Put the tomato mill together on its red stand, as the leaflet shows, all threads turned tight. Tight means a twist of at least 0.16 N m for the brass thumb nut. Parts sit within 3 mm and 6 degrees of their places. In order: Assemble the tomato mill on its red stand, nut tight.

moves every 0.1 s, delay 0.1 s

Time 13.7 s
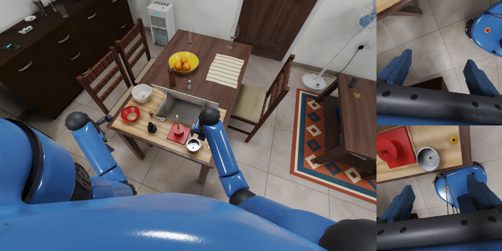C560 R520683340497599510591507459094e548646263 L401684335501600507558505419094e444649269

hold
B500502499
B501506498
B502512495
B502519492
B503525490
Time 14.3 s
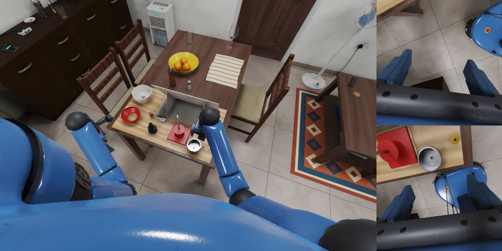C560 R519683341496599510591508459094e548647263 L400683335501600507558505419094e444649269

B504531488
B505535486
B505540484
B506544482
B507548480
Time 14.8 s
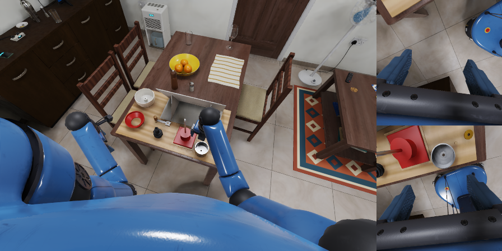C560 R520683340496599510591507459094e550647262 L401684335501600507558505419094e446649268

B507551479
B508554478
B508557478
B508559477
B508559476
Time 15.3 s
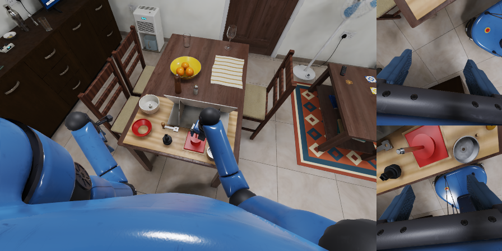C560 R520683340496599510591507459094e551647262 L401684335501600507558505419094e447649267

B509559475
B509559476
B508558477
B508557477
B508555478
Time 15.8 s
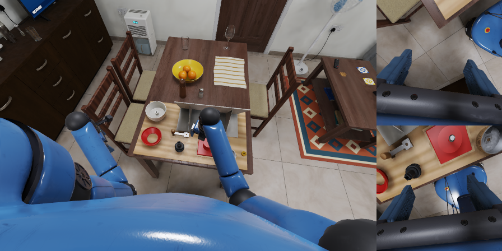C560 R520683340496599510591507459094e551646262 L401684335501600507558505419094e447649267

B507552479
B506548480
B506544482
B506540484
B505536486
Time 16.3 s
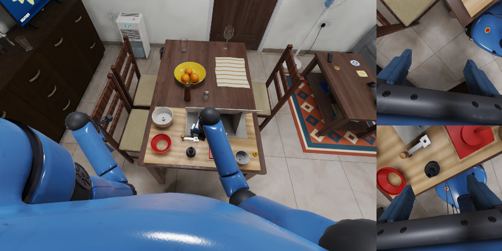C560 R520683340497599510591507459094e551646262 L401684335502600507558505419094e447649268

B504530488
B503524490
B502519492
B501513495
B501506497
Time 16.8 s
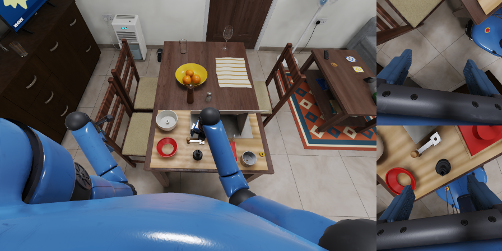C560 R520683340497599510591507459094e550646262 L401684335502600507558505419094e446649268

hold
hold
hold
hold
hold
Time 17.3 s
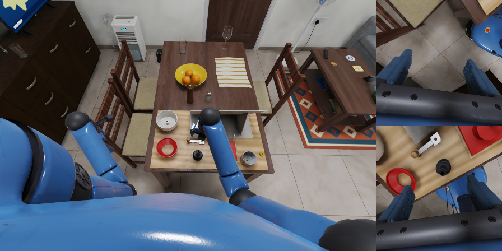C560 R519683340496599510591507459094e547647263 L401684335501600507558505419094e444649269

hold
R502495507
R506490516502499499500
R510484527503498498500 L501499500
R513479536505497497500
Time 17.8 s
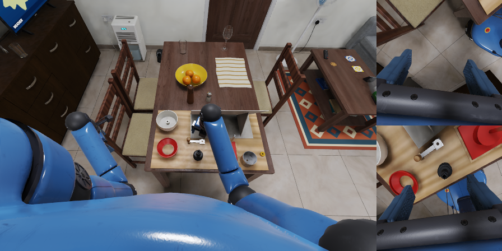C560 R521680345497599511591507460094e548646265 L401684335501600507558505419094e444649269

R515475541506496496500
R514474543507495496500
R515473544507495496500
R515473544508496495500
R516473544508496495500
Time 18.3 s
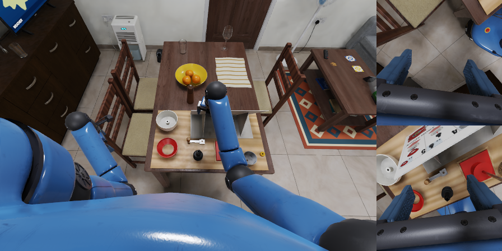C560 R530666368503597523595504468094e546639281 L401684335501600507558505419094e445649269

R515473543507495496500
R514474541507496496500
R512477538506497497500
R510482529504498498500
R507488519503499498500
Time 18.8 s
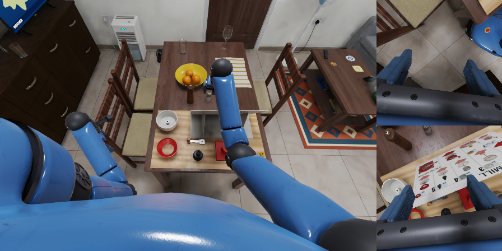C560 R537653391508594534597501476094e546629296 L401684335501600507558505419094e444649269

R504493510
R502495505
hold
hold
hold
R500500500
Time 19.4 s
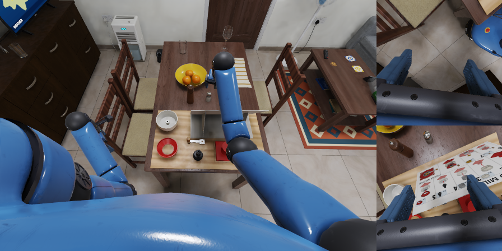C560 R539650395509593536597500476094e546625301 L401684335501600507558505419094e444649269

R501501499 L501500501500500500460
R505505494501500500500 L506504505501499499460
R510509488501501499500 L513508511503497498460
R518515479502502499500 L523513518505495497500
R526519472504504498500 L531517526507493495500
R530521467505505498500 L535520530509491493466
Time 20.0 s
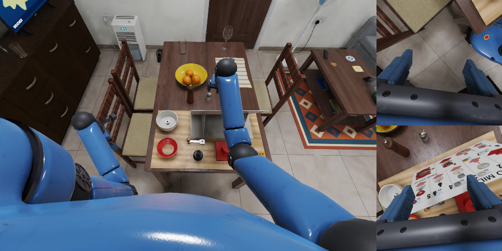C560 R543654390510592538597499475094e549630294 L407687340504599511562506422084e446650268

R532521465505506497500 L537521532511489492500
R533521465505506497500 L538521532512487491500
R533520465506506497500 L537521533512487491500
R533520465506507497500 L537521534512487491500
R532521465506507496500 L537521533513487491500
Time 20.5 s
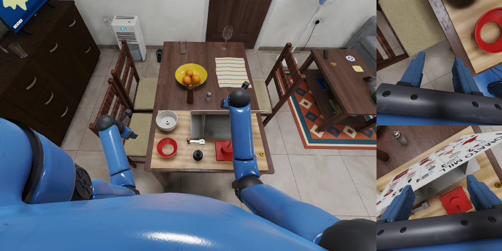C560 R561666371519587546593498464094e555644270 L427699357513594531578509438050e449650265

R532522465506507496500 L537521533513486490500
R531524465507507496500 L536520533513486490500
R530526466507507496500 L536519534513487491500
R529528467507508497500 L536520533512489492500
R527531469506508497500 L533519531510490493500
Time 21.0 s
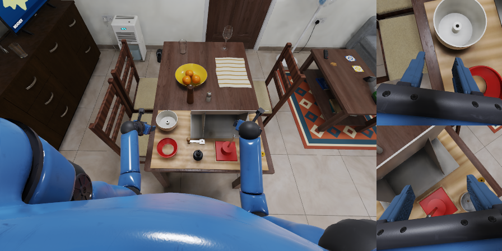C560 R578679352531579553588497452094e557650243 L447711376518581555592506462050e450650266

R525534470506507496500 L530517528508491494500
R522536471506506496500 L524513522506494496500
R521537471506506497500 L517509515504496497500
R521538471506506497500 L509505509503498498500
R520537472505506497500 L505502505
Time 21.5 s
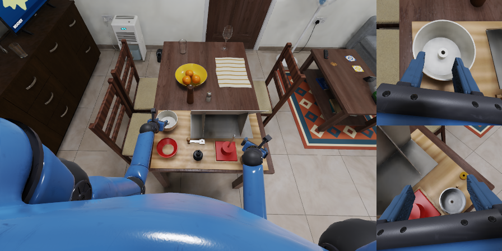C560 R592697335543570557580499441094e555649223 L461720389517572568597500476050e451649274

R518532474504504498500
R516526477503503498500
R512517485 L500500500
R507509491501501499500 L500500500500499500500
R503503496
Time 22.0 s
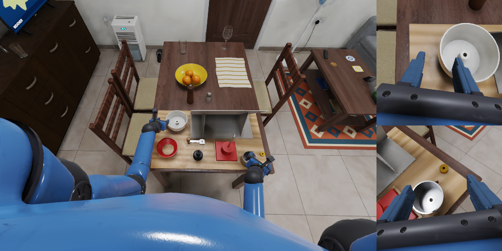C560 R601713323550565558576500435094e551647217 L463720390517571569597500476050e451649276

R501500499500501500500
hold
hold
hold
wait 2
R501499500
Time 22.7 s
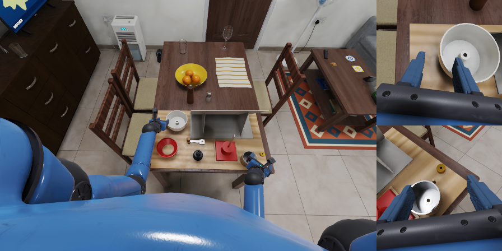C560 R602714321551564558575500434094e550647216 L463720390516571569597500477050e452649275

hold
hold
hold
B503497500
B510492499
B518485498
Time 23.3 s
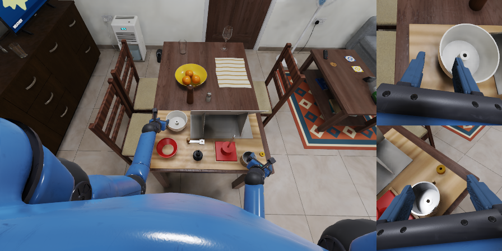C560 R602714322551564558575500434094e550647217 L463720390516570569597500477050e452649276

B522482497
B520483498
B513489499
hold
hold
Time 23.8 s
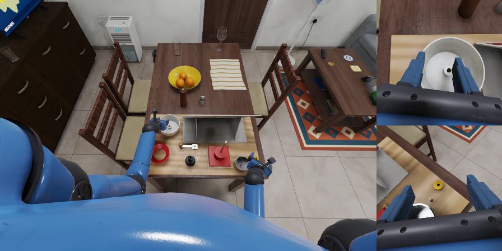C560 R600715320550565557575500434094e547647214 L461721389516571568597501477050e448649273

hold
hold
hold
hold
hold
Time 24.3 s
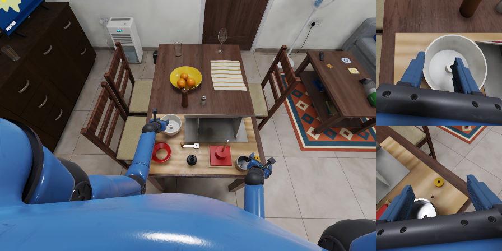C559 R602714322551564558575500434094e551647217 L463720390516571569597500477050e452649276

hold
hold
hold
L504498492501502500500
L511498485502505499500
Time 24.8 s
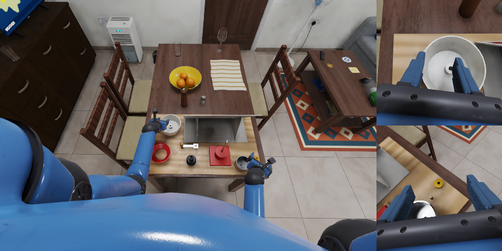C560 R602714322551564558575500434094e551647217 L463720390517570569597500477050e452649276

L514501482502506499500
L512504484502506499500
L508504488502504500500
L504502493501502500500
L501501497
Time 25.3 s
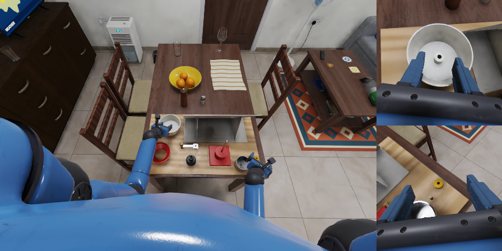C560 R602714321550564558575500434094e550647217 L468721382523568570595500468050e451650268

hold
L500500500
hold
hold
hold
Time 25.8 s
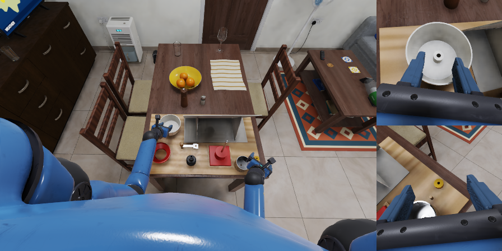C560 R602714321551564558575500434094e550647216 L469721381524568569595500468050e451650267

L502507505500500500490
L504514510
L506519514
L507522516
L507522516500501500500
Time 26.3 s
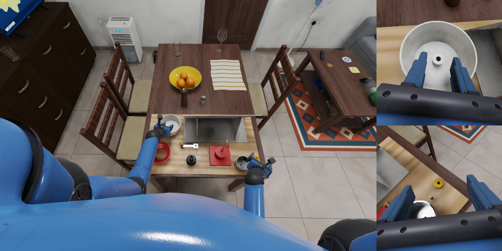C560 R602714321551564558575500434094e550647217 L471728386524568570595500468040e452649274

L505519514
L502512508499500500500
L501506503
hold
L500500500
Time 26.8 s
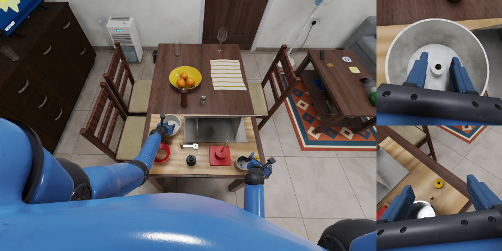C560 R602714321551564558575500434094e550647216 L473735391524568569594500467040e453646288

hold
L500500500500500500460
hold
hold
L500500500
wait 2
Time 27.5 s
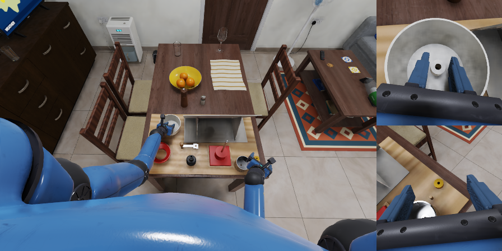C560 R602714321551564558575500434094e550647216 L473735391524568569594500467029e453645288

hold
hold
hold
hold
L500493499
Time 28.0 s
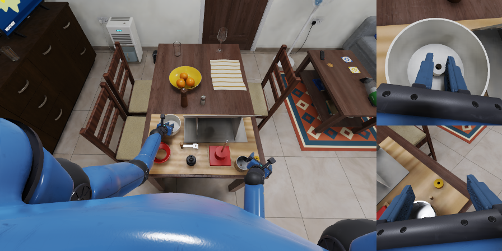C560 R602714321551564558575500434094e550647216 L473735391524568569594500467024e453645288

L499484498500501500500
L495471492501503500500
L491460486501504500500
L490454481500505500500
L491451479500507500500
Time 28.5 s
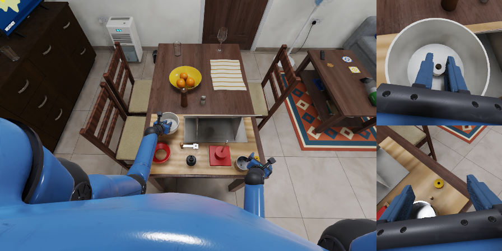C560 R602714321551564558575500434094e550647216 L470721387527568568593500463023e452649276

L493451478501508500500
L495452479501508499500
L498453478500508499500
L501452477500509500500
L504453475500510500500
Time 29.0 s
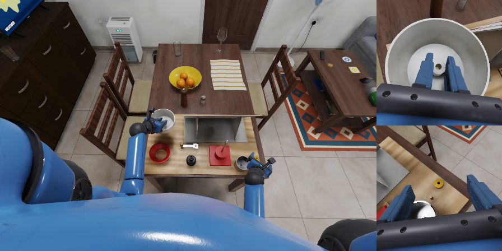C560 R602714321551564558575500434094e550647216 L467695374537568563587500450023e451650259

L507453474500510500500
L512455473500510500500
L518457473500510499500
L526461473500510499500
L532465474501511500500
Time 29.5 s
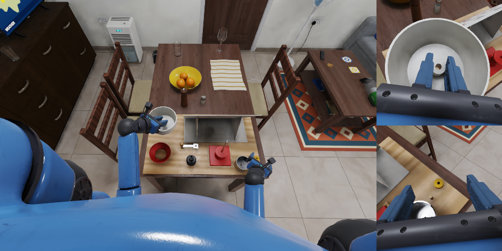C560 R602714321551564558575500434094e550647217 L473671359547569556576500436023e452650250

L539473475501511500500
L545480477500510499500
L550487479500510499500
L553494482500511499500
L554501486500511499500
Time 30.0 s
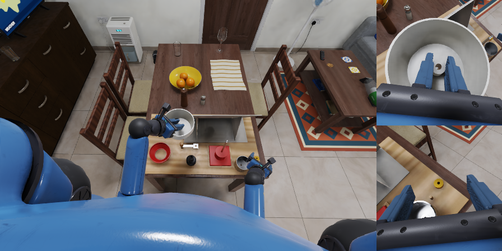C560 R602714322551564558575500434094e550647217 L496659347556569547563501423023e449649247

L554506488500510499500
L553510490500509499500
L553513491500509499500
L553515493500508499500
L552517494500508500500
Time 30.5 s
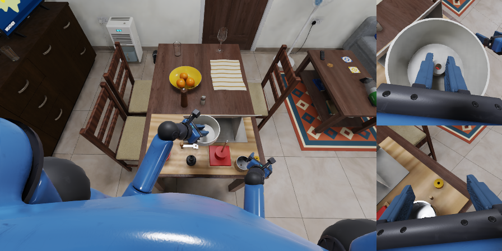C560 R602714321551564558575500434094e550647216 L524664341563568536549500413023e448650253

L549518495500507500500
L544516496500506499500
L535512497500505499500
L524507497
L515503497500502500500
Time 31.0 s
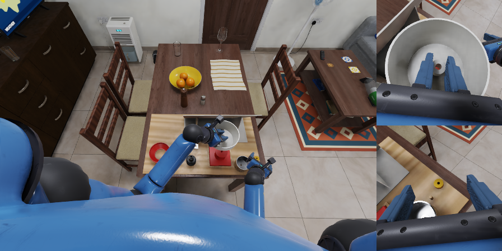C560 R602714321551564558575500434094e550647216 L546673338567568529540500408023e454650263

L508501498
L503500499
hold
hold
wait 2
L505502501
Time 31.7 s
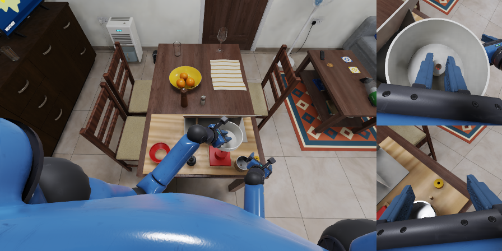C560 R602714321551564558575500434094e550647216 L550673338567568529539500408023e456650264

L510504501500500499500
L510503501
L506502501
L503503501
L501503500
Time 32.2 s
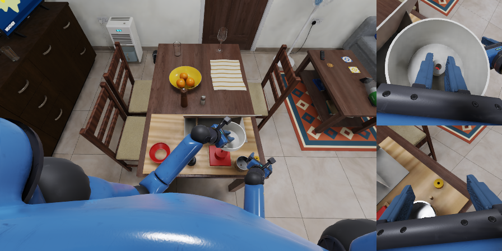C560 R602714321551564558575500434094e550647216 L553675338568568529539500408023e458650266

L499506499
L499510499
L500512500
L500514500
L499520500
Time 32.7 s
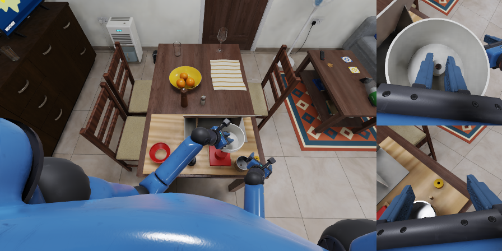C560 R602714321551564558575500434094e550647216 L554680339568568529539500408024e458650266

L500526500
L500533500
L500539500
L500542500
L500542500
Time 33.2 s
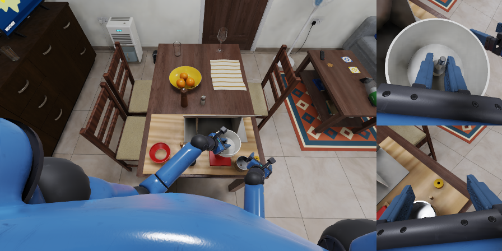C560 R602714321551564558575500434094e550647216 L554698339568568529539500408023e458650266

L500538500
L500532500
L500521500
L500511500
L500504500
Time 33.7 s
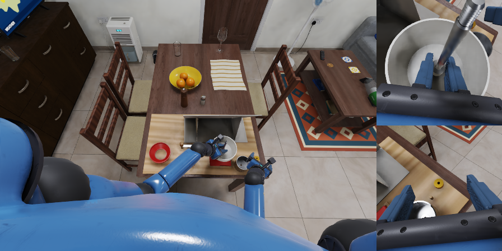C560 R602714321551564558575500434094e550647216 L554715339568568529539500408023e460649268

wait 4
L501499500
hold
hold
L501499500500500500517
hold
hold
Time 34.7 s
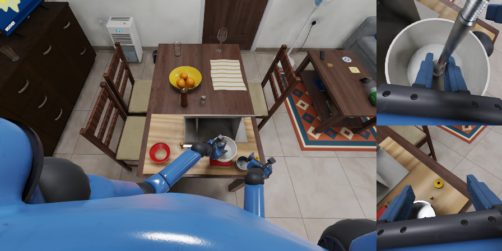C560 R602714321551564558575500434094e550647216 L554716339567568528539500408025e461649269

hold
hold
hold
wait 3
R493501499 L495494498
R484504498499500501500 L490487496
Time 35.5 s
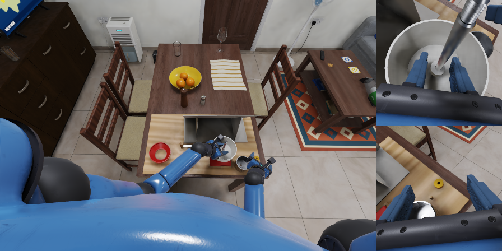C560 R602714321551564558575500434094e550647216 L554715339568568528539500408040e461649269

R472507496498501502500 L485479493
R464508495498502502500 L480473491500500500516
R462508494498502502500 L472474491500498500500
R465508494498501502500 L466480491500496500500
R473507496498501502500 L459491491500494500500
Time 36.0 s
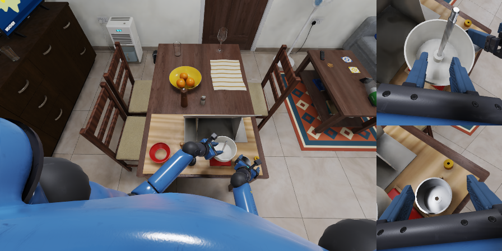C560 R585718319550567554573500432094e557647214 L542703335567568530541500409046e452650260

R482505498 L454500491499493500500
R489503499499500501500 L453508490499492500500
R493501500 L454513489500492501500
L455517489500492501500
R498500503 L456518491500492501500
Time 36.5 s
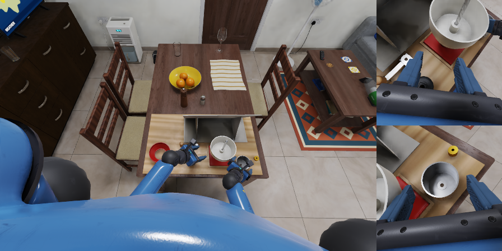C560 R577720318549569553573500431093e561647215 L517706329562569538553500415056e440648243

L462517492500494501500
L471514493500496500500
R499500503 L481509496500497500500
L489505498
L495502500
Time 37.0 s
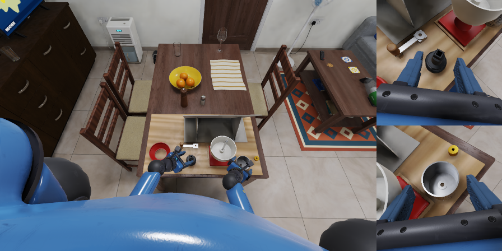C560 R577720318549569553573500431093e561647215 L501713325558569544560500420056e439645231

hold
hold
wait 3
L499501502
hold
hold
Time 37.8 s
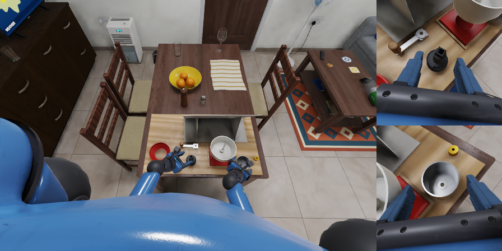C560 R577720318549569553573500432093e561647215 L500713325558569544560500420056e440645230

hold
R503506507
R508513512
R511518517
R513521519
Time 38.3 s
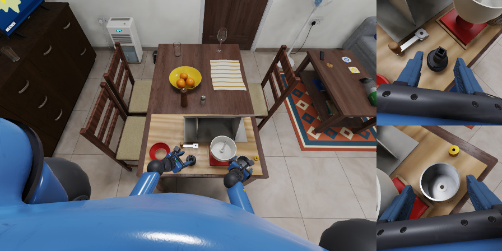C559 R580724320549569553573501432093e560648218 L500713326558569544560500420056e440645231

R513522518
R511521515499500499500
R507514509
R503507506
R502503504499501499460
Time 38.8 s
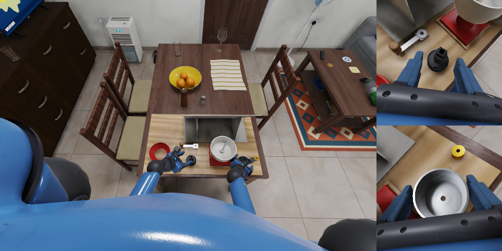C560 R585733326548570553574501432093e557649227 L500713325558569543560500420056e440645230

R501502503499501499460
R501501502499501499460
R501500502499501499460
R501500501499500499490
R501500500500500499490
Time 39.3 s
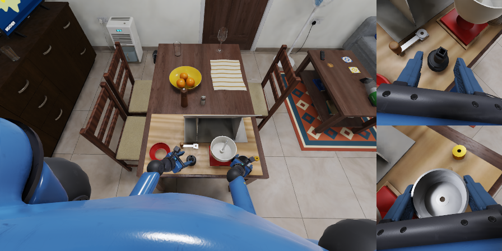C560 R586734327549570553573500432084e557650228 L500713325558569543560500420056e440645230

R501500500500500500490
hold
hold
R500500500
hold
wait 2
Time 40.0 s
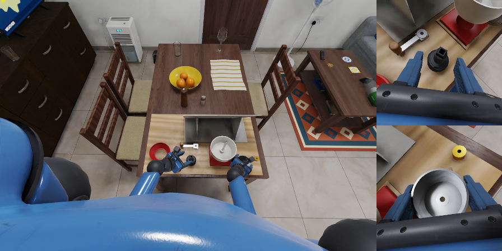C560 R586734327549570553573500432084e557650229 L500713325558569543560500420056e440645230

R500490501
R500479502
R502466499500499500500
R505455495500497499500
R507449492500495499500
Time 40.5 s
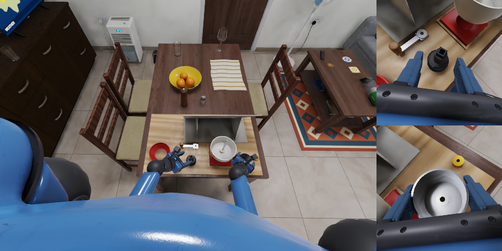C560 R586723326548570553574500433084e557649224 L500713325558569543560500420056e440645229

R508447491501494500500
R506446492501494500500
R504445493500493499500
R502445495500493499500
R498445497500492500500
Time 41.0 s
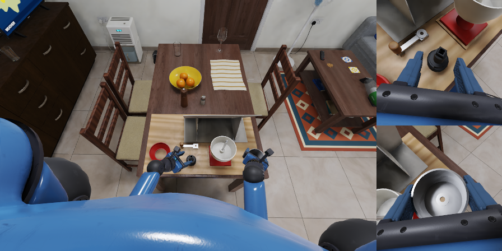C560 R589693322541570559582500443084e553646210 L500713325558569543560500420056e440645230

R492447501500492500500
R485449505501492500500
R475459512501493500500
R467471518500493500500
R459487524500493500500
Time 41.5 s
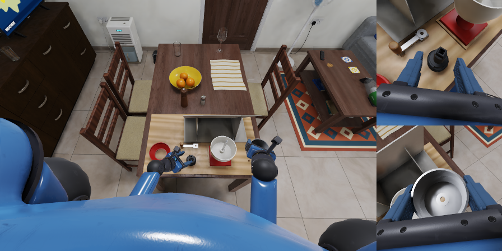C560 R580667325532569564589500455084e553645209 L500713325558569544560500420056e440645230

R455500527500493500500
R455510527500493500500
R459515525500494501500
R469513519501496501500
R479509513
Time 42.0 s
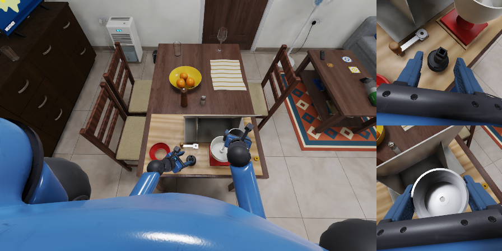C560 R557670339525570567594500466084e560649222 L500713325558569543560500420056e440645230

R488505507500498500500
R494502503
R498500502
R499499501
hold
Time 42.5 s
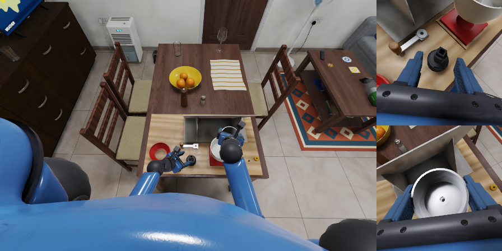C560 R553672342523569568595500468084e560649227 L500713325558569543560500420056e440645230

hold
R501504499
R502509499500500501500
R501512499
R500512500
R500513500
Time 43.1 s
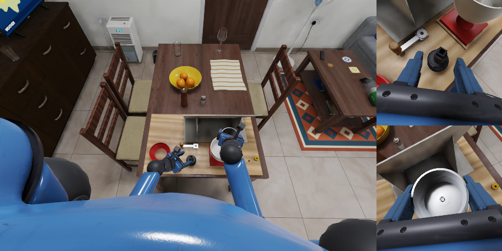C560 R553675342522570568595501468084e560649226 L500713325558569543560500420056e440645230

R500514500
R500520500
R500528499
R501537499
R500542500
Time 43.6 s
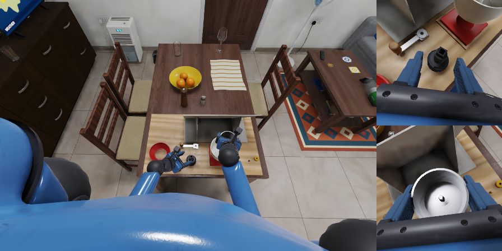C560 R553686342523570568595501468084e561649225 L500713325558569543560500420056e440645230

R500540500
R500534499
R500523499
R500512499
R500504500
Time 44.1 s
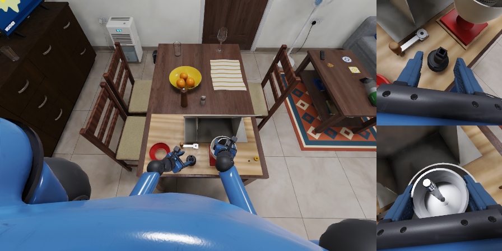C560 R553706342522570568595501468084e560649226 L500713325558569543560500420056e440645230

hold
hold
R500500500500500500510
R500500500500500500508
hold
hold
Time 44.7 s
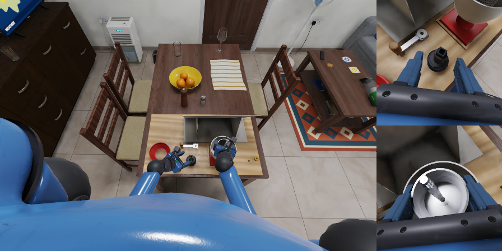C560 R553707342522570568595501468088e560649227 L500713325558569543560500420056e440645230

hold
hold
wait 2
R498492495 L505505503500500500487
R497484489500500500460 L511512506
R495476483500500500460 L515517508500499501500
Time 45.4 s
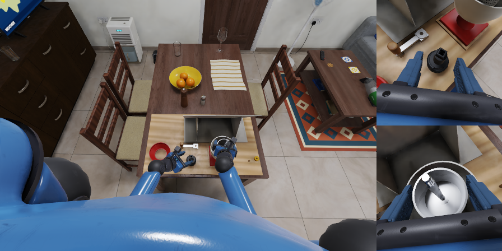C560 R553705341522570568595501468092e561649226 L502715326558569543560500420056e440645231

R495471479500501500460 L517520509
R502473475500503500500 L516520509
R513478472501505499460 L512518508
R527487472501507499500 L507513506
R539497474501508499500 L504507503500500500460
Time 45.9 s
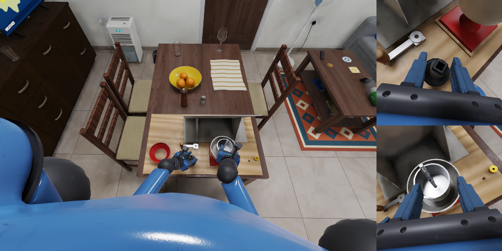C560 R555691327526569567593501463054e566646214 L510725331557570544561500421043e442648242

R545509481502510499500 L501503500500500500460
R547518488502511499500 L500500500500500500460
R547525495501511498500
R545529500501511498500 L500500501500500500460
R543531504502510498500
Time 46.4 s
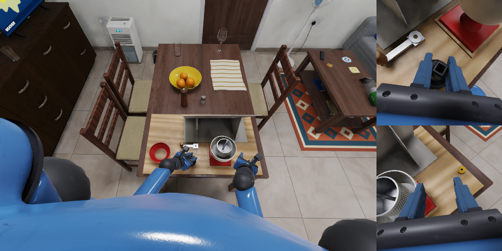C560 R580700320540567563584500446051e559644205 L510726332557570544561500421026e443648244

R541531506502509499500
R537527505501508499500
R531522503500506499500
R521514501500504499500
R512507499
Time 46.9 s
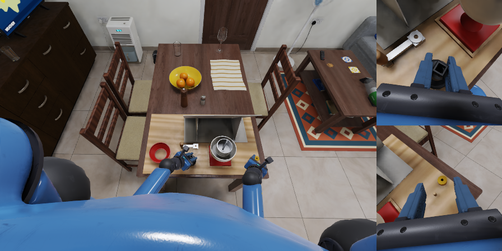C560 R599714322550565557575500434051e551647215 L510726331556570544561501421026e442648244

R506502499
hold
hold
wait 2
R499500501
hold
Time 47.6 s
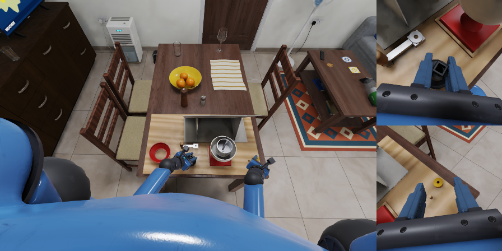C560 R602715321551564557575500434051e550647217 L510726331556570544561501421026e442648244

hold
hold
L500491500
L500480500
R500500500 L501467501500502500500
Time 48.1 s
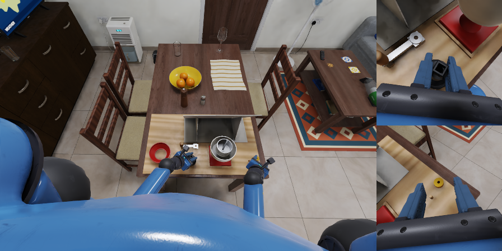C560 R602715321551564557575500434051e550647217 L510724331557570544561500421026e442648243

L502458500500503500500
L503451500500503500500
L505449500500504499500
L507448502500505499500
L509449502500505500500
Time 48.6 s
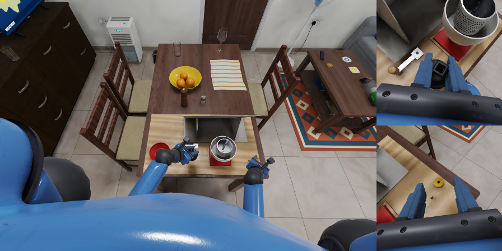C560 R602715322551564557575500434051e551647217 L512699332559570540556500417026e440647238

L512449503501505500500
L515450503501506500500
L519452503500506500500
L524454504500506499500
L530459506500505499500
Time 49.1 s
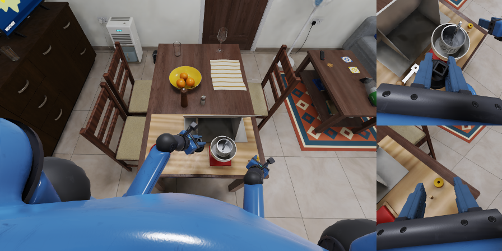C560 R602715322551564557575500434051e551647217 L520672333563570534547501412026e443649244

L536466507500505500500
L544478508500505500500
L548491509500505500500
L546502508500504500500
L541510507500503500500
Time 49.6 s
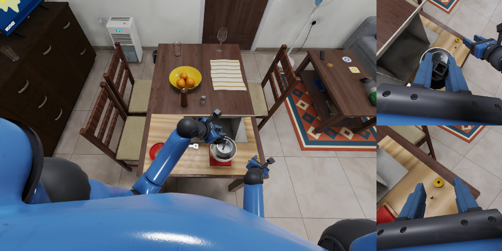C560 R602715322551565557575500434051e550647217 L542660337566570528539501408026e454650263

L530511504500502499500
L519508503501502499500
L511505502
L506502501
L502500500
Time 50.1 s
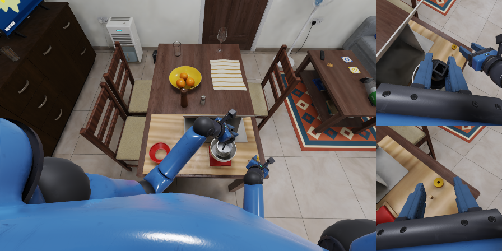C560 R602715322551564557575500434051e551647217 L555664339567569526536501407026e462649270

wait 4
L499499499
hold
hold
hold
L500506500
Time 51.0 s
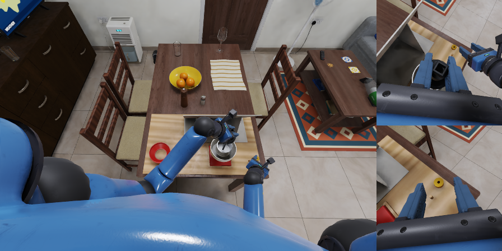C560 R602715322551564557575500434051e551647217 L556664339567569527536501407026e462649270

L501511501500500501500
L500513501
L500512500
L500512500
L500513500
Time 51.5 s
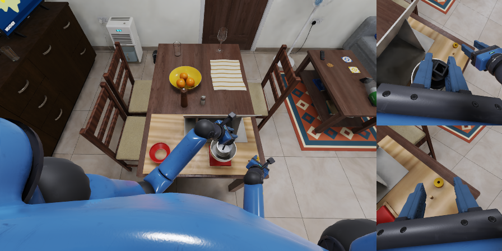C560 R602715322551565557575500434051e550647217 L556670339566570526536501407026e462649270

L499519500
L499526500
L500534500
L500539499
L500538499
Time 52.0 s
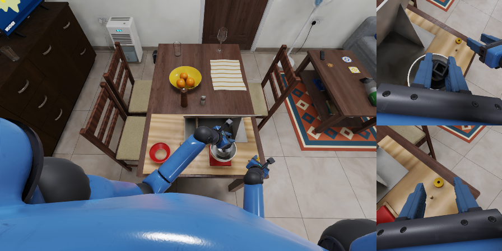C560 R602715322551564557575500434051e551647217 L556685339566570526536501407026e460649268

L500532500
L500521500
L500511500
L500504500
hold
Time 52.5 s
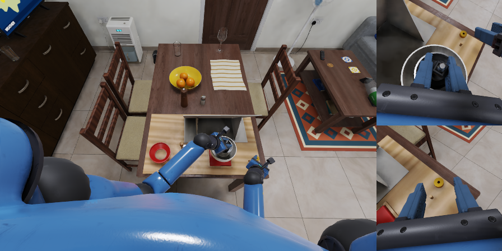C560 R602715322551564557575500434051e551647217 L556698339566570527536501407026e460649268

hold
L500501500500500500518
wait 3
L500500500
hold
hold
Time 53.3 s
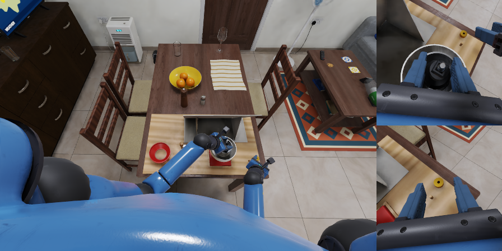C560 R602715322551565557575500434051e550647217 L556698339566570527536501407044e460649268

hold
L495492497
L488483495500500500492
L482474493
L476469491500499500500
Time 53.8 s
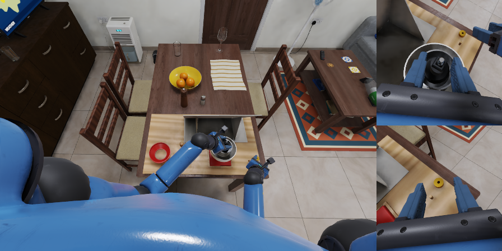C560 R601715322551565557575500434051e550647217 L552693338566570527536501407044e458650266

L467476490500497500500
L459487490500494500500
L453500491500492500500
L449512492500491500500
L448519493500490500500
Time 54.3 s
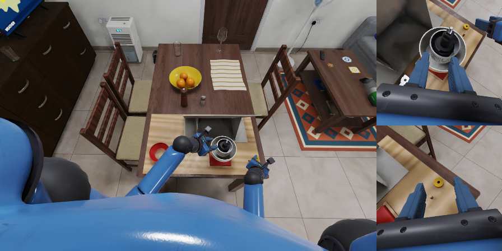C560 R602715322551564557575500434051e550647217 L531685333563570533545501411036e446650253

L449523493500489500500
L450525494500489500500
L451527494500489500500
L451528494500488500500
L451528494500488500500
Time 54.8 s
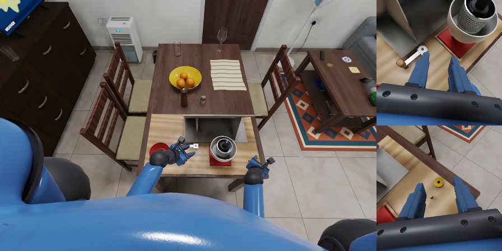C560 R602715322551564557575500434051e551647217 L503699330556570545562501422036e439645233

L451528494500489500500
L451527495500489500500
L452525495500490500500
L465518495500494500500
L484508498
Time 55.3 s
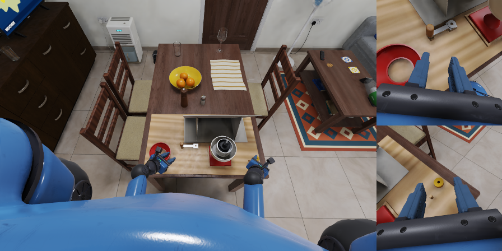C560 R602715322551564557575500434051e551647217 L477713326547569555576500435036e451642221

L496502501500499501500
hold
hold
L498501501500496500500
L495504502500490500500
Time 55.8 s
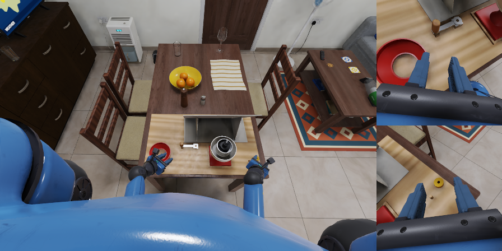C560 R602715322551564557575500434051e551647217 L475714326545569556578500437036e455641220

L493506502499485500500
L492506503499483500500
L493504503500485500500
L494503502501488500500
L496502502500492500500
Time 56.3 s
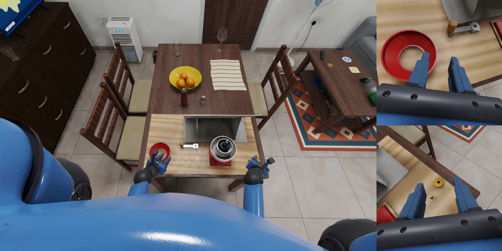C560 R602715322551564557575500434051e551647217 L471717328529570566591500460036e448640218

L497501501500495500500
L498501501500496500500
hold
hold
hold
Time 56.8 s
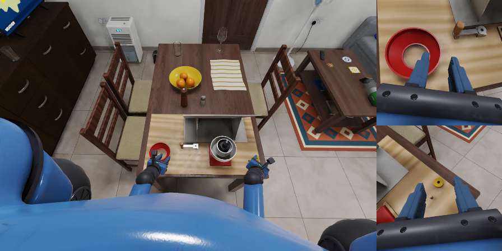C560 R602715322551564557575500434051e550647217 L470718328524570568594500467036e445640218

L502506504500500500488
L506513509
L509519514
L510522516
L508522515500499500500
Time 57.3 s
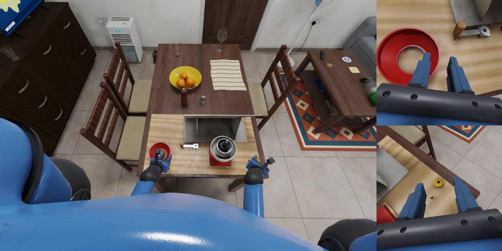C560 R602715322551564557575500434051e551647217 L473724333524570568594500467025e444643224

L505519513
L503513508
L502507504
hold
hold
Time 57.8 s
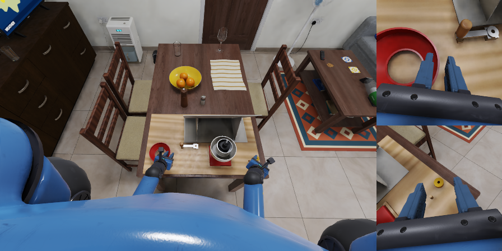C560 R602715322551564557575500434051e550647217 L475732338523569568595500468024e444646234

L499500500500500500476
hold
L500500501
hold
hold
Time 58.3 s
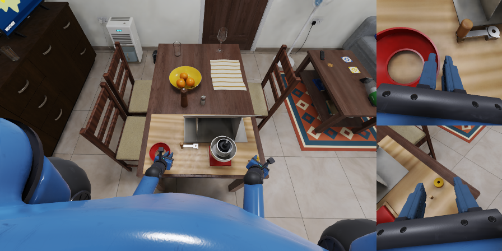C560 R602715322551564557575500434051e551647217 L475732338523569568595500468008e445646234

hold
hold
hold
L501490500500501500500
L503480499500503500500
L510468498500506500500
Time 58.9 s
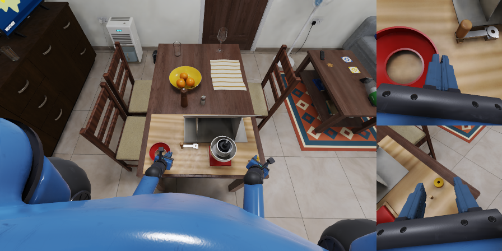C560 R602715322551564557575500434051e551647217 L475730338524570568594500467004e444646233

L518458497500508500500
L527455496500511500500
L533455496500513500500
L536457495500514499500
L539459494500515499500
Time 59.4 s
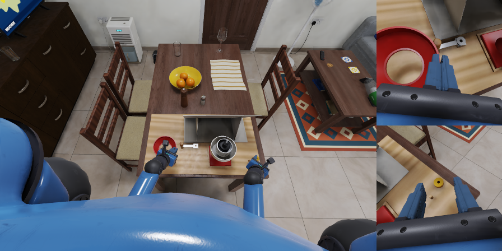C560 R602715322551564557575500434051e551647217 L486709336534570563588500452004e440644228

L541460494500516499500
L543461494500516500500
L544463493499516500500
L545464493499517499500
L546466492499517499500
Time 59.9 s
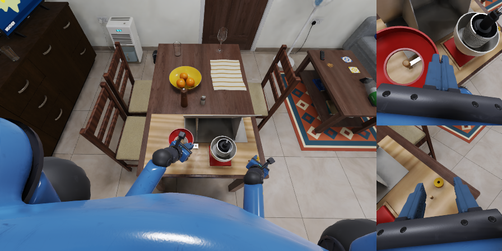C560 R602715322551564557575500434051e551647217 L508687333551570550570499429004e436646235

L547467492500517499500
L548469492500516499500
L549471491499515500500
L551475491499515500500
L551480491500514499500
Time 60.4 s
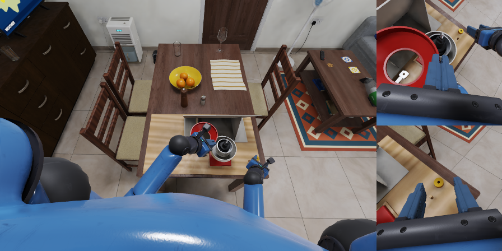C560 R602715322551564557575500434051e551647217 L534670328564570531546498411004e445650252

L547490491500511499500
L540501492500509500500
L527516495500506499500
L514528497500504499500
L504536499
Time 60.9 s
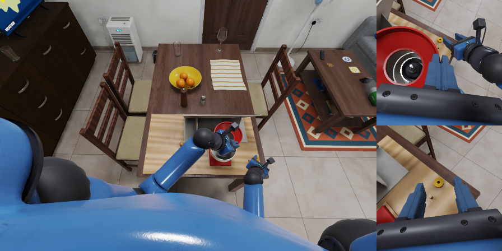C560 R601715322551565557575500434051e550647217 L557668323569570518527497404004e457650264

L499538500500501500500
L499533500
L499525500
L500516500
L500508500
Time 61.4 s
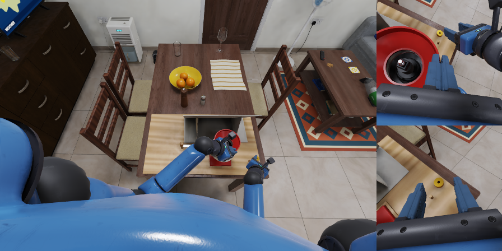C560 R602715322551564557575500434051e551647217 L558686323570570516525497403004e456650263

L500503500
hold
hold
hold
L500501500
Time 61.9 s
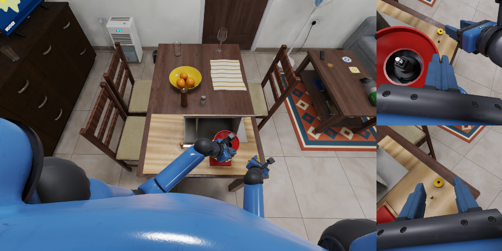C560 R602715322551564557575500434051e551647217 L558688323570570516525497403004e456650263

L500503500500500499500
L500505500
L499506500
L499506500
L500505500
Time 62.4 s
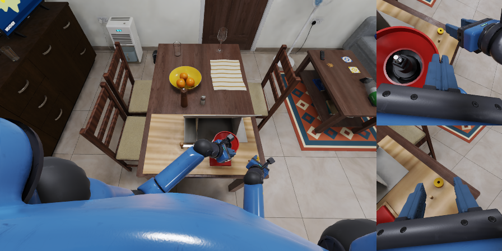C560 R602715322551564557575500434051e550647217 L558690323570569516525496403004e455650263

hold
hold
hold
L500500500500500500520
hold
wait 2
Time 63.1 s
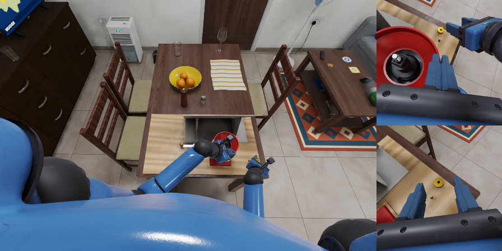C560 R602715322551564557575500434051e551647217 L558692323570569516525496403005e455650263

hold
hold
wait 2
L494492498
L488483497500500500526
L481475496
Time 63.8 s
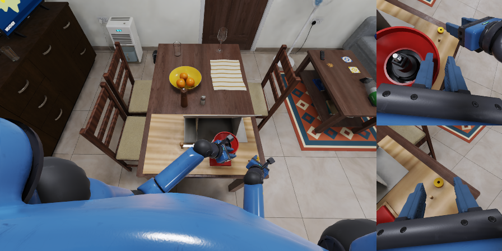C560 R601715322551565557575500434051e550647217 L557690323570569516525496403024e454650262

L475471496500499500500
L469477499501498499500
L464488505501497499500
L459503511501496498500
L455516516502494498500
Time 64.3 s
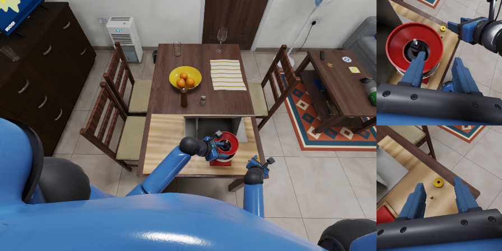C560 R602715322551564557575500434051e551647217 L542679323571568518528497404050e446650254

L455525518502493498500
L457529518502493497500
L459532518502492497500
L460534519503492497500
L461535519503492498500
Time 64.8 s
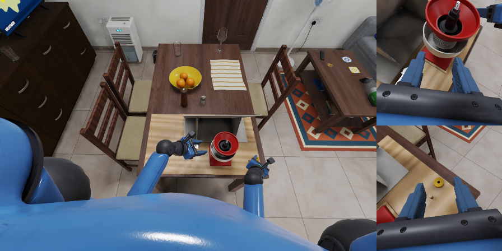C560 R602715322551564557575500434051e551647217 L519692332571564529539498408050e443648242

L462536519502492498500
L462536519502493498500
L462536519502493498500
L463534518502494498500
L466531516502495499500
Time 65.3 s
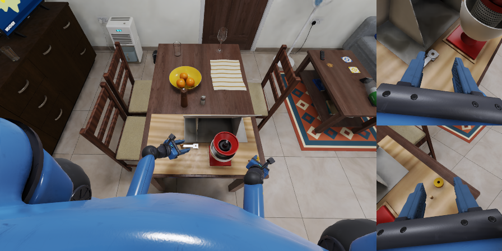C560 R602715322551564557575500434051e550647217 L497711342570558542552500414050e450649243

L473524513501496499500
L480516509500497500500
L488509505
L494504502500499500500
L497502500
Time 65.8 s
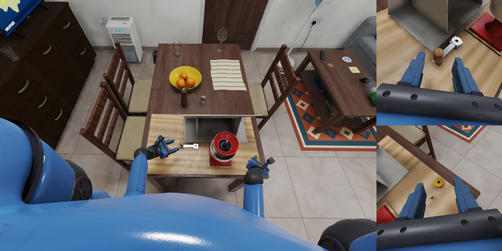C560 R602715321551565557575500434051e551647217 L484723349568556547557500418050e452650252

hold
hold
hold
hold
L506505504500500501490
L512510507
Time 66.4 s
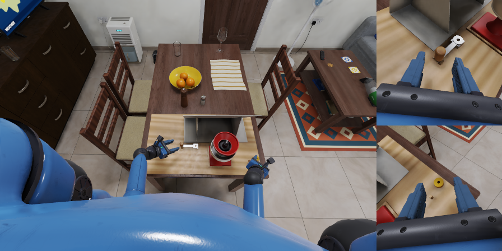C560 R602715322551564557575500434051e551647217 L483723349568556547557500418050e452650253

L517514510501500500500
L519517511
L517518511
L514517509
L509511506
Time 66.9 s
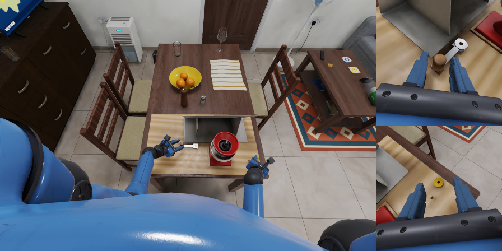C560 R602715322551564557575500434051e551647217 L492731354568556548557501418040e451650262

L504506503
L501502501
hold
hold
L500500500500501500460
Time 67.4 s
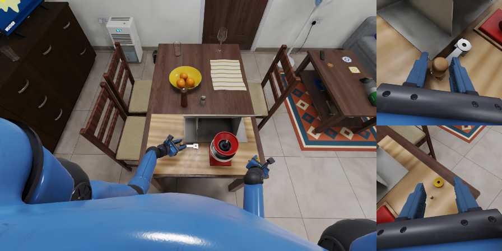C560 R602715322551564557575500434051e551647217 L495735356568556548557501418040e452650267

hold
L501500500
hold
L500500500
hold
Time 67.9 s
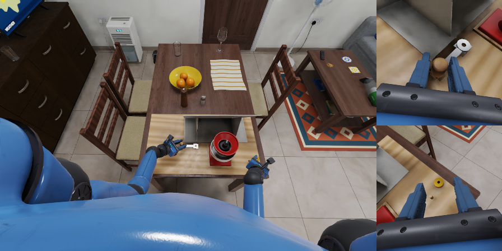C560 R602715322551564557575500434051e551647217 L495735356568556547557501418027e452650268

hold
hold
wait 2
L500491500
L500480500
L499467498
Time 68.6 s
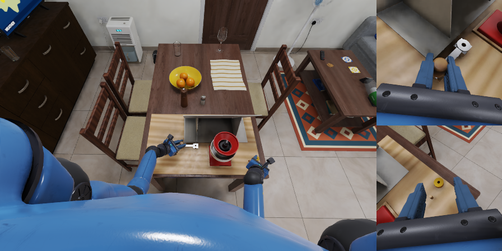C560 R602715321551565557575500434051e551647217 L495732356568556547557501418023e451650266

L496457495
L496451493
L497448493
L499447493
L501447493500500499500
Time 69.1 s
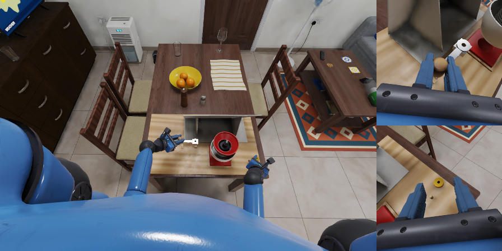C560 R602715322551564557575500434051e551647217 L493708353568556547557501418023e451650251

L504448492
L508448491
L513449491
L518452490
L526458489
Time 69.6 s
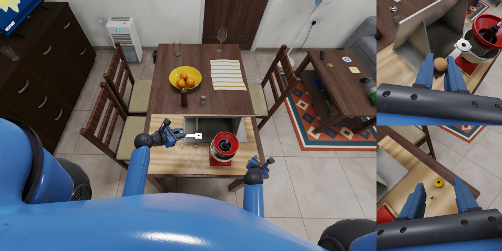C560 R602715322551564557575500434051e551647217 L497680348568556547557501418023e450648241

L534466488
L542481489
L547494491499500499500
L547505493
L542512495
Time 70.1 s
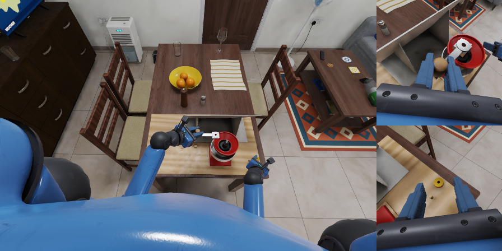C560 R602715322551564557575500434051e551647217 L519668342568557547557500418023e444648243

L532513496
L521509497
L512505498
L506502499
hold
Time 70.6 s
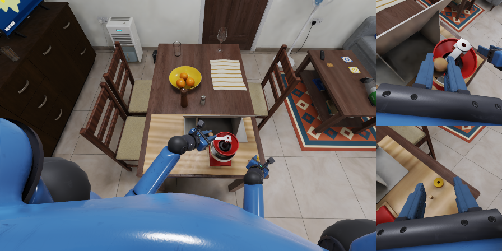C560 R601715322551565557575500434051e550647217 L532673340568556547557499418023e444649249

L500499500
hold
hold
L500505500500501499500
L500510499
L500510499
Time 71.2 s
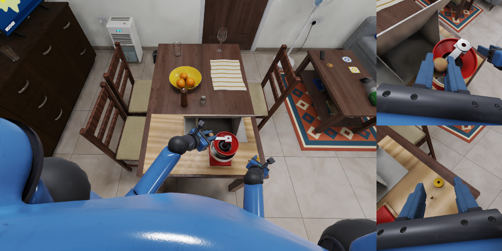C560 R602715322551564557575500434051e550647217 L532675340569556546556499417023e444649250

L500508500
L500508500
L500507500
L500508499
L500508499
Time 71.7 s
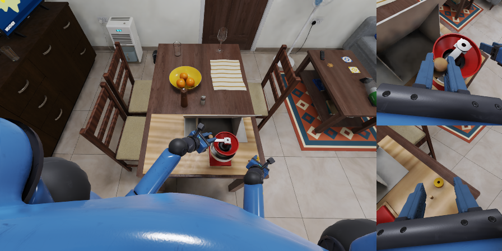C560 R602715322551564557575500434051e550647217 L532680340569556546556499417023e444649249

L500508500
L500507500
L500509500
L500510500
hold
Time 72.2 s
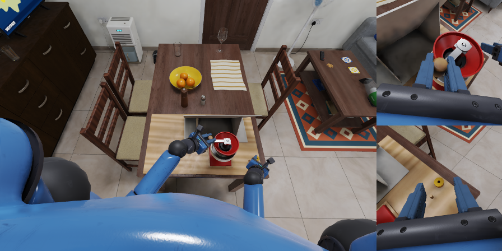C560 R602715322551564557575500434051e551647217 L533682341570553547557498418023e444649249

hold
hold
hold
L502502499498499507500
L501494500498498508500
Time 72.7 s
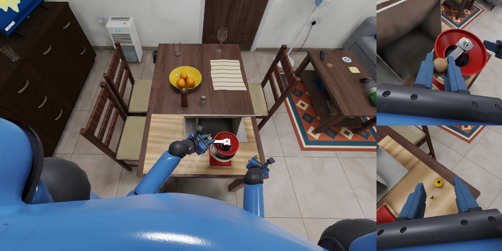C560 R602715322551564557575500434051e551647217 L532684340568556547557499418023e444649249

L500493500499498505500
L499496499
hold
L500499498
hold
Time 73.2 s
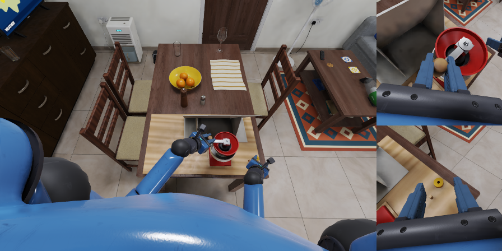C560 R602715322551564557575500434051e551647217 L532682340563561548559502419023e444649251

L502500500
L501500501
L500499501
L499499501
hold
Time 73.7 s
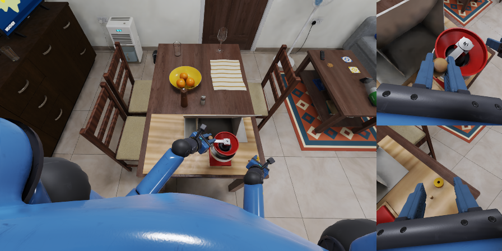C560 R602715322551565557575500434051e550647217 L532682340563561548559502419023e444650251

L498500500
L499500499
hold
L501499499
hold
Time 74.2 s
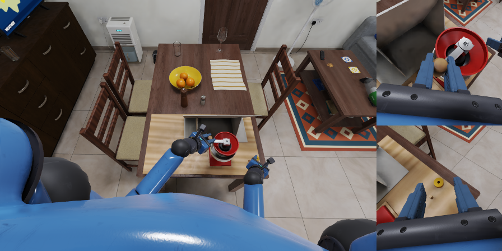C560 R602715322551564557575500434051e550647217 L532683340563561548559502419023e444649250

hold
hold
L500502500499500499500
L500505500498499499500
L500505499
L500503499
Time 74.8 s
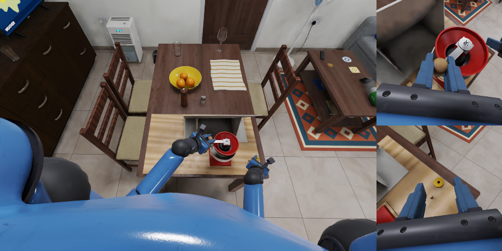C560 R602715322551564557575500434051e551647217 L532684340563562547560500420023e444650251

hold
L500501500499500500500
hold
hold
L500501500500500501517
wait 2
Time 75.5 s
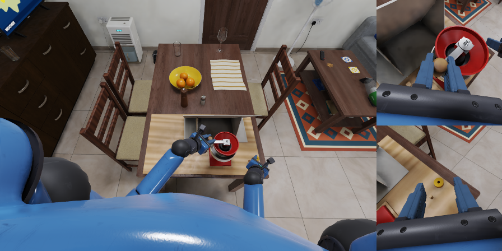C560 R602715322551564557575500434051e551647217 L532684340564561547560499420023e444650251

hold
hold
L500499500
hold
hold
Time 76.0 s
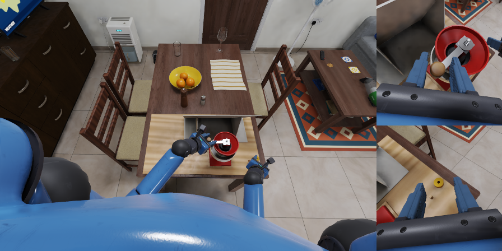C560 R602715322551565557575500434051e550647217 L532685340563562547560500420040e444650251

R499505503500502501500 L496493496
R498511506499504502500 L490486493
R497517510498506502500 L484478489
R496520511497508502500 L480473487
R497516509498507502500 L473476492500501500500
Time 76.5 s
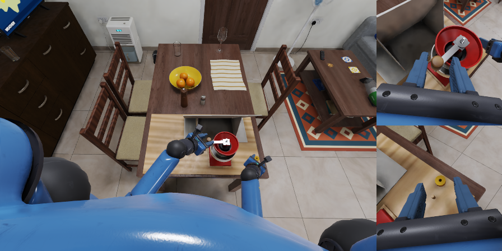C560 R601721325553567552570500428051e553649222 L527677336563562547560500420040e441649247

R498510507499504502500 L466483499500502501500
R498506504499502501500 L459491506499502502500
R499504502499501501500 L455496512499502502500
L459498513
L466499511500501501500
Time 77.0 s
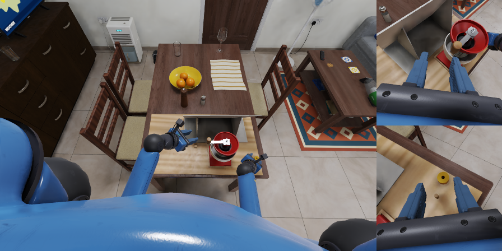C560 R600726328554569547565500424051e555650229 L506670338563564544557500418040e443647238

R500500500 L477500508
L487500504
L494500502
hold
hold
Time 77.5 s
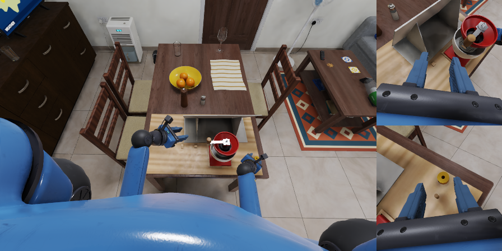C560 R600726328554569547565500424051e555650229 L497670341563564544557500418040e448648238

hold
hold
R505506503500500500491
R511513506
R516517509
R518520510
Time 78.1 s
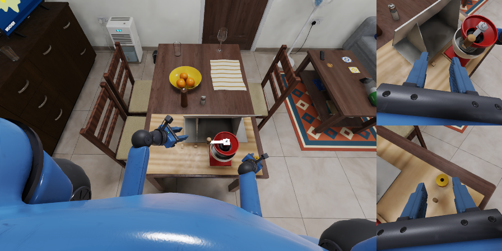C560 R603730329554569547565500424042e556650232 L497670341563564544557500418040e448648238

R516521510
R512520509
R508514507
R504507503
R501502501
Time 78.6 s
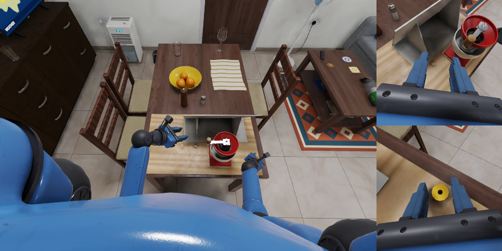C560 R610739334554569547565500424042e559650245 L497670341563564544557500418040e448648238

R500500500
hold
R500500500500500500460
R500500500500500500460
R500500500500500500460
R500500500
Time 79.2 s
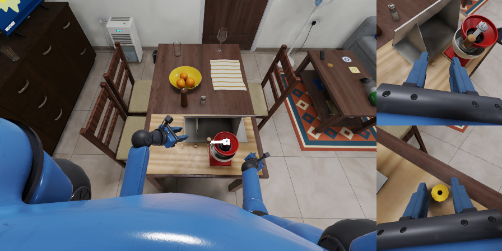C560 R610740334554569547565500424042e559650246 L497670341563564544557500418040e448648238

R500500500500500500460
hold
hold
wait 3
R499490500500499500500
R499479501
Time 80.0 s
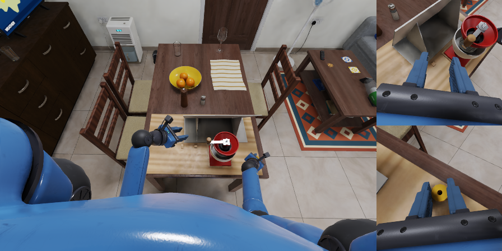C560 R610739334554569547566500424029e559650246 L497670341563564544557500418040e448648238

R497466501500497500500
R495456502500495500500
R492449502500494500500
R490447503500492499500
R487447504500491499500
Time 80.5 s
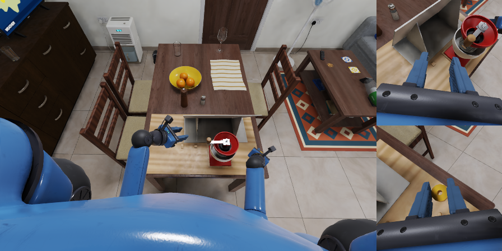C560 R607717335550570551572500430029e556650234 L497670341563564544557500418040e448648238

R484448505500491500500
R481449505500491500500
R478451504500491500500
R474453504501491500500
R469456504501490500500
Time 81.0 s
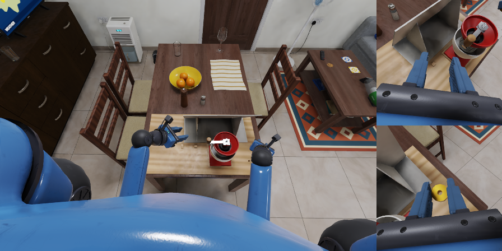C560 R596689337540570559583500444029e553649225 L497670341563564544557500418040e448648238

R462462504500490500500
R456469505500491500500
R451481505500491500500
R448493503500492500500
R449504502500493500500
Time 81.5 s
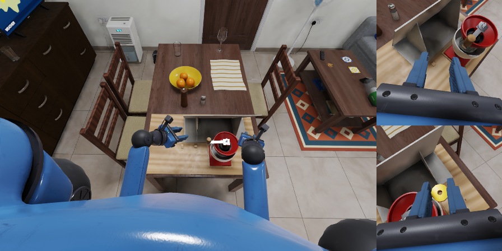C560 R573673339529570565591500459029e557649223 L497670341563564544557500418040e448648238

R453511502500494501500
R464513502500495501500
R476510501
R486505500500499500500
R492502500500499500500
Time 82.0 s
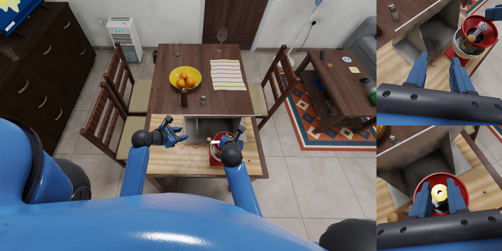C560 R553678340524570568594500467029e561649224 L497670341563564544557500418040e448648238

hold
R499499500
R500499500
hold
R500501500
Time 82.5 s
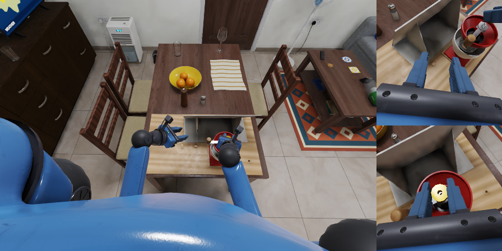C560 R552678340523570568595500468029e561649224 L497670341563564544557500418040e448648238

R501505501
R501508501501500500500
R501509501
R500507500
R500506500
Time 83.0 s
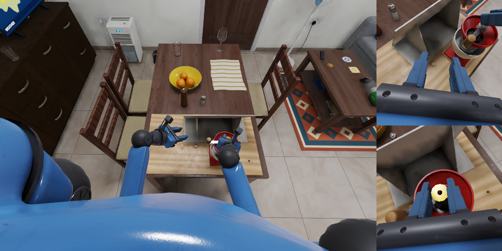C560 R552681340523569568595500468029e561649224 L497670341563564544557500418040e448648238

R500506500
R500503500
hold
hold
R500501500500500500513
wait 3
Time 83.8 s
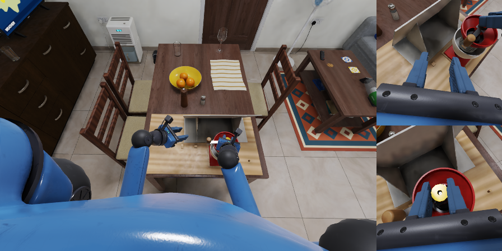C560 R552683340523569568595500468031e561649224 L497670341563564544557500418040e448648238

hold
hold
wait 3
R498492495
R496483489 L502500499499501500504
R495475482 L508500499499501502500
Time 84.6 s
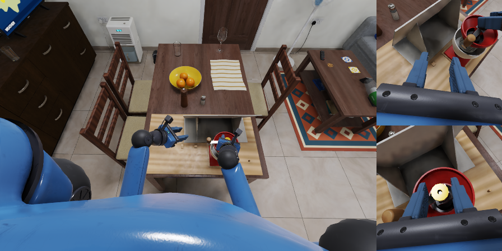C560 R552682339523569568595500468042e562649223 L497670341563564544557500418040e448648238

R496471477500501500500 L517500498498502505500
R504473474500503500500 L528497496496503509500
R516480473501506499500 L537495495494505513500
R532490473502509499500 L543495494492507517500
R544498473502510499500 L545496494490508520500
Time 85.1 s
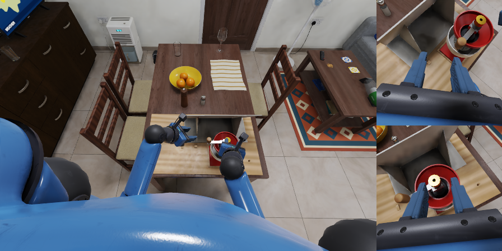C560 R554668327527568568593500463042e567647215 L509669340556574536552502415044e447649248

R550503474502511499500 L546498494489508521500
R551505476502511499500 L546502495489508522500
R545505479502510498500 L544507497489508522500
R536504483502507498500 L542511499490508520500
R524503488501504499500 L539514500491507517500
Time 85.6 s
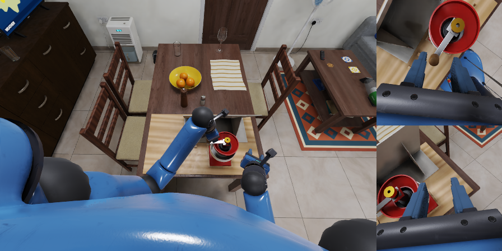C560 R578670313541565564584500446042e559640197 L533670337524596513538503407044e468647277

R513501493500503500500 L534515501493506514500
R506499497 L525512502495504510500
L517509502497503506500
L510505501
L505502500499501501500
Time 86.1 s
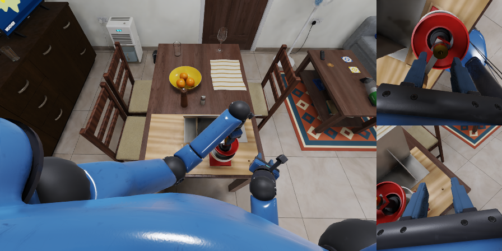C560 R586670309544565562582500442042e552638193 L550677337501600500528500404044e488637289

hold
hold
hold
hold
R500500500 L500507500
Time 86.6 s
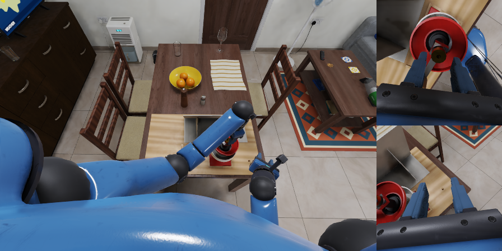C560 R586670310544565562582500442042e553638194 L552678338500600499527499404044e490636290

L500513500501499500500
L500514500
L500512500
L500508501
L500505500500498500500
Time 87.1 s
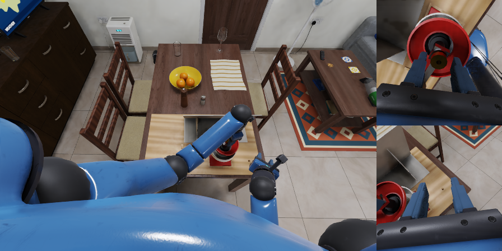C560 R586670310544565562582500442042e553638194 L552683338500600500528500404044e489636289

L500502500500490499500
L500500500500483499500
L500500500500487500500
L500500500
hold
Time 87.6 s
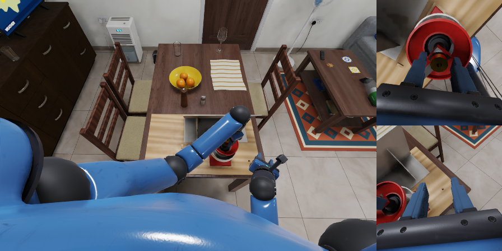C560 R586670310544565562582500442042e553638194 L552685338500600500544500410044e489637289

hold
L500499500500500500460
L500499500500500500460
L500499500500500500460
hold
L500500500500500500469
hold
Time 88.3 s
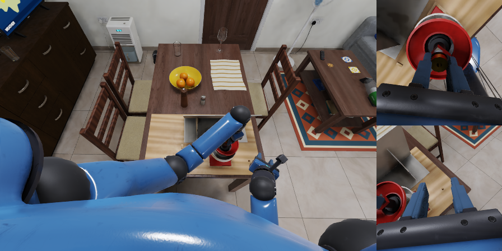C560 R586670310544565562582500442042e553638194 L552685338500600500545500411029e489636289

hold
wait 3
L500500500500523500500
L500500500500546500500
L500500500500554500500
L500500500500555500500
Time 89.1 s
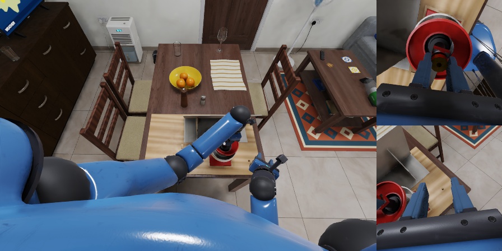C560 R586670310544565562582500442042e553638194 L552685338500600500502500400029e489636289

L500500500500555500500
L500500500500555500500
L500500500500555500500
L500500501500554500500
L500500501500554500500
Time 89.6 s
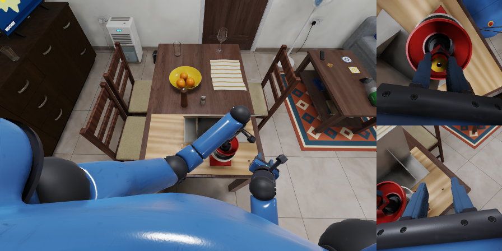C560 R586670310544565562582500442042e553638194 L552685338500600500415500448029e489636289

L500500501501555500500
L500500501501555500500
L500500501500555500500
L501500501500555500500
L501500501500555500500
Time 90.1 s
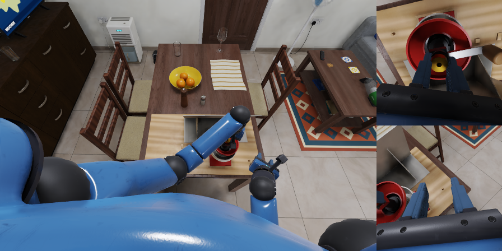C560 R586670310544565562582500442042e553638194 L551685338500600500412500547029e489637289

L501500501500554500500
L501500501500555500500
L501500501500555500500
L501500500500554500500
L501500500500555500500
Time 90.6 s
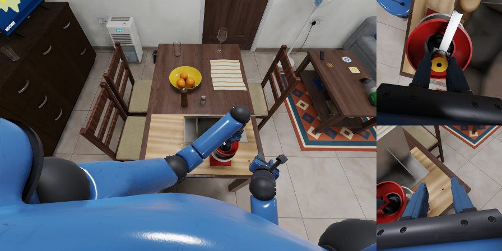C560 R586670310544565562582500442042e553638194 L551685338500600500496500600029e489636289

L501500500500555500500
L501500500500555500500
L501500500500555500500
L501500500500555500500
L501500500500555500500
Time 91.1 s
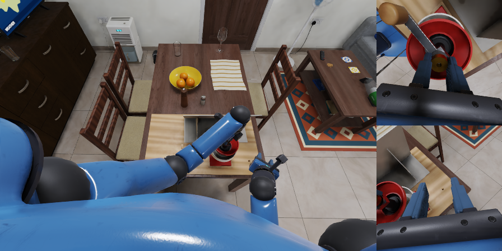C560 R586670310544565562582500442042e553638194 L551685338500600500584500554029e489636289

L501500500500555500500
L501500500500554500500
L501500499500554500500
L500500499500551500510
L500500500500533500509
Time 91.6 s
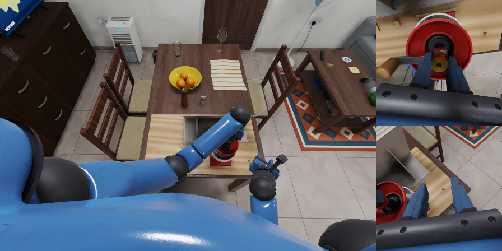C560 R586670310544565562582500442042e553638194 L552685338500600500590500456029e489636289

L500500500500514500500
hold
hold
hold
hold
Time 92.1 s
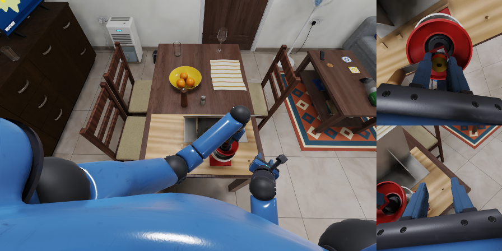C560 R586670310544565562582500442042e553638194 L552685338500600500578500438034e489636289

hold
hold
L500499499500477500500
L500499499500454500500
L500500500500446500500
L500500500500446500500
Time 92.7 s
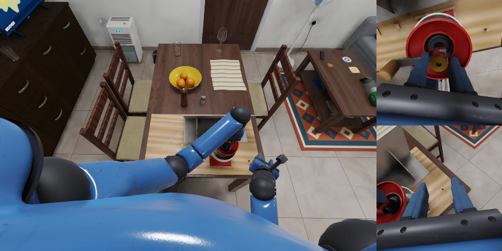C560 R586670310544565562582500442042e553638194 L552685338500600500595500467038e489636289

L500500500500446500500
L500500500500445500500
L500500500500445500500
L500499500500446500500
L500499500500445500500
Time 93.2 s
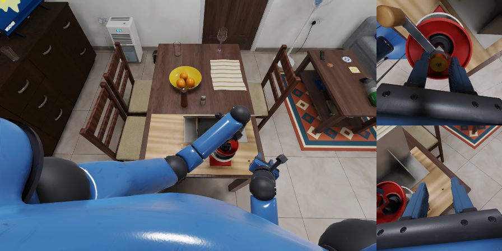C560 R586670310544565562582500442042e553638194 L552685338500600500576500565038e489636289

L500500500500445500500
L500500500500446500500
L500500500500446500500
L500499500500445500500
L500499500500445500500
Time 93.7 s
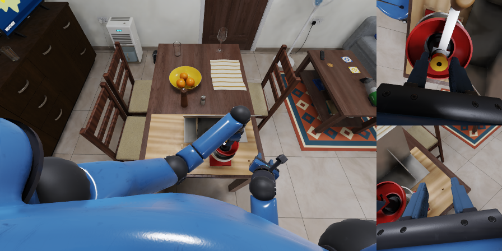C560 R586670310544565562582500442042e553638194 L552685338500600500483500599038e489636289

L500500500500445500500
L499500500500445500500
L499500500500446500500
L500500500500446500500
L500500500500446499500
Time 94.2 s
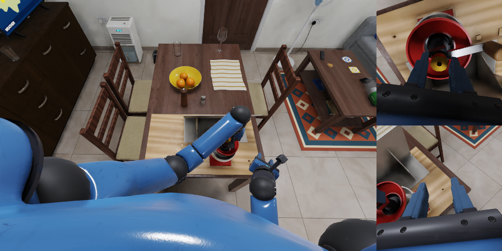C560 R586670310544565562582500442042e553638194 L551685338500600500406500535038e489636289

L500499500500445499500
L500500499500445500500
L500500499500446500500
L500500500500446500500
L500499500500445500500
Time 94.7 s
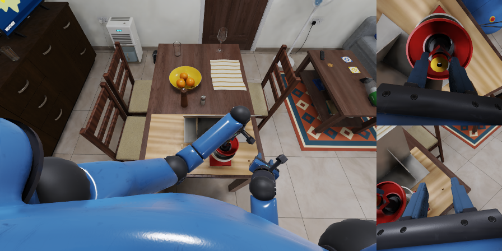C560 R586670310544565562582500442042e553638194 L552685338500600500422500437038e489636289

L500499500500445500500
L500500500500445500500
L500500500500446500500
L500500500500449500462
L500500500500467500500
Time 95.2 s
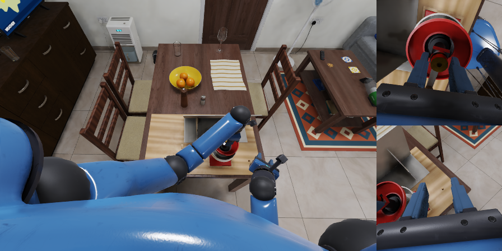C560 R586670310544565562582500442042e553638194 L552685338500600500514500401038e489636289

L500500500500487500500
L500499500500496500500
hold
hold
hold
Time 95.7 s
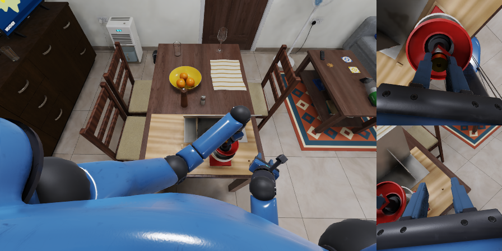C560 R586670310544565562582500442042e553638194 L552685338500600500544500410028e489636289

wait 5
L500499500500524500500
L500499500500547500500
L500499500500554500500
L500499500500554500500
L500499500500554500500
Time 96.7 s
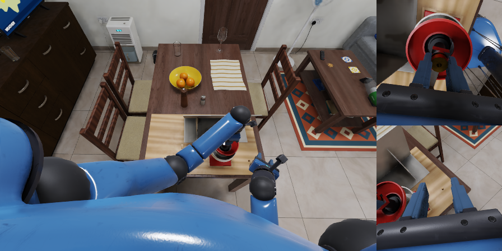C560 R586670310544565562582500442042e553638194 L552685338500600500490500400028e489636289

L500499500500554500500
L500499500500555500500
L500499500500555500500
L500499501500555500500
L501499501500555500500
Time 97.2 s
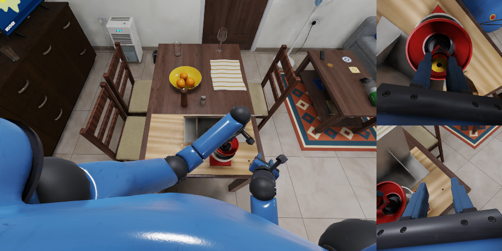C560 R586670310544565562582500442042e553638194 L551685338500600500409500458028e489636289

L501499501500555500500
L501499501500554500500
L501499501500554500500
L501499501500555500500
L501499501500555500500
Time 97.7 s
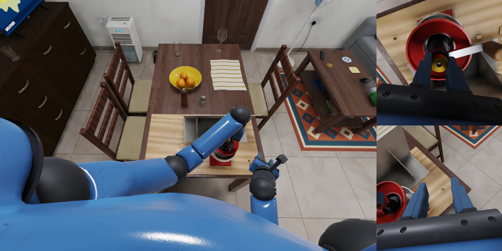C560 R586670310544565562582500442042e553638194 L552685338500600500417500556028e489636289

L501499501500555500500
L501499500500555500500
L501499500500555500500
L502499500500555500500
L502499500500555500500
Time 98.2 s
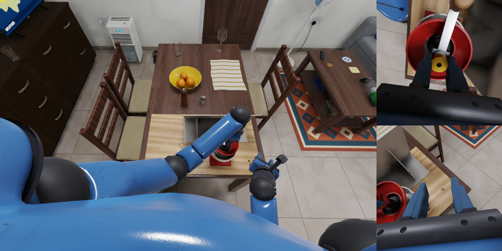C560 R586670310544565562582500442042e553638194 L551685338499600500507500600028e489636289

L502499500500555499500
L501499500500554500500
L501499500500554500500
L501499500500555500500
L501499499500555500500
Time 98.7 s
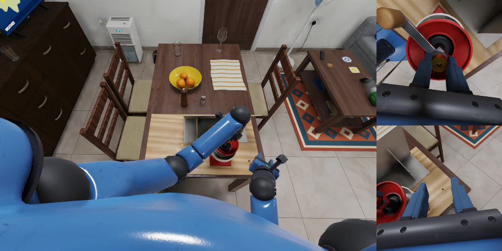C560 R586670310544565562582500442042e553638194 L551685338500600500589500545028e489636289

L501499499500555500500
L501499499500555500500
L501499499500551500510
L501499499500533500500
L500499500500514500500
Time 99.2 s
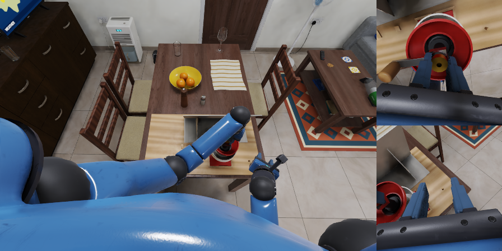C560 R586670310544565562582500442042e553638193 L552685338500600500585500447028e489637289

hold
L500499499
hold
hold
hold
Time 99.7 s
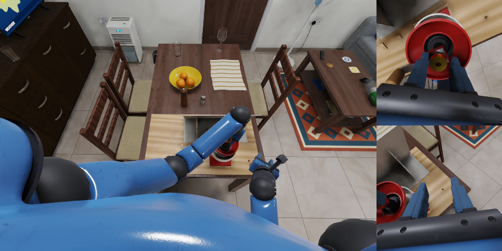C560 R586670310544565562582500442042e553638194 L552685338500600500578500437038e489636289

hold
hold
L500500500
hold
L500500500
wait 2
L500500500500477500500
L500500500500454500500
L500500500500446500500
L500500500500446500500
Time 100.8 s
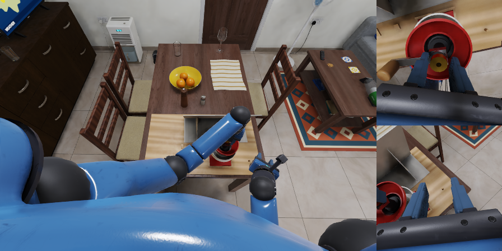C560 R586670310544565562582500442042e553638194 L552685338500600500594500467038e489636289

L500499500500446500500
L500499500500445500500
L500500500500445500500
L500500500500445500500
L500500500500445500500
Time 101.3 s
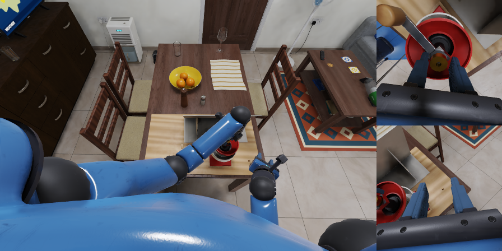C560 R586670310544565562582500442042e553638194 L552685338500600500577500564038e489636289

L500500500500446500500
L500500500500446500500
L500499500500445499500
L499499500500445499500
L499500499500446500500
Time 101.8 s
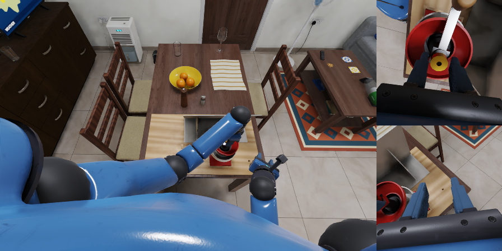C560 R586670310544565562582500442042e553638194 L552685338500600500483500599038e489636289

L500500499500446500500
L500500500500445500500
L500500500500445500500
L500500500500445500500
L500499500500445500500
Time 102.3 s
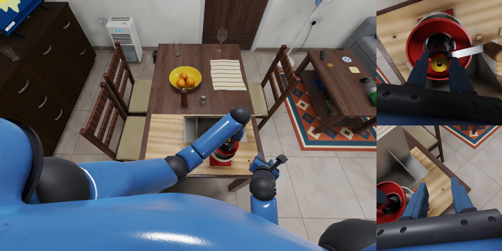C560 R586670310544565562582500442042e553638194 L552685338500600500407500536038e489637289

L500499500500446500500
L500500500500446499500
L500500500500445499500
L500500500500445500500
L500499500500445500500
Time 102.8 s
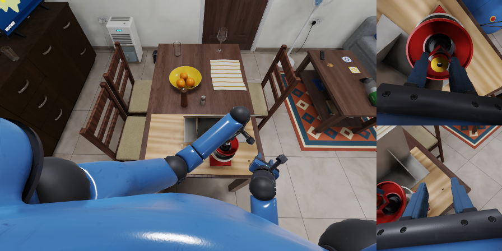C560 R586670310544565562582500442042e553638194 L552685338500600500422500438038e489636289

L500499500500446500500
L500500500500446500500
L500500500500445500500
L500500500500449500462
L500500500500467500500
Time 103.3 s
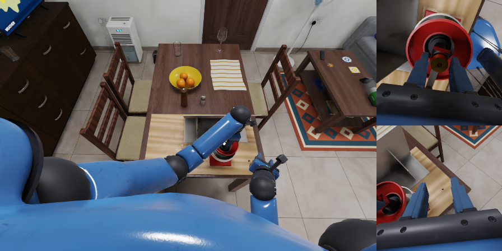C560 R586670310544565562582500442042e553638194 L552685338500600500514500401038e489636289

L500500500500486500500
hold
hold
hold
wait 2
L500499499500523500500
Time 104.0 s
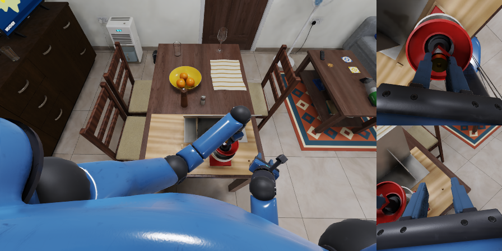C560 R586670310544565562582500442042e553638194 L552685338500600500544500410028e489636289

L500500499500546500500
L500500500500554500500
L500500500500555500500
L500500500500555500500
L500500500500555500500
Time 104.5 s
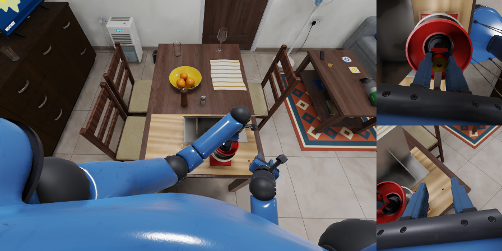C560 R586670310544565562582500442042e553638194 L552685338500600500470500405027e489636289

L500500501500555500500
L500500501500554500500
L500500501500554500500
L500500501500555500500
L500500501500555500500
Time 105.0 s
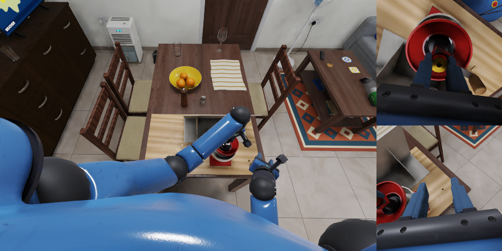C560 R586670310544565562582500442042e553638194 L552685338500600500403500477027e489636289

L501500501500555500500
L501500501500555500500
L501500501500554500500
L501500501500554500500
L501500501500555500500
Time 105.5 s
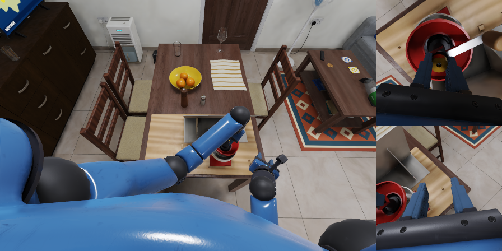C560 R586670310544565562582500442042e553638194 L552686338500600500431500572027e489637289

L502500501500555500500
L502500501500555500500
L502500500500555500500
L502500500500555500500
L502500500500555500500
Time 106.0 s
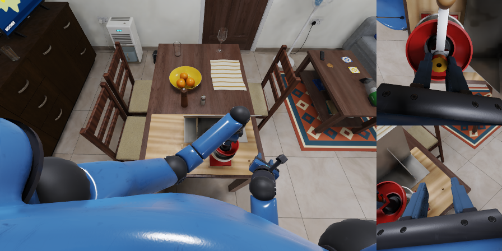C560 R586670310544565562582500442042e553638194 L552686338500600500528500596027e489636289

L502500500500555500500
L501500499500555500500
L501500499500555500500
L501500499500555500500
L501500499500555500500
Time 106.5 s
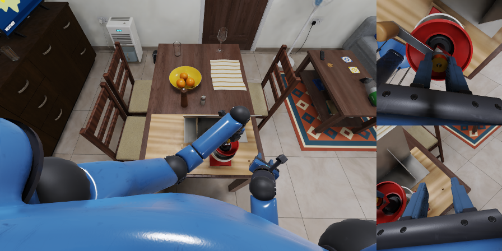C560 R586670310544565562582500442042e553638193 L551686338500600500597500525027e489636289

L501500499500555500500
L501500499500551500511
L500500499500533500500
L500500499500513500500
L500499499500503500500
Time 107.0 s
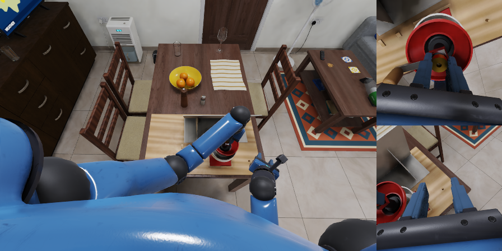C560 R586670310544565562582500442042e553638194 L552686338500600500579500439034e489636289

L500499500
hold
hold
hold
hold
L500500500500477500500
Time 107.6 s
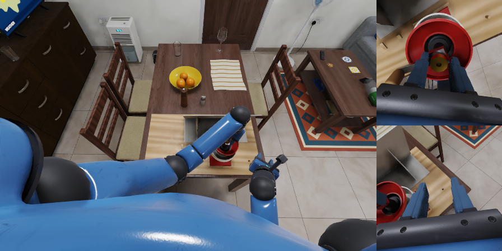C560 R586670310544565562582500442042e553638194 L552686338500600500578500437038e489636289

L500500500500454500500
L500500500500446500500
L500500500500446500500
L500500500500446500500
L500500500500445500500
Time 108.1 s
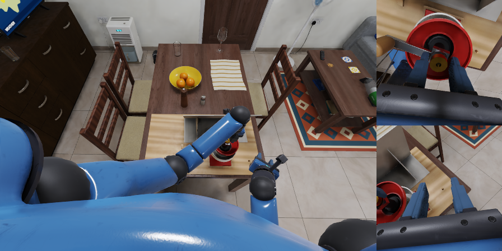C560 R586670310544565562582500442042e553638194 L552686338500600500598500517038e489636289

L500499499500445500500
L500499499500445500500
L500500500500446500500
L500500500500446500500
L500500500500445500500
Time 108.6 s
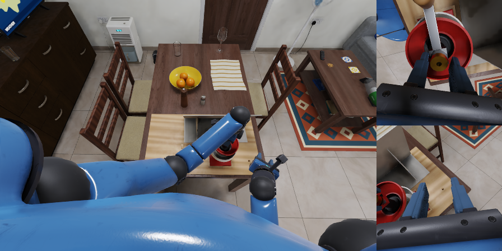C560 R586670310544565562582500442042e553638194 L552686338500600500535500594038e489636289

L500500500500445500500
L499500500500445500500
L500499500500445500500
L500499500500446500500
L500500500500446500500
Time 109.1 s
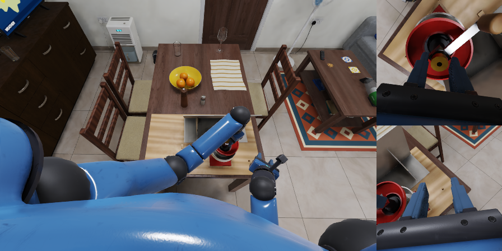C560 R586670310544565562582500442042e553638194 L552686338500600500437500577038e489636289

L500500500500445500500
L500500500500445500500
L500500500500446499500
L500499500500446499500
L499499500500445500500
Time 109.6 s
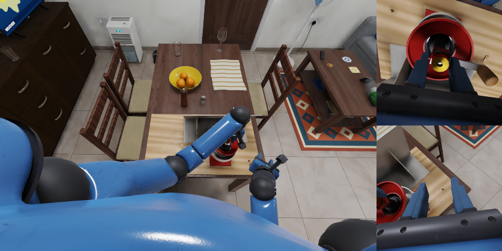C560 R586670310544565562582500442042e553638194 L552686338500600500401500485038e489636289

L500500500500445500500
L500500500500445500500
L500500499500445500500
L500500500500446500500
L500500500500446500500
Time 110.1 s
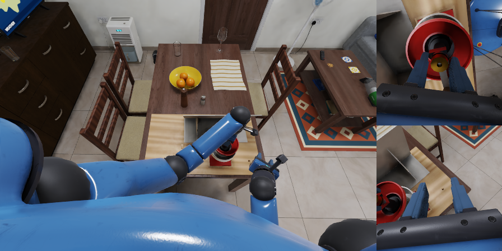C560 R586670310544565562582500442042e553638194 L552686338500600500463500407038e489636289

L500499500500445499500
L500499500500449500462
L500500500500467500500
L500500500500486500500
hold
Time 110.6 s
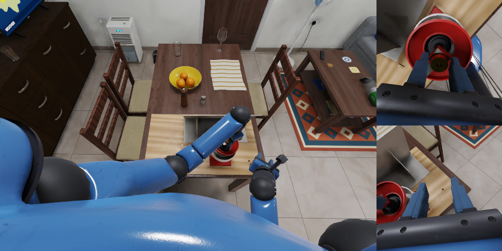C560 R586670310544565562582500442042e553638194 L552686338500600500542500409038e489636289

hold
hold
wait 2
L500500500500523500500
L500500500500546500500
L500500500500554500500
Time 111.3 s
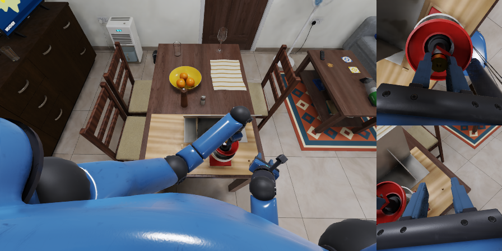C560 R586670310544565562582500442042e553638194 L552686338500600500521500402029e489636289

L500500500500555500500
L500500500500555500500
L500500500500555500500
L500500501500554500500
L500500501500554500500
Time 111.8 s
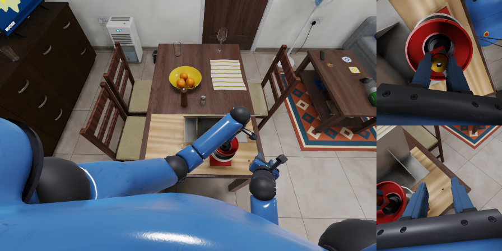C560 R586670310544565562582500442042e553638194 L552686338500600500426500432029e489636289

L500500501500555500500
L500500501500555500500
L500500501500555500500
L501500501500555500500
L501500501500555500500
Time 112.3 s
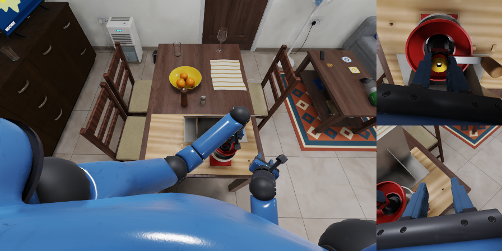C560 R586670310544565562582500442042e553638194 L551686338500600500404500529029e489637289

L501500501500554500500
L501500501500555500500
L501500501500555500500
L501500501500555500500
L501500500500555500500
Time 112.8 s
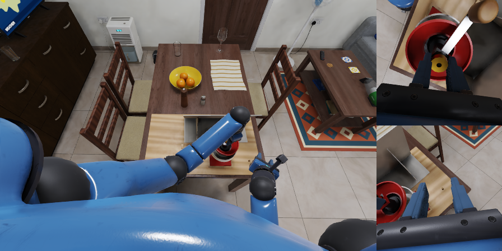C560 R586670310544565562582500442042e553638194 L551686338500600500476500597029e489636289

L502500500500555500500
L502500500500555500500
L502500500500555500500
L501500500500555500500
L501500499500555500500
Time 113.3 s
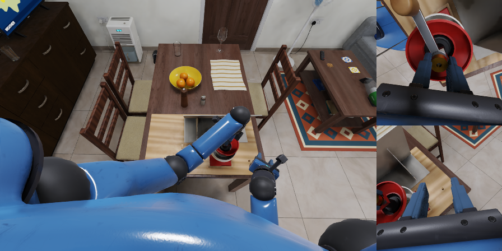C560 R586670310544565562582500442042e553638194 L552686338500600500572500570029e489636289

L501500499500555500500
L501500499500555500500
L501500499500554500500
L501500499500554500500
L501500499500551500510
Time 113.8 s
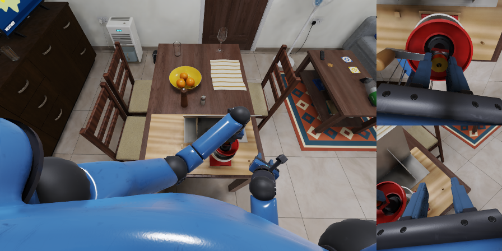C560 R586670310544565562582500442042e553638194 L552686338500600500596500474029e489637289

L500500499500534500509
L500500499500514500500
hold
hold
L500499500500500500500
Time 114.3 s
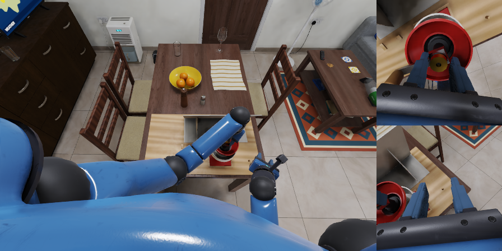C560 R586670310544565562582500442042e553638194 L552686338500600500578500437038e489637289

hold
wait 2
L500500500500479500500
L500500500500458500500
L500500500500452500500
L500500500500451500500
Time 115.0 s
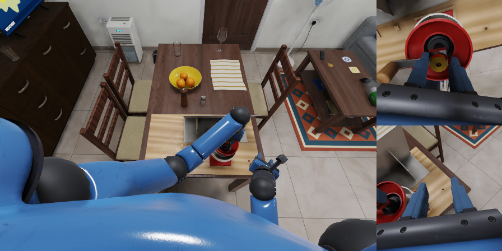C560 R586670310544565562582500442042e553638194 L552686338500600500593500464038e489637289

L500500500500451500500
L500500500500451500500
L500499500500451500500
L500499500500450500500
L500500500500450500500
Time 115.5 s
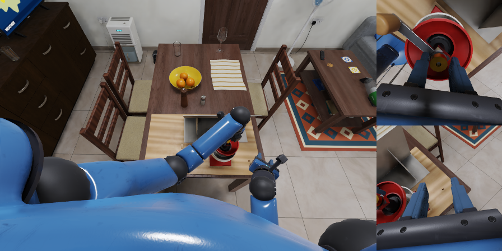C560 R586670310544565562582500442042e553638194 L552686338500600500585500553038e489636289

L499500500500451500500
L499500500500451500500
L500500500500451500500
L500500500500451499500
L500499500500454499462
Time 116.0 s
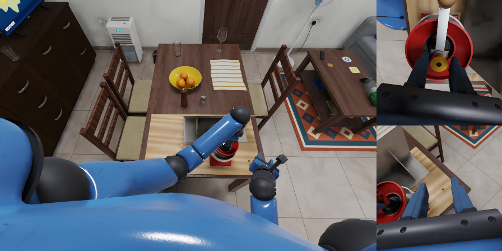C560 R586670310544565562582500442042e553638194 L552686338500600500507500600038e489636289

L500500499500470500500
L500500499500488500500
L500500500500497500500
hold
hold
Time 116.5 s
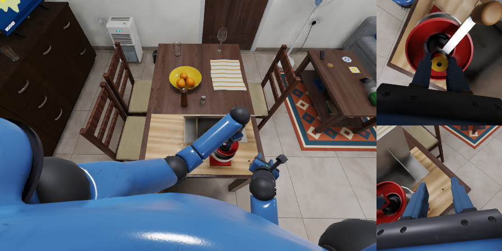C560 R586670310544565562582500442042e553638194 L552686338500600500461500592029e489637289

hold
hold
L500499500500523500500
L500500500500546500500
L500500500500553500500
L500500500500554500500
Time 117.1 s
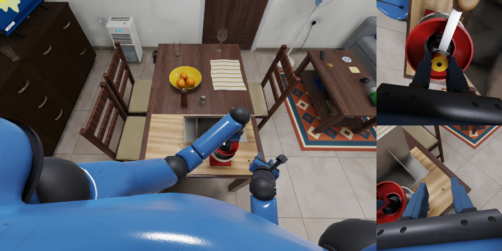C560 R586670310544565562582500442042e553638194 L552686338500600500505500600029e489637289

L500500500500554500500
L500499500500554501500
L500499500500554501500
L500500500500553500500
L500500501500546500500
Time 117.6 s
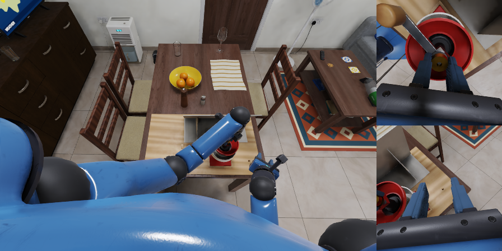C560 R586670310544565562582500442042e553638194 L552686338500600500588500548029e489637289

L500500501500539500500
L500499501500535500500
L501499501500535500500
L501499501500535500500
L501499500500533500500
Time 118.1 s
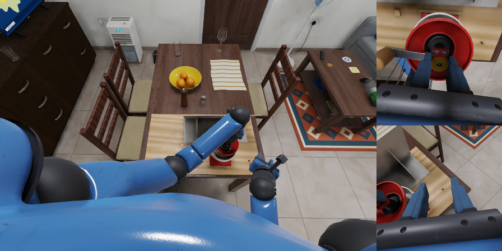C560 R586670310544565562582500442042e553638194 L551686338500600500598500479029e489637289

L501500499500521500500
L500500499500508500500
hold
hold
L500500500500500500518
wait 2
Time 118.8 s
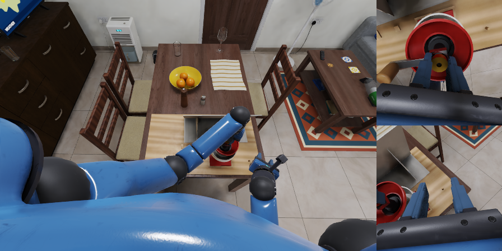C560 R586670310544565562582500442042e553638194 L552686338500600500589500455028e489636289

hold
hold
hold
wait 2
L500490499
L499480499501500499504
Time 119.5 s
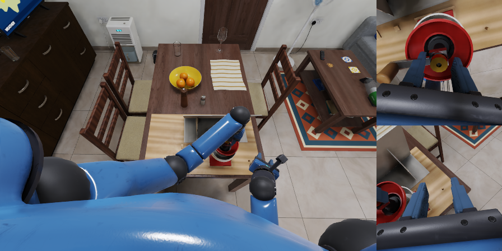C560 R586670310544565562582500442042e553638194 L552686338500600500589500455046e489636289

L496469498507500495500
L489464496514500491500
L479466492520501488500
L471472489523501486500
L465481489525501485500
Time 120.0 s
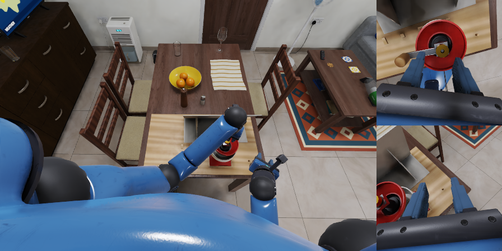C560 R586670309544565562582500442042e552638193 L547670336512597519589498454050e479643280

L461490490527502484500
L461499493525502485500
L465509498522501487500
L476518505517500490490
L491523510512501493500
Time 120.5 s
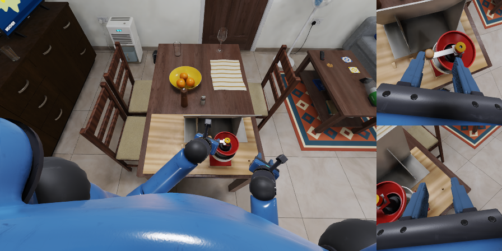C560 R586670310544565562582500442042e553638194 L528667332538572558586495450050e444650254

L503525515507501496500
L509526517503500498500
L511525517
L510523515
L507517511
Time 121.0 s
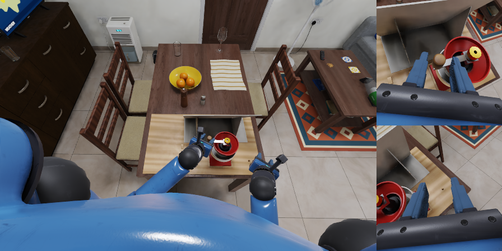C560 R586670310544565562582500442042e553638194 L528680339543562565586494449040e441649251

L504510507
L502505503500500500460
hold
hold
hold
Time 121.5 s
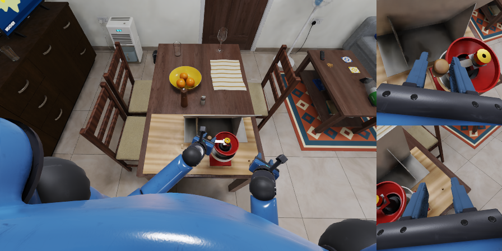C560 R586670310544565562582500442042e553638194 L531686343543562565586494449040e444650253

hold
hold
hold
hold
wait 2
L499500498500497501500
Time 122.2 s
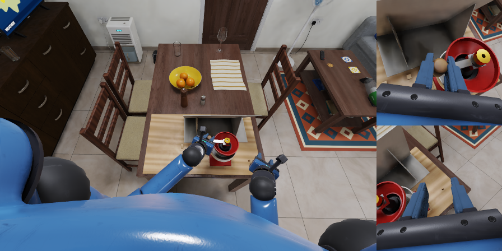C560 R586670310544565562582500442042e553638194 L531685343543562565586494449023e444650253

L499500496500495501500
L499500496500495500500
L499500497500497500519
L499500499500498500500
hold
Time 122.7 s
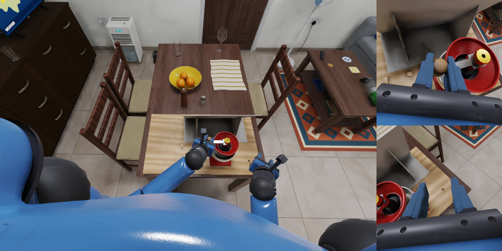C560 R586670310544565562582500442042e553638194 L530685342538562569589495455023e444650254

hold
hold
hold
hold
hold
L498493494
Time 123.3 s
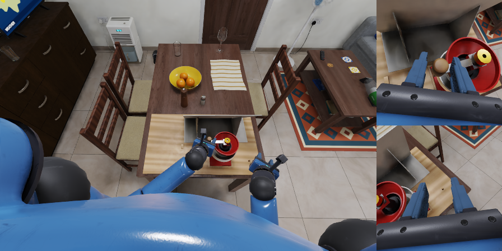C560 R586670310544565562582500442042e553638194 L530686342538562569589495455042e444650254

L494485487500501500500
L488475479
L485468473
L484467473
L486471477
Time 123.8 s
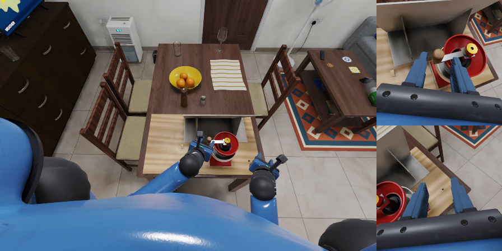C560 R586670310544565562582500442042e553638194 L525674332539562568589495455042e436648250

L491480484
L496489491
L499495497
hold
L500500500
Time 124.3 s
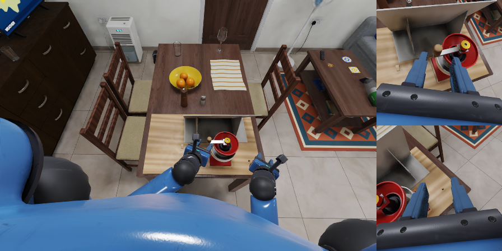C560 R586670310544565562582500442042e553638194 L521666325539562568589495455042e430647248

hold
hold
hold
hold
hold
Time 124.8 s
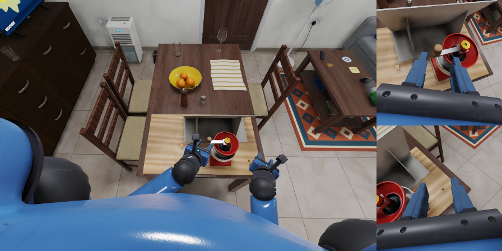C560 R586670310544565562582500442042e553638194 L521666325539562568589495455042e430647248

hold
hold
hold
hold
hold
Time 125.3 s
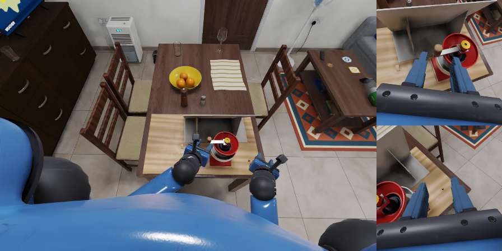C560 R586670310544565562582500442042e553638194 L521666325539562568589495455042e430647248

done
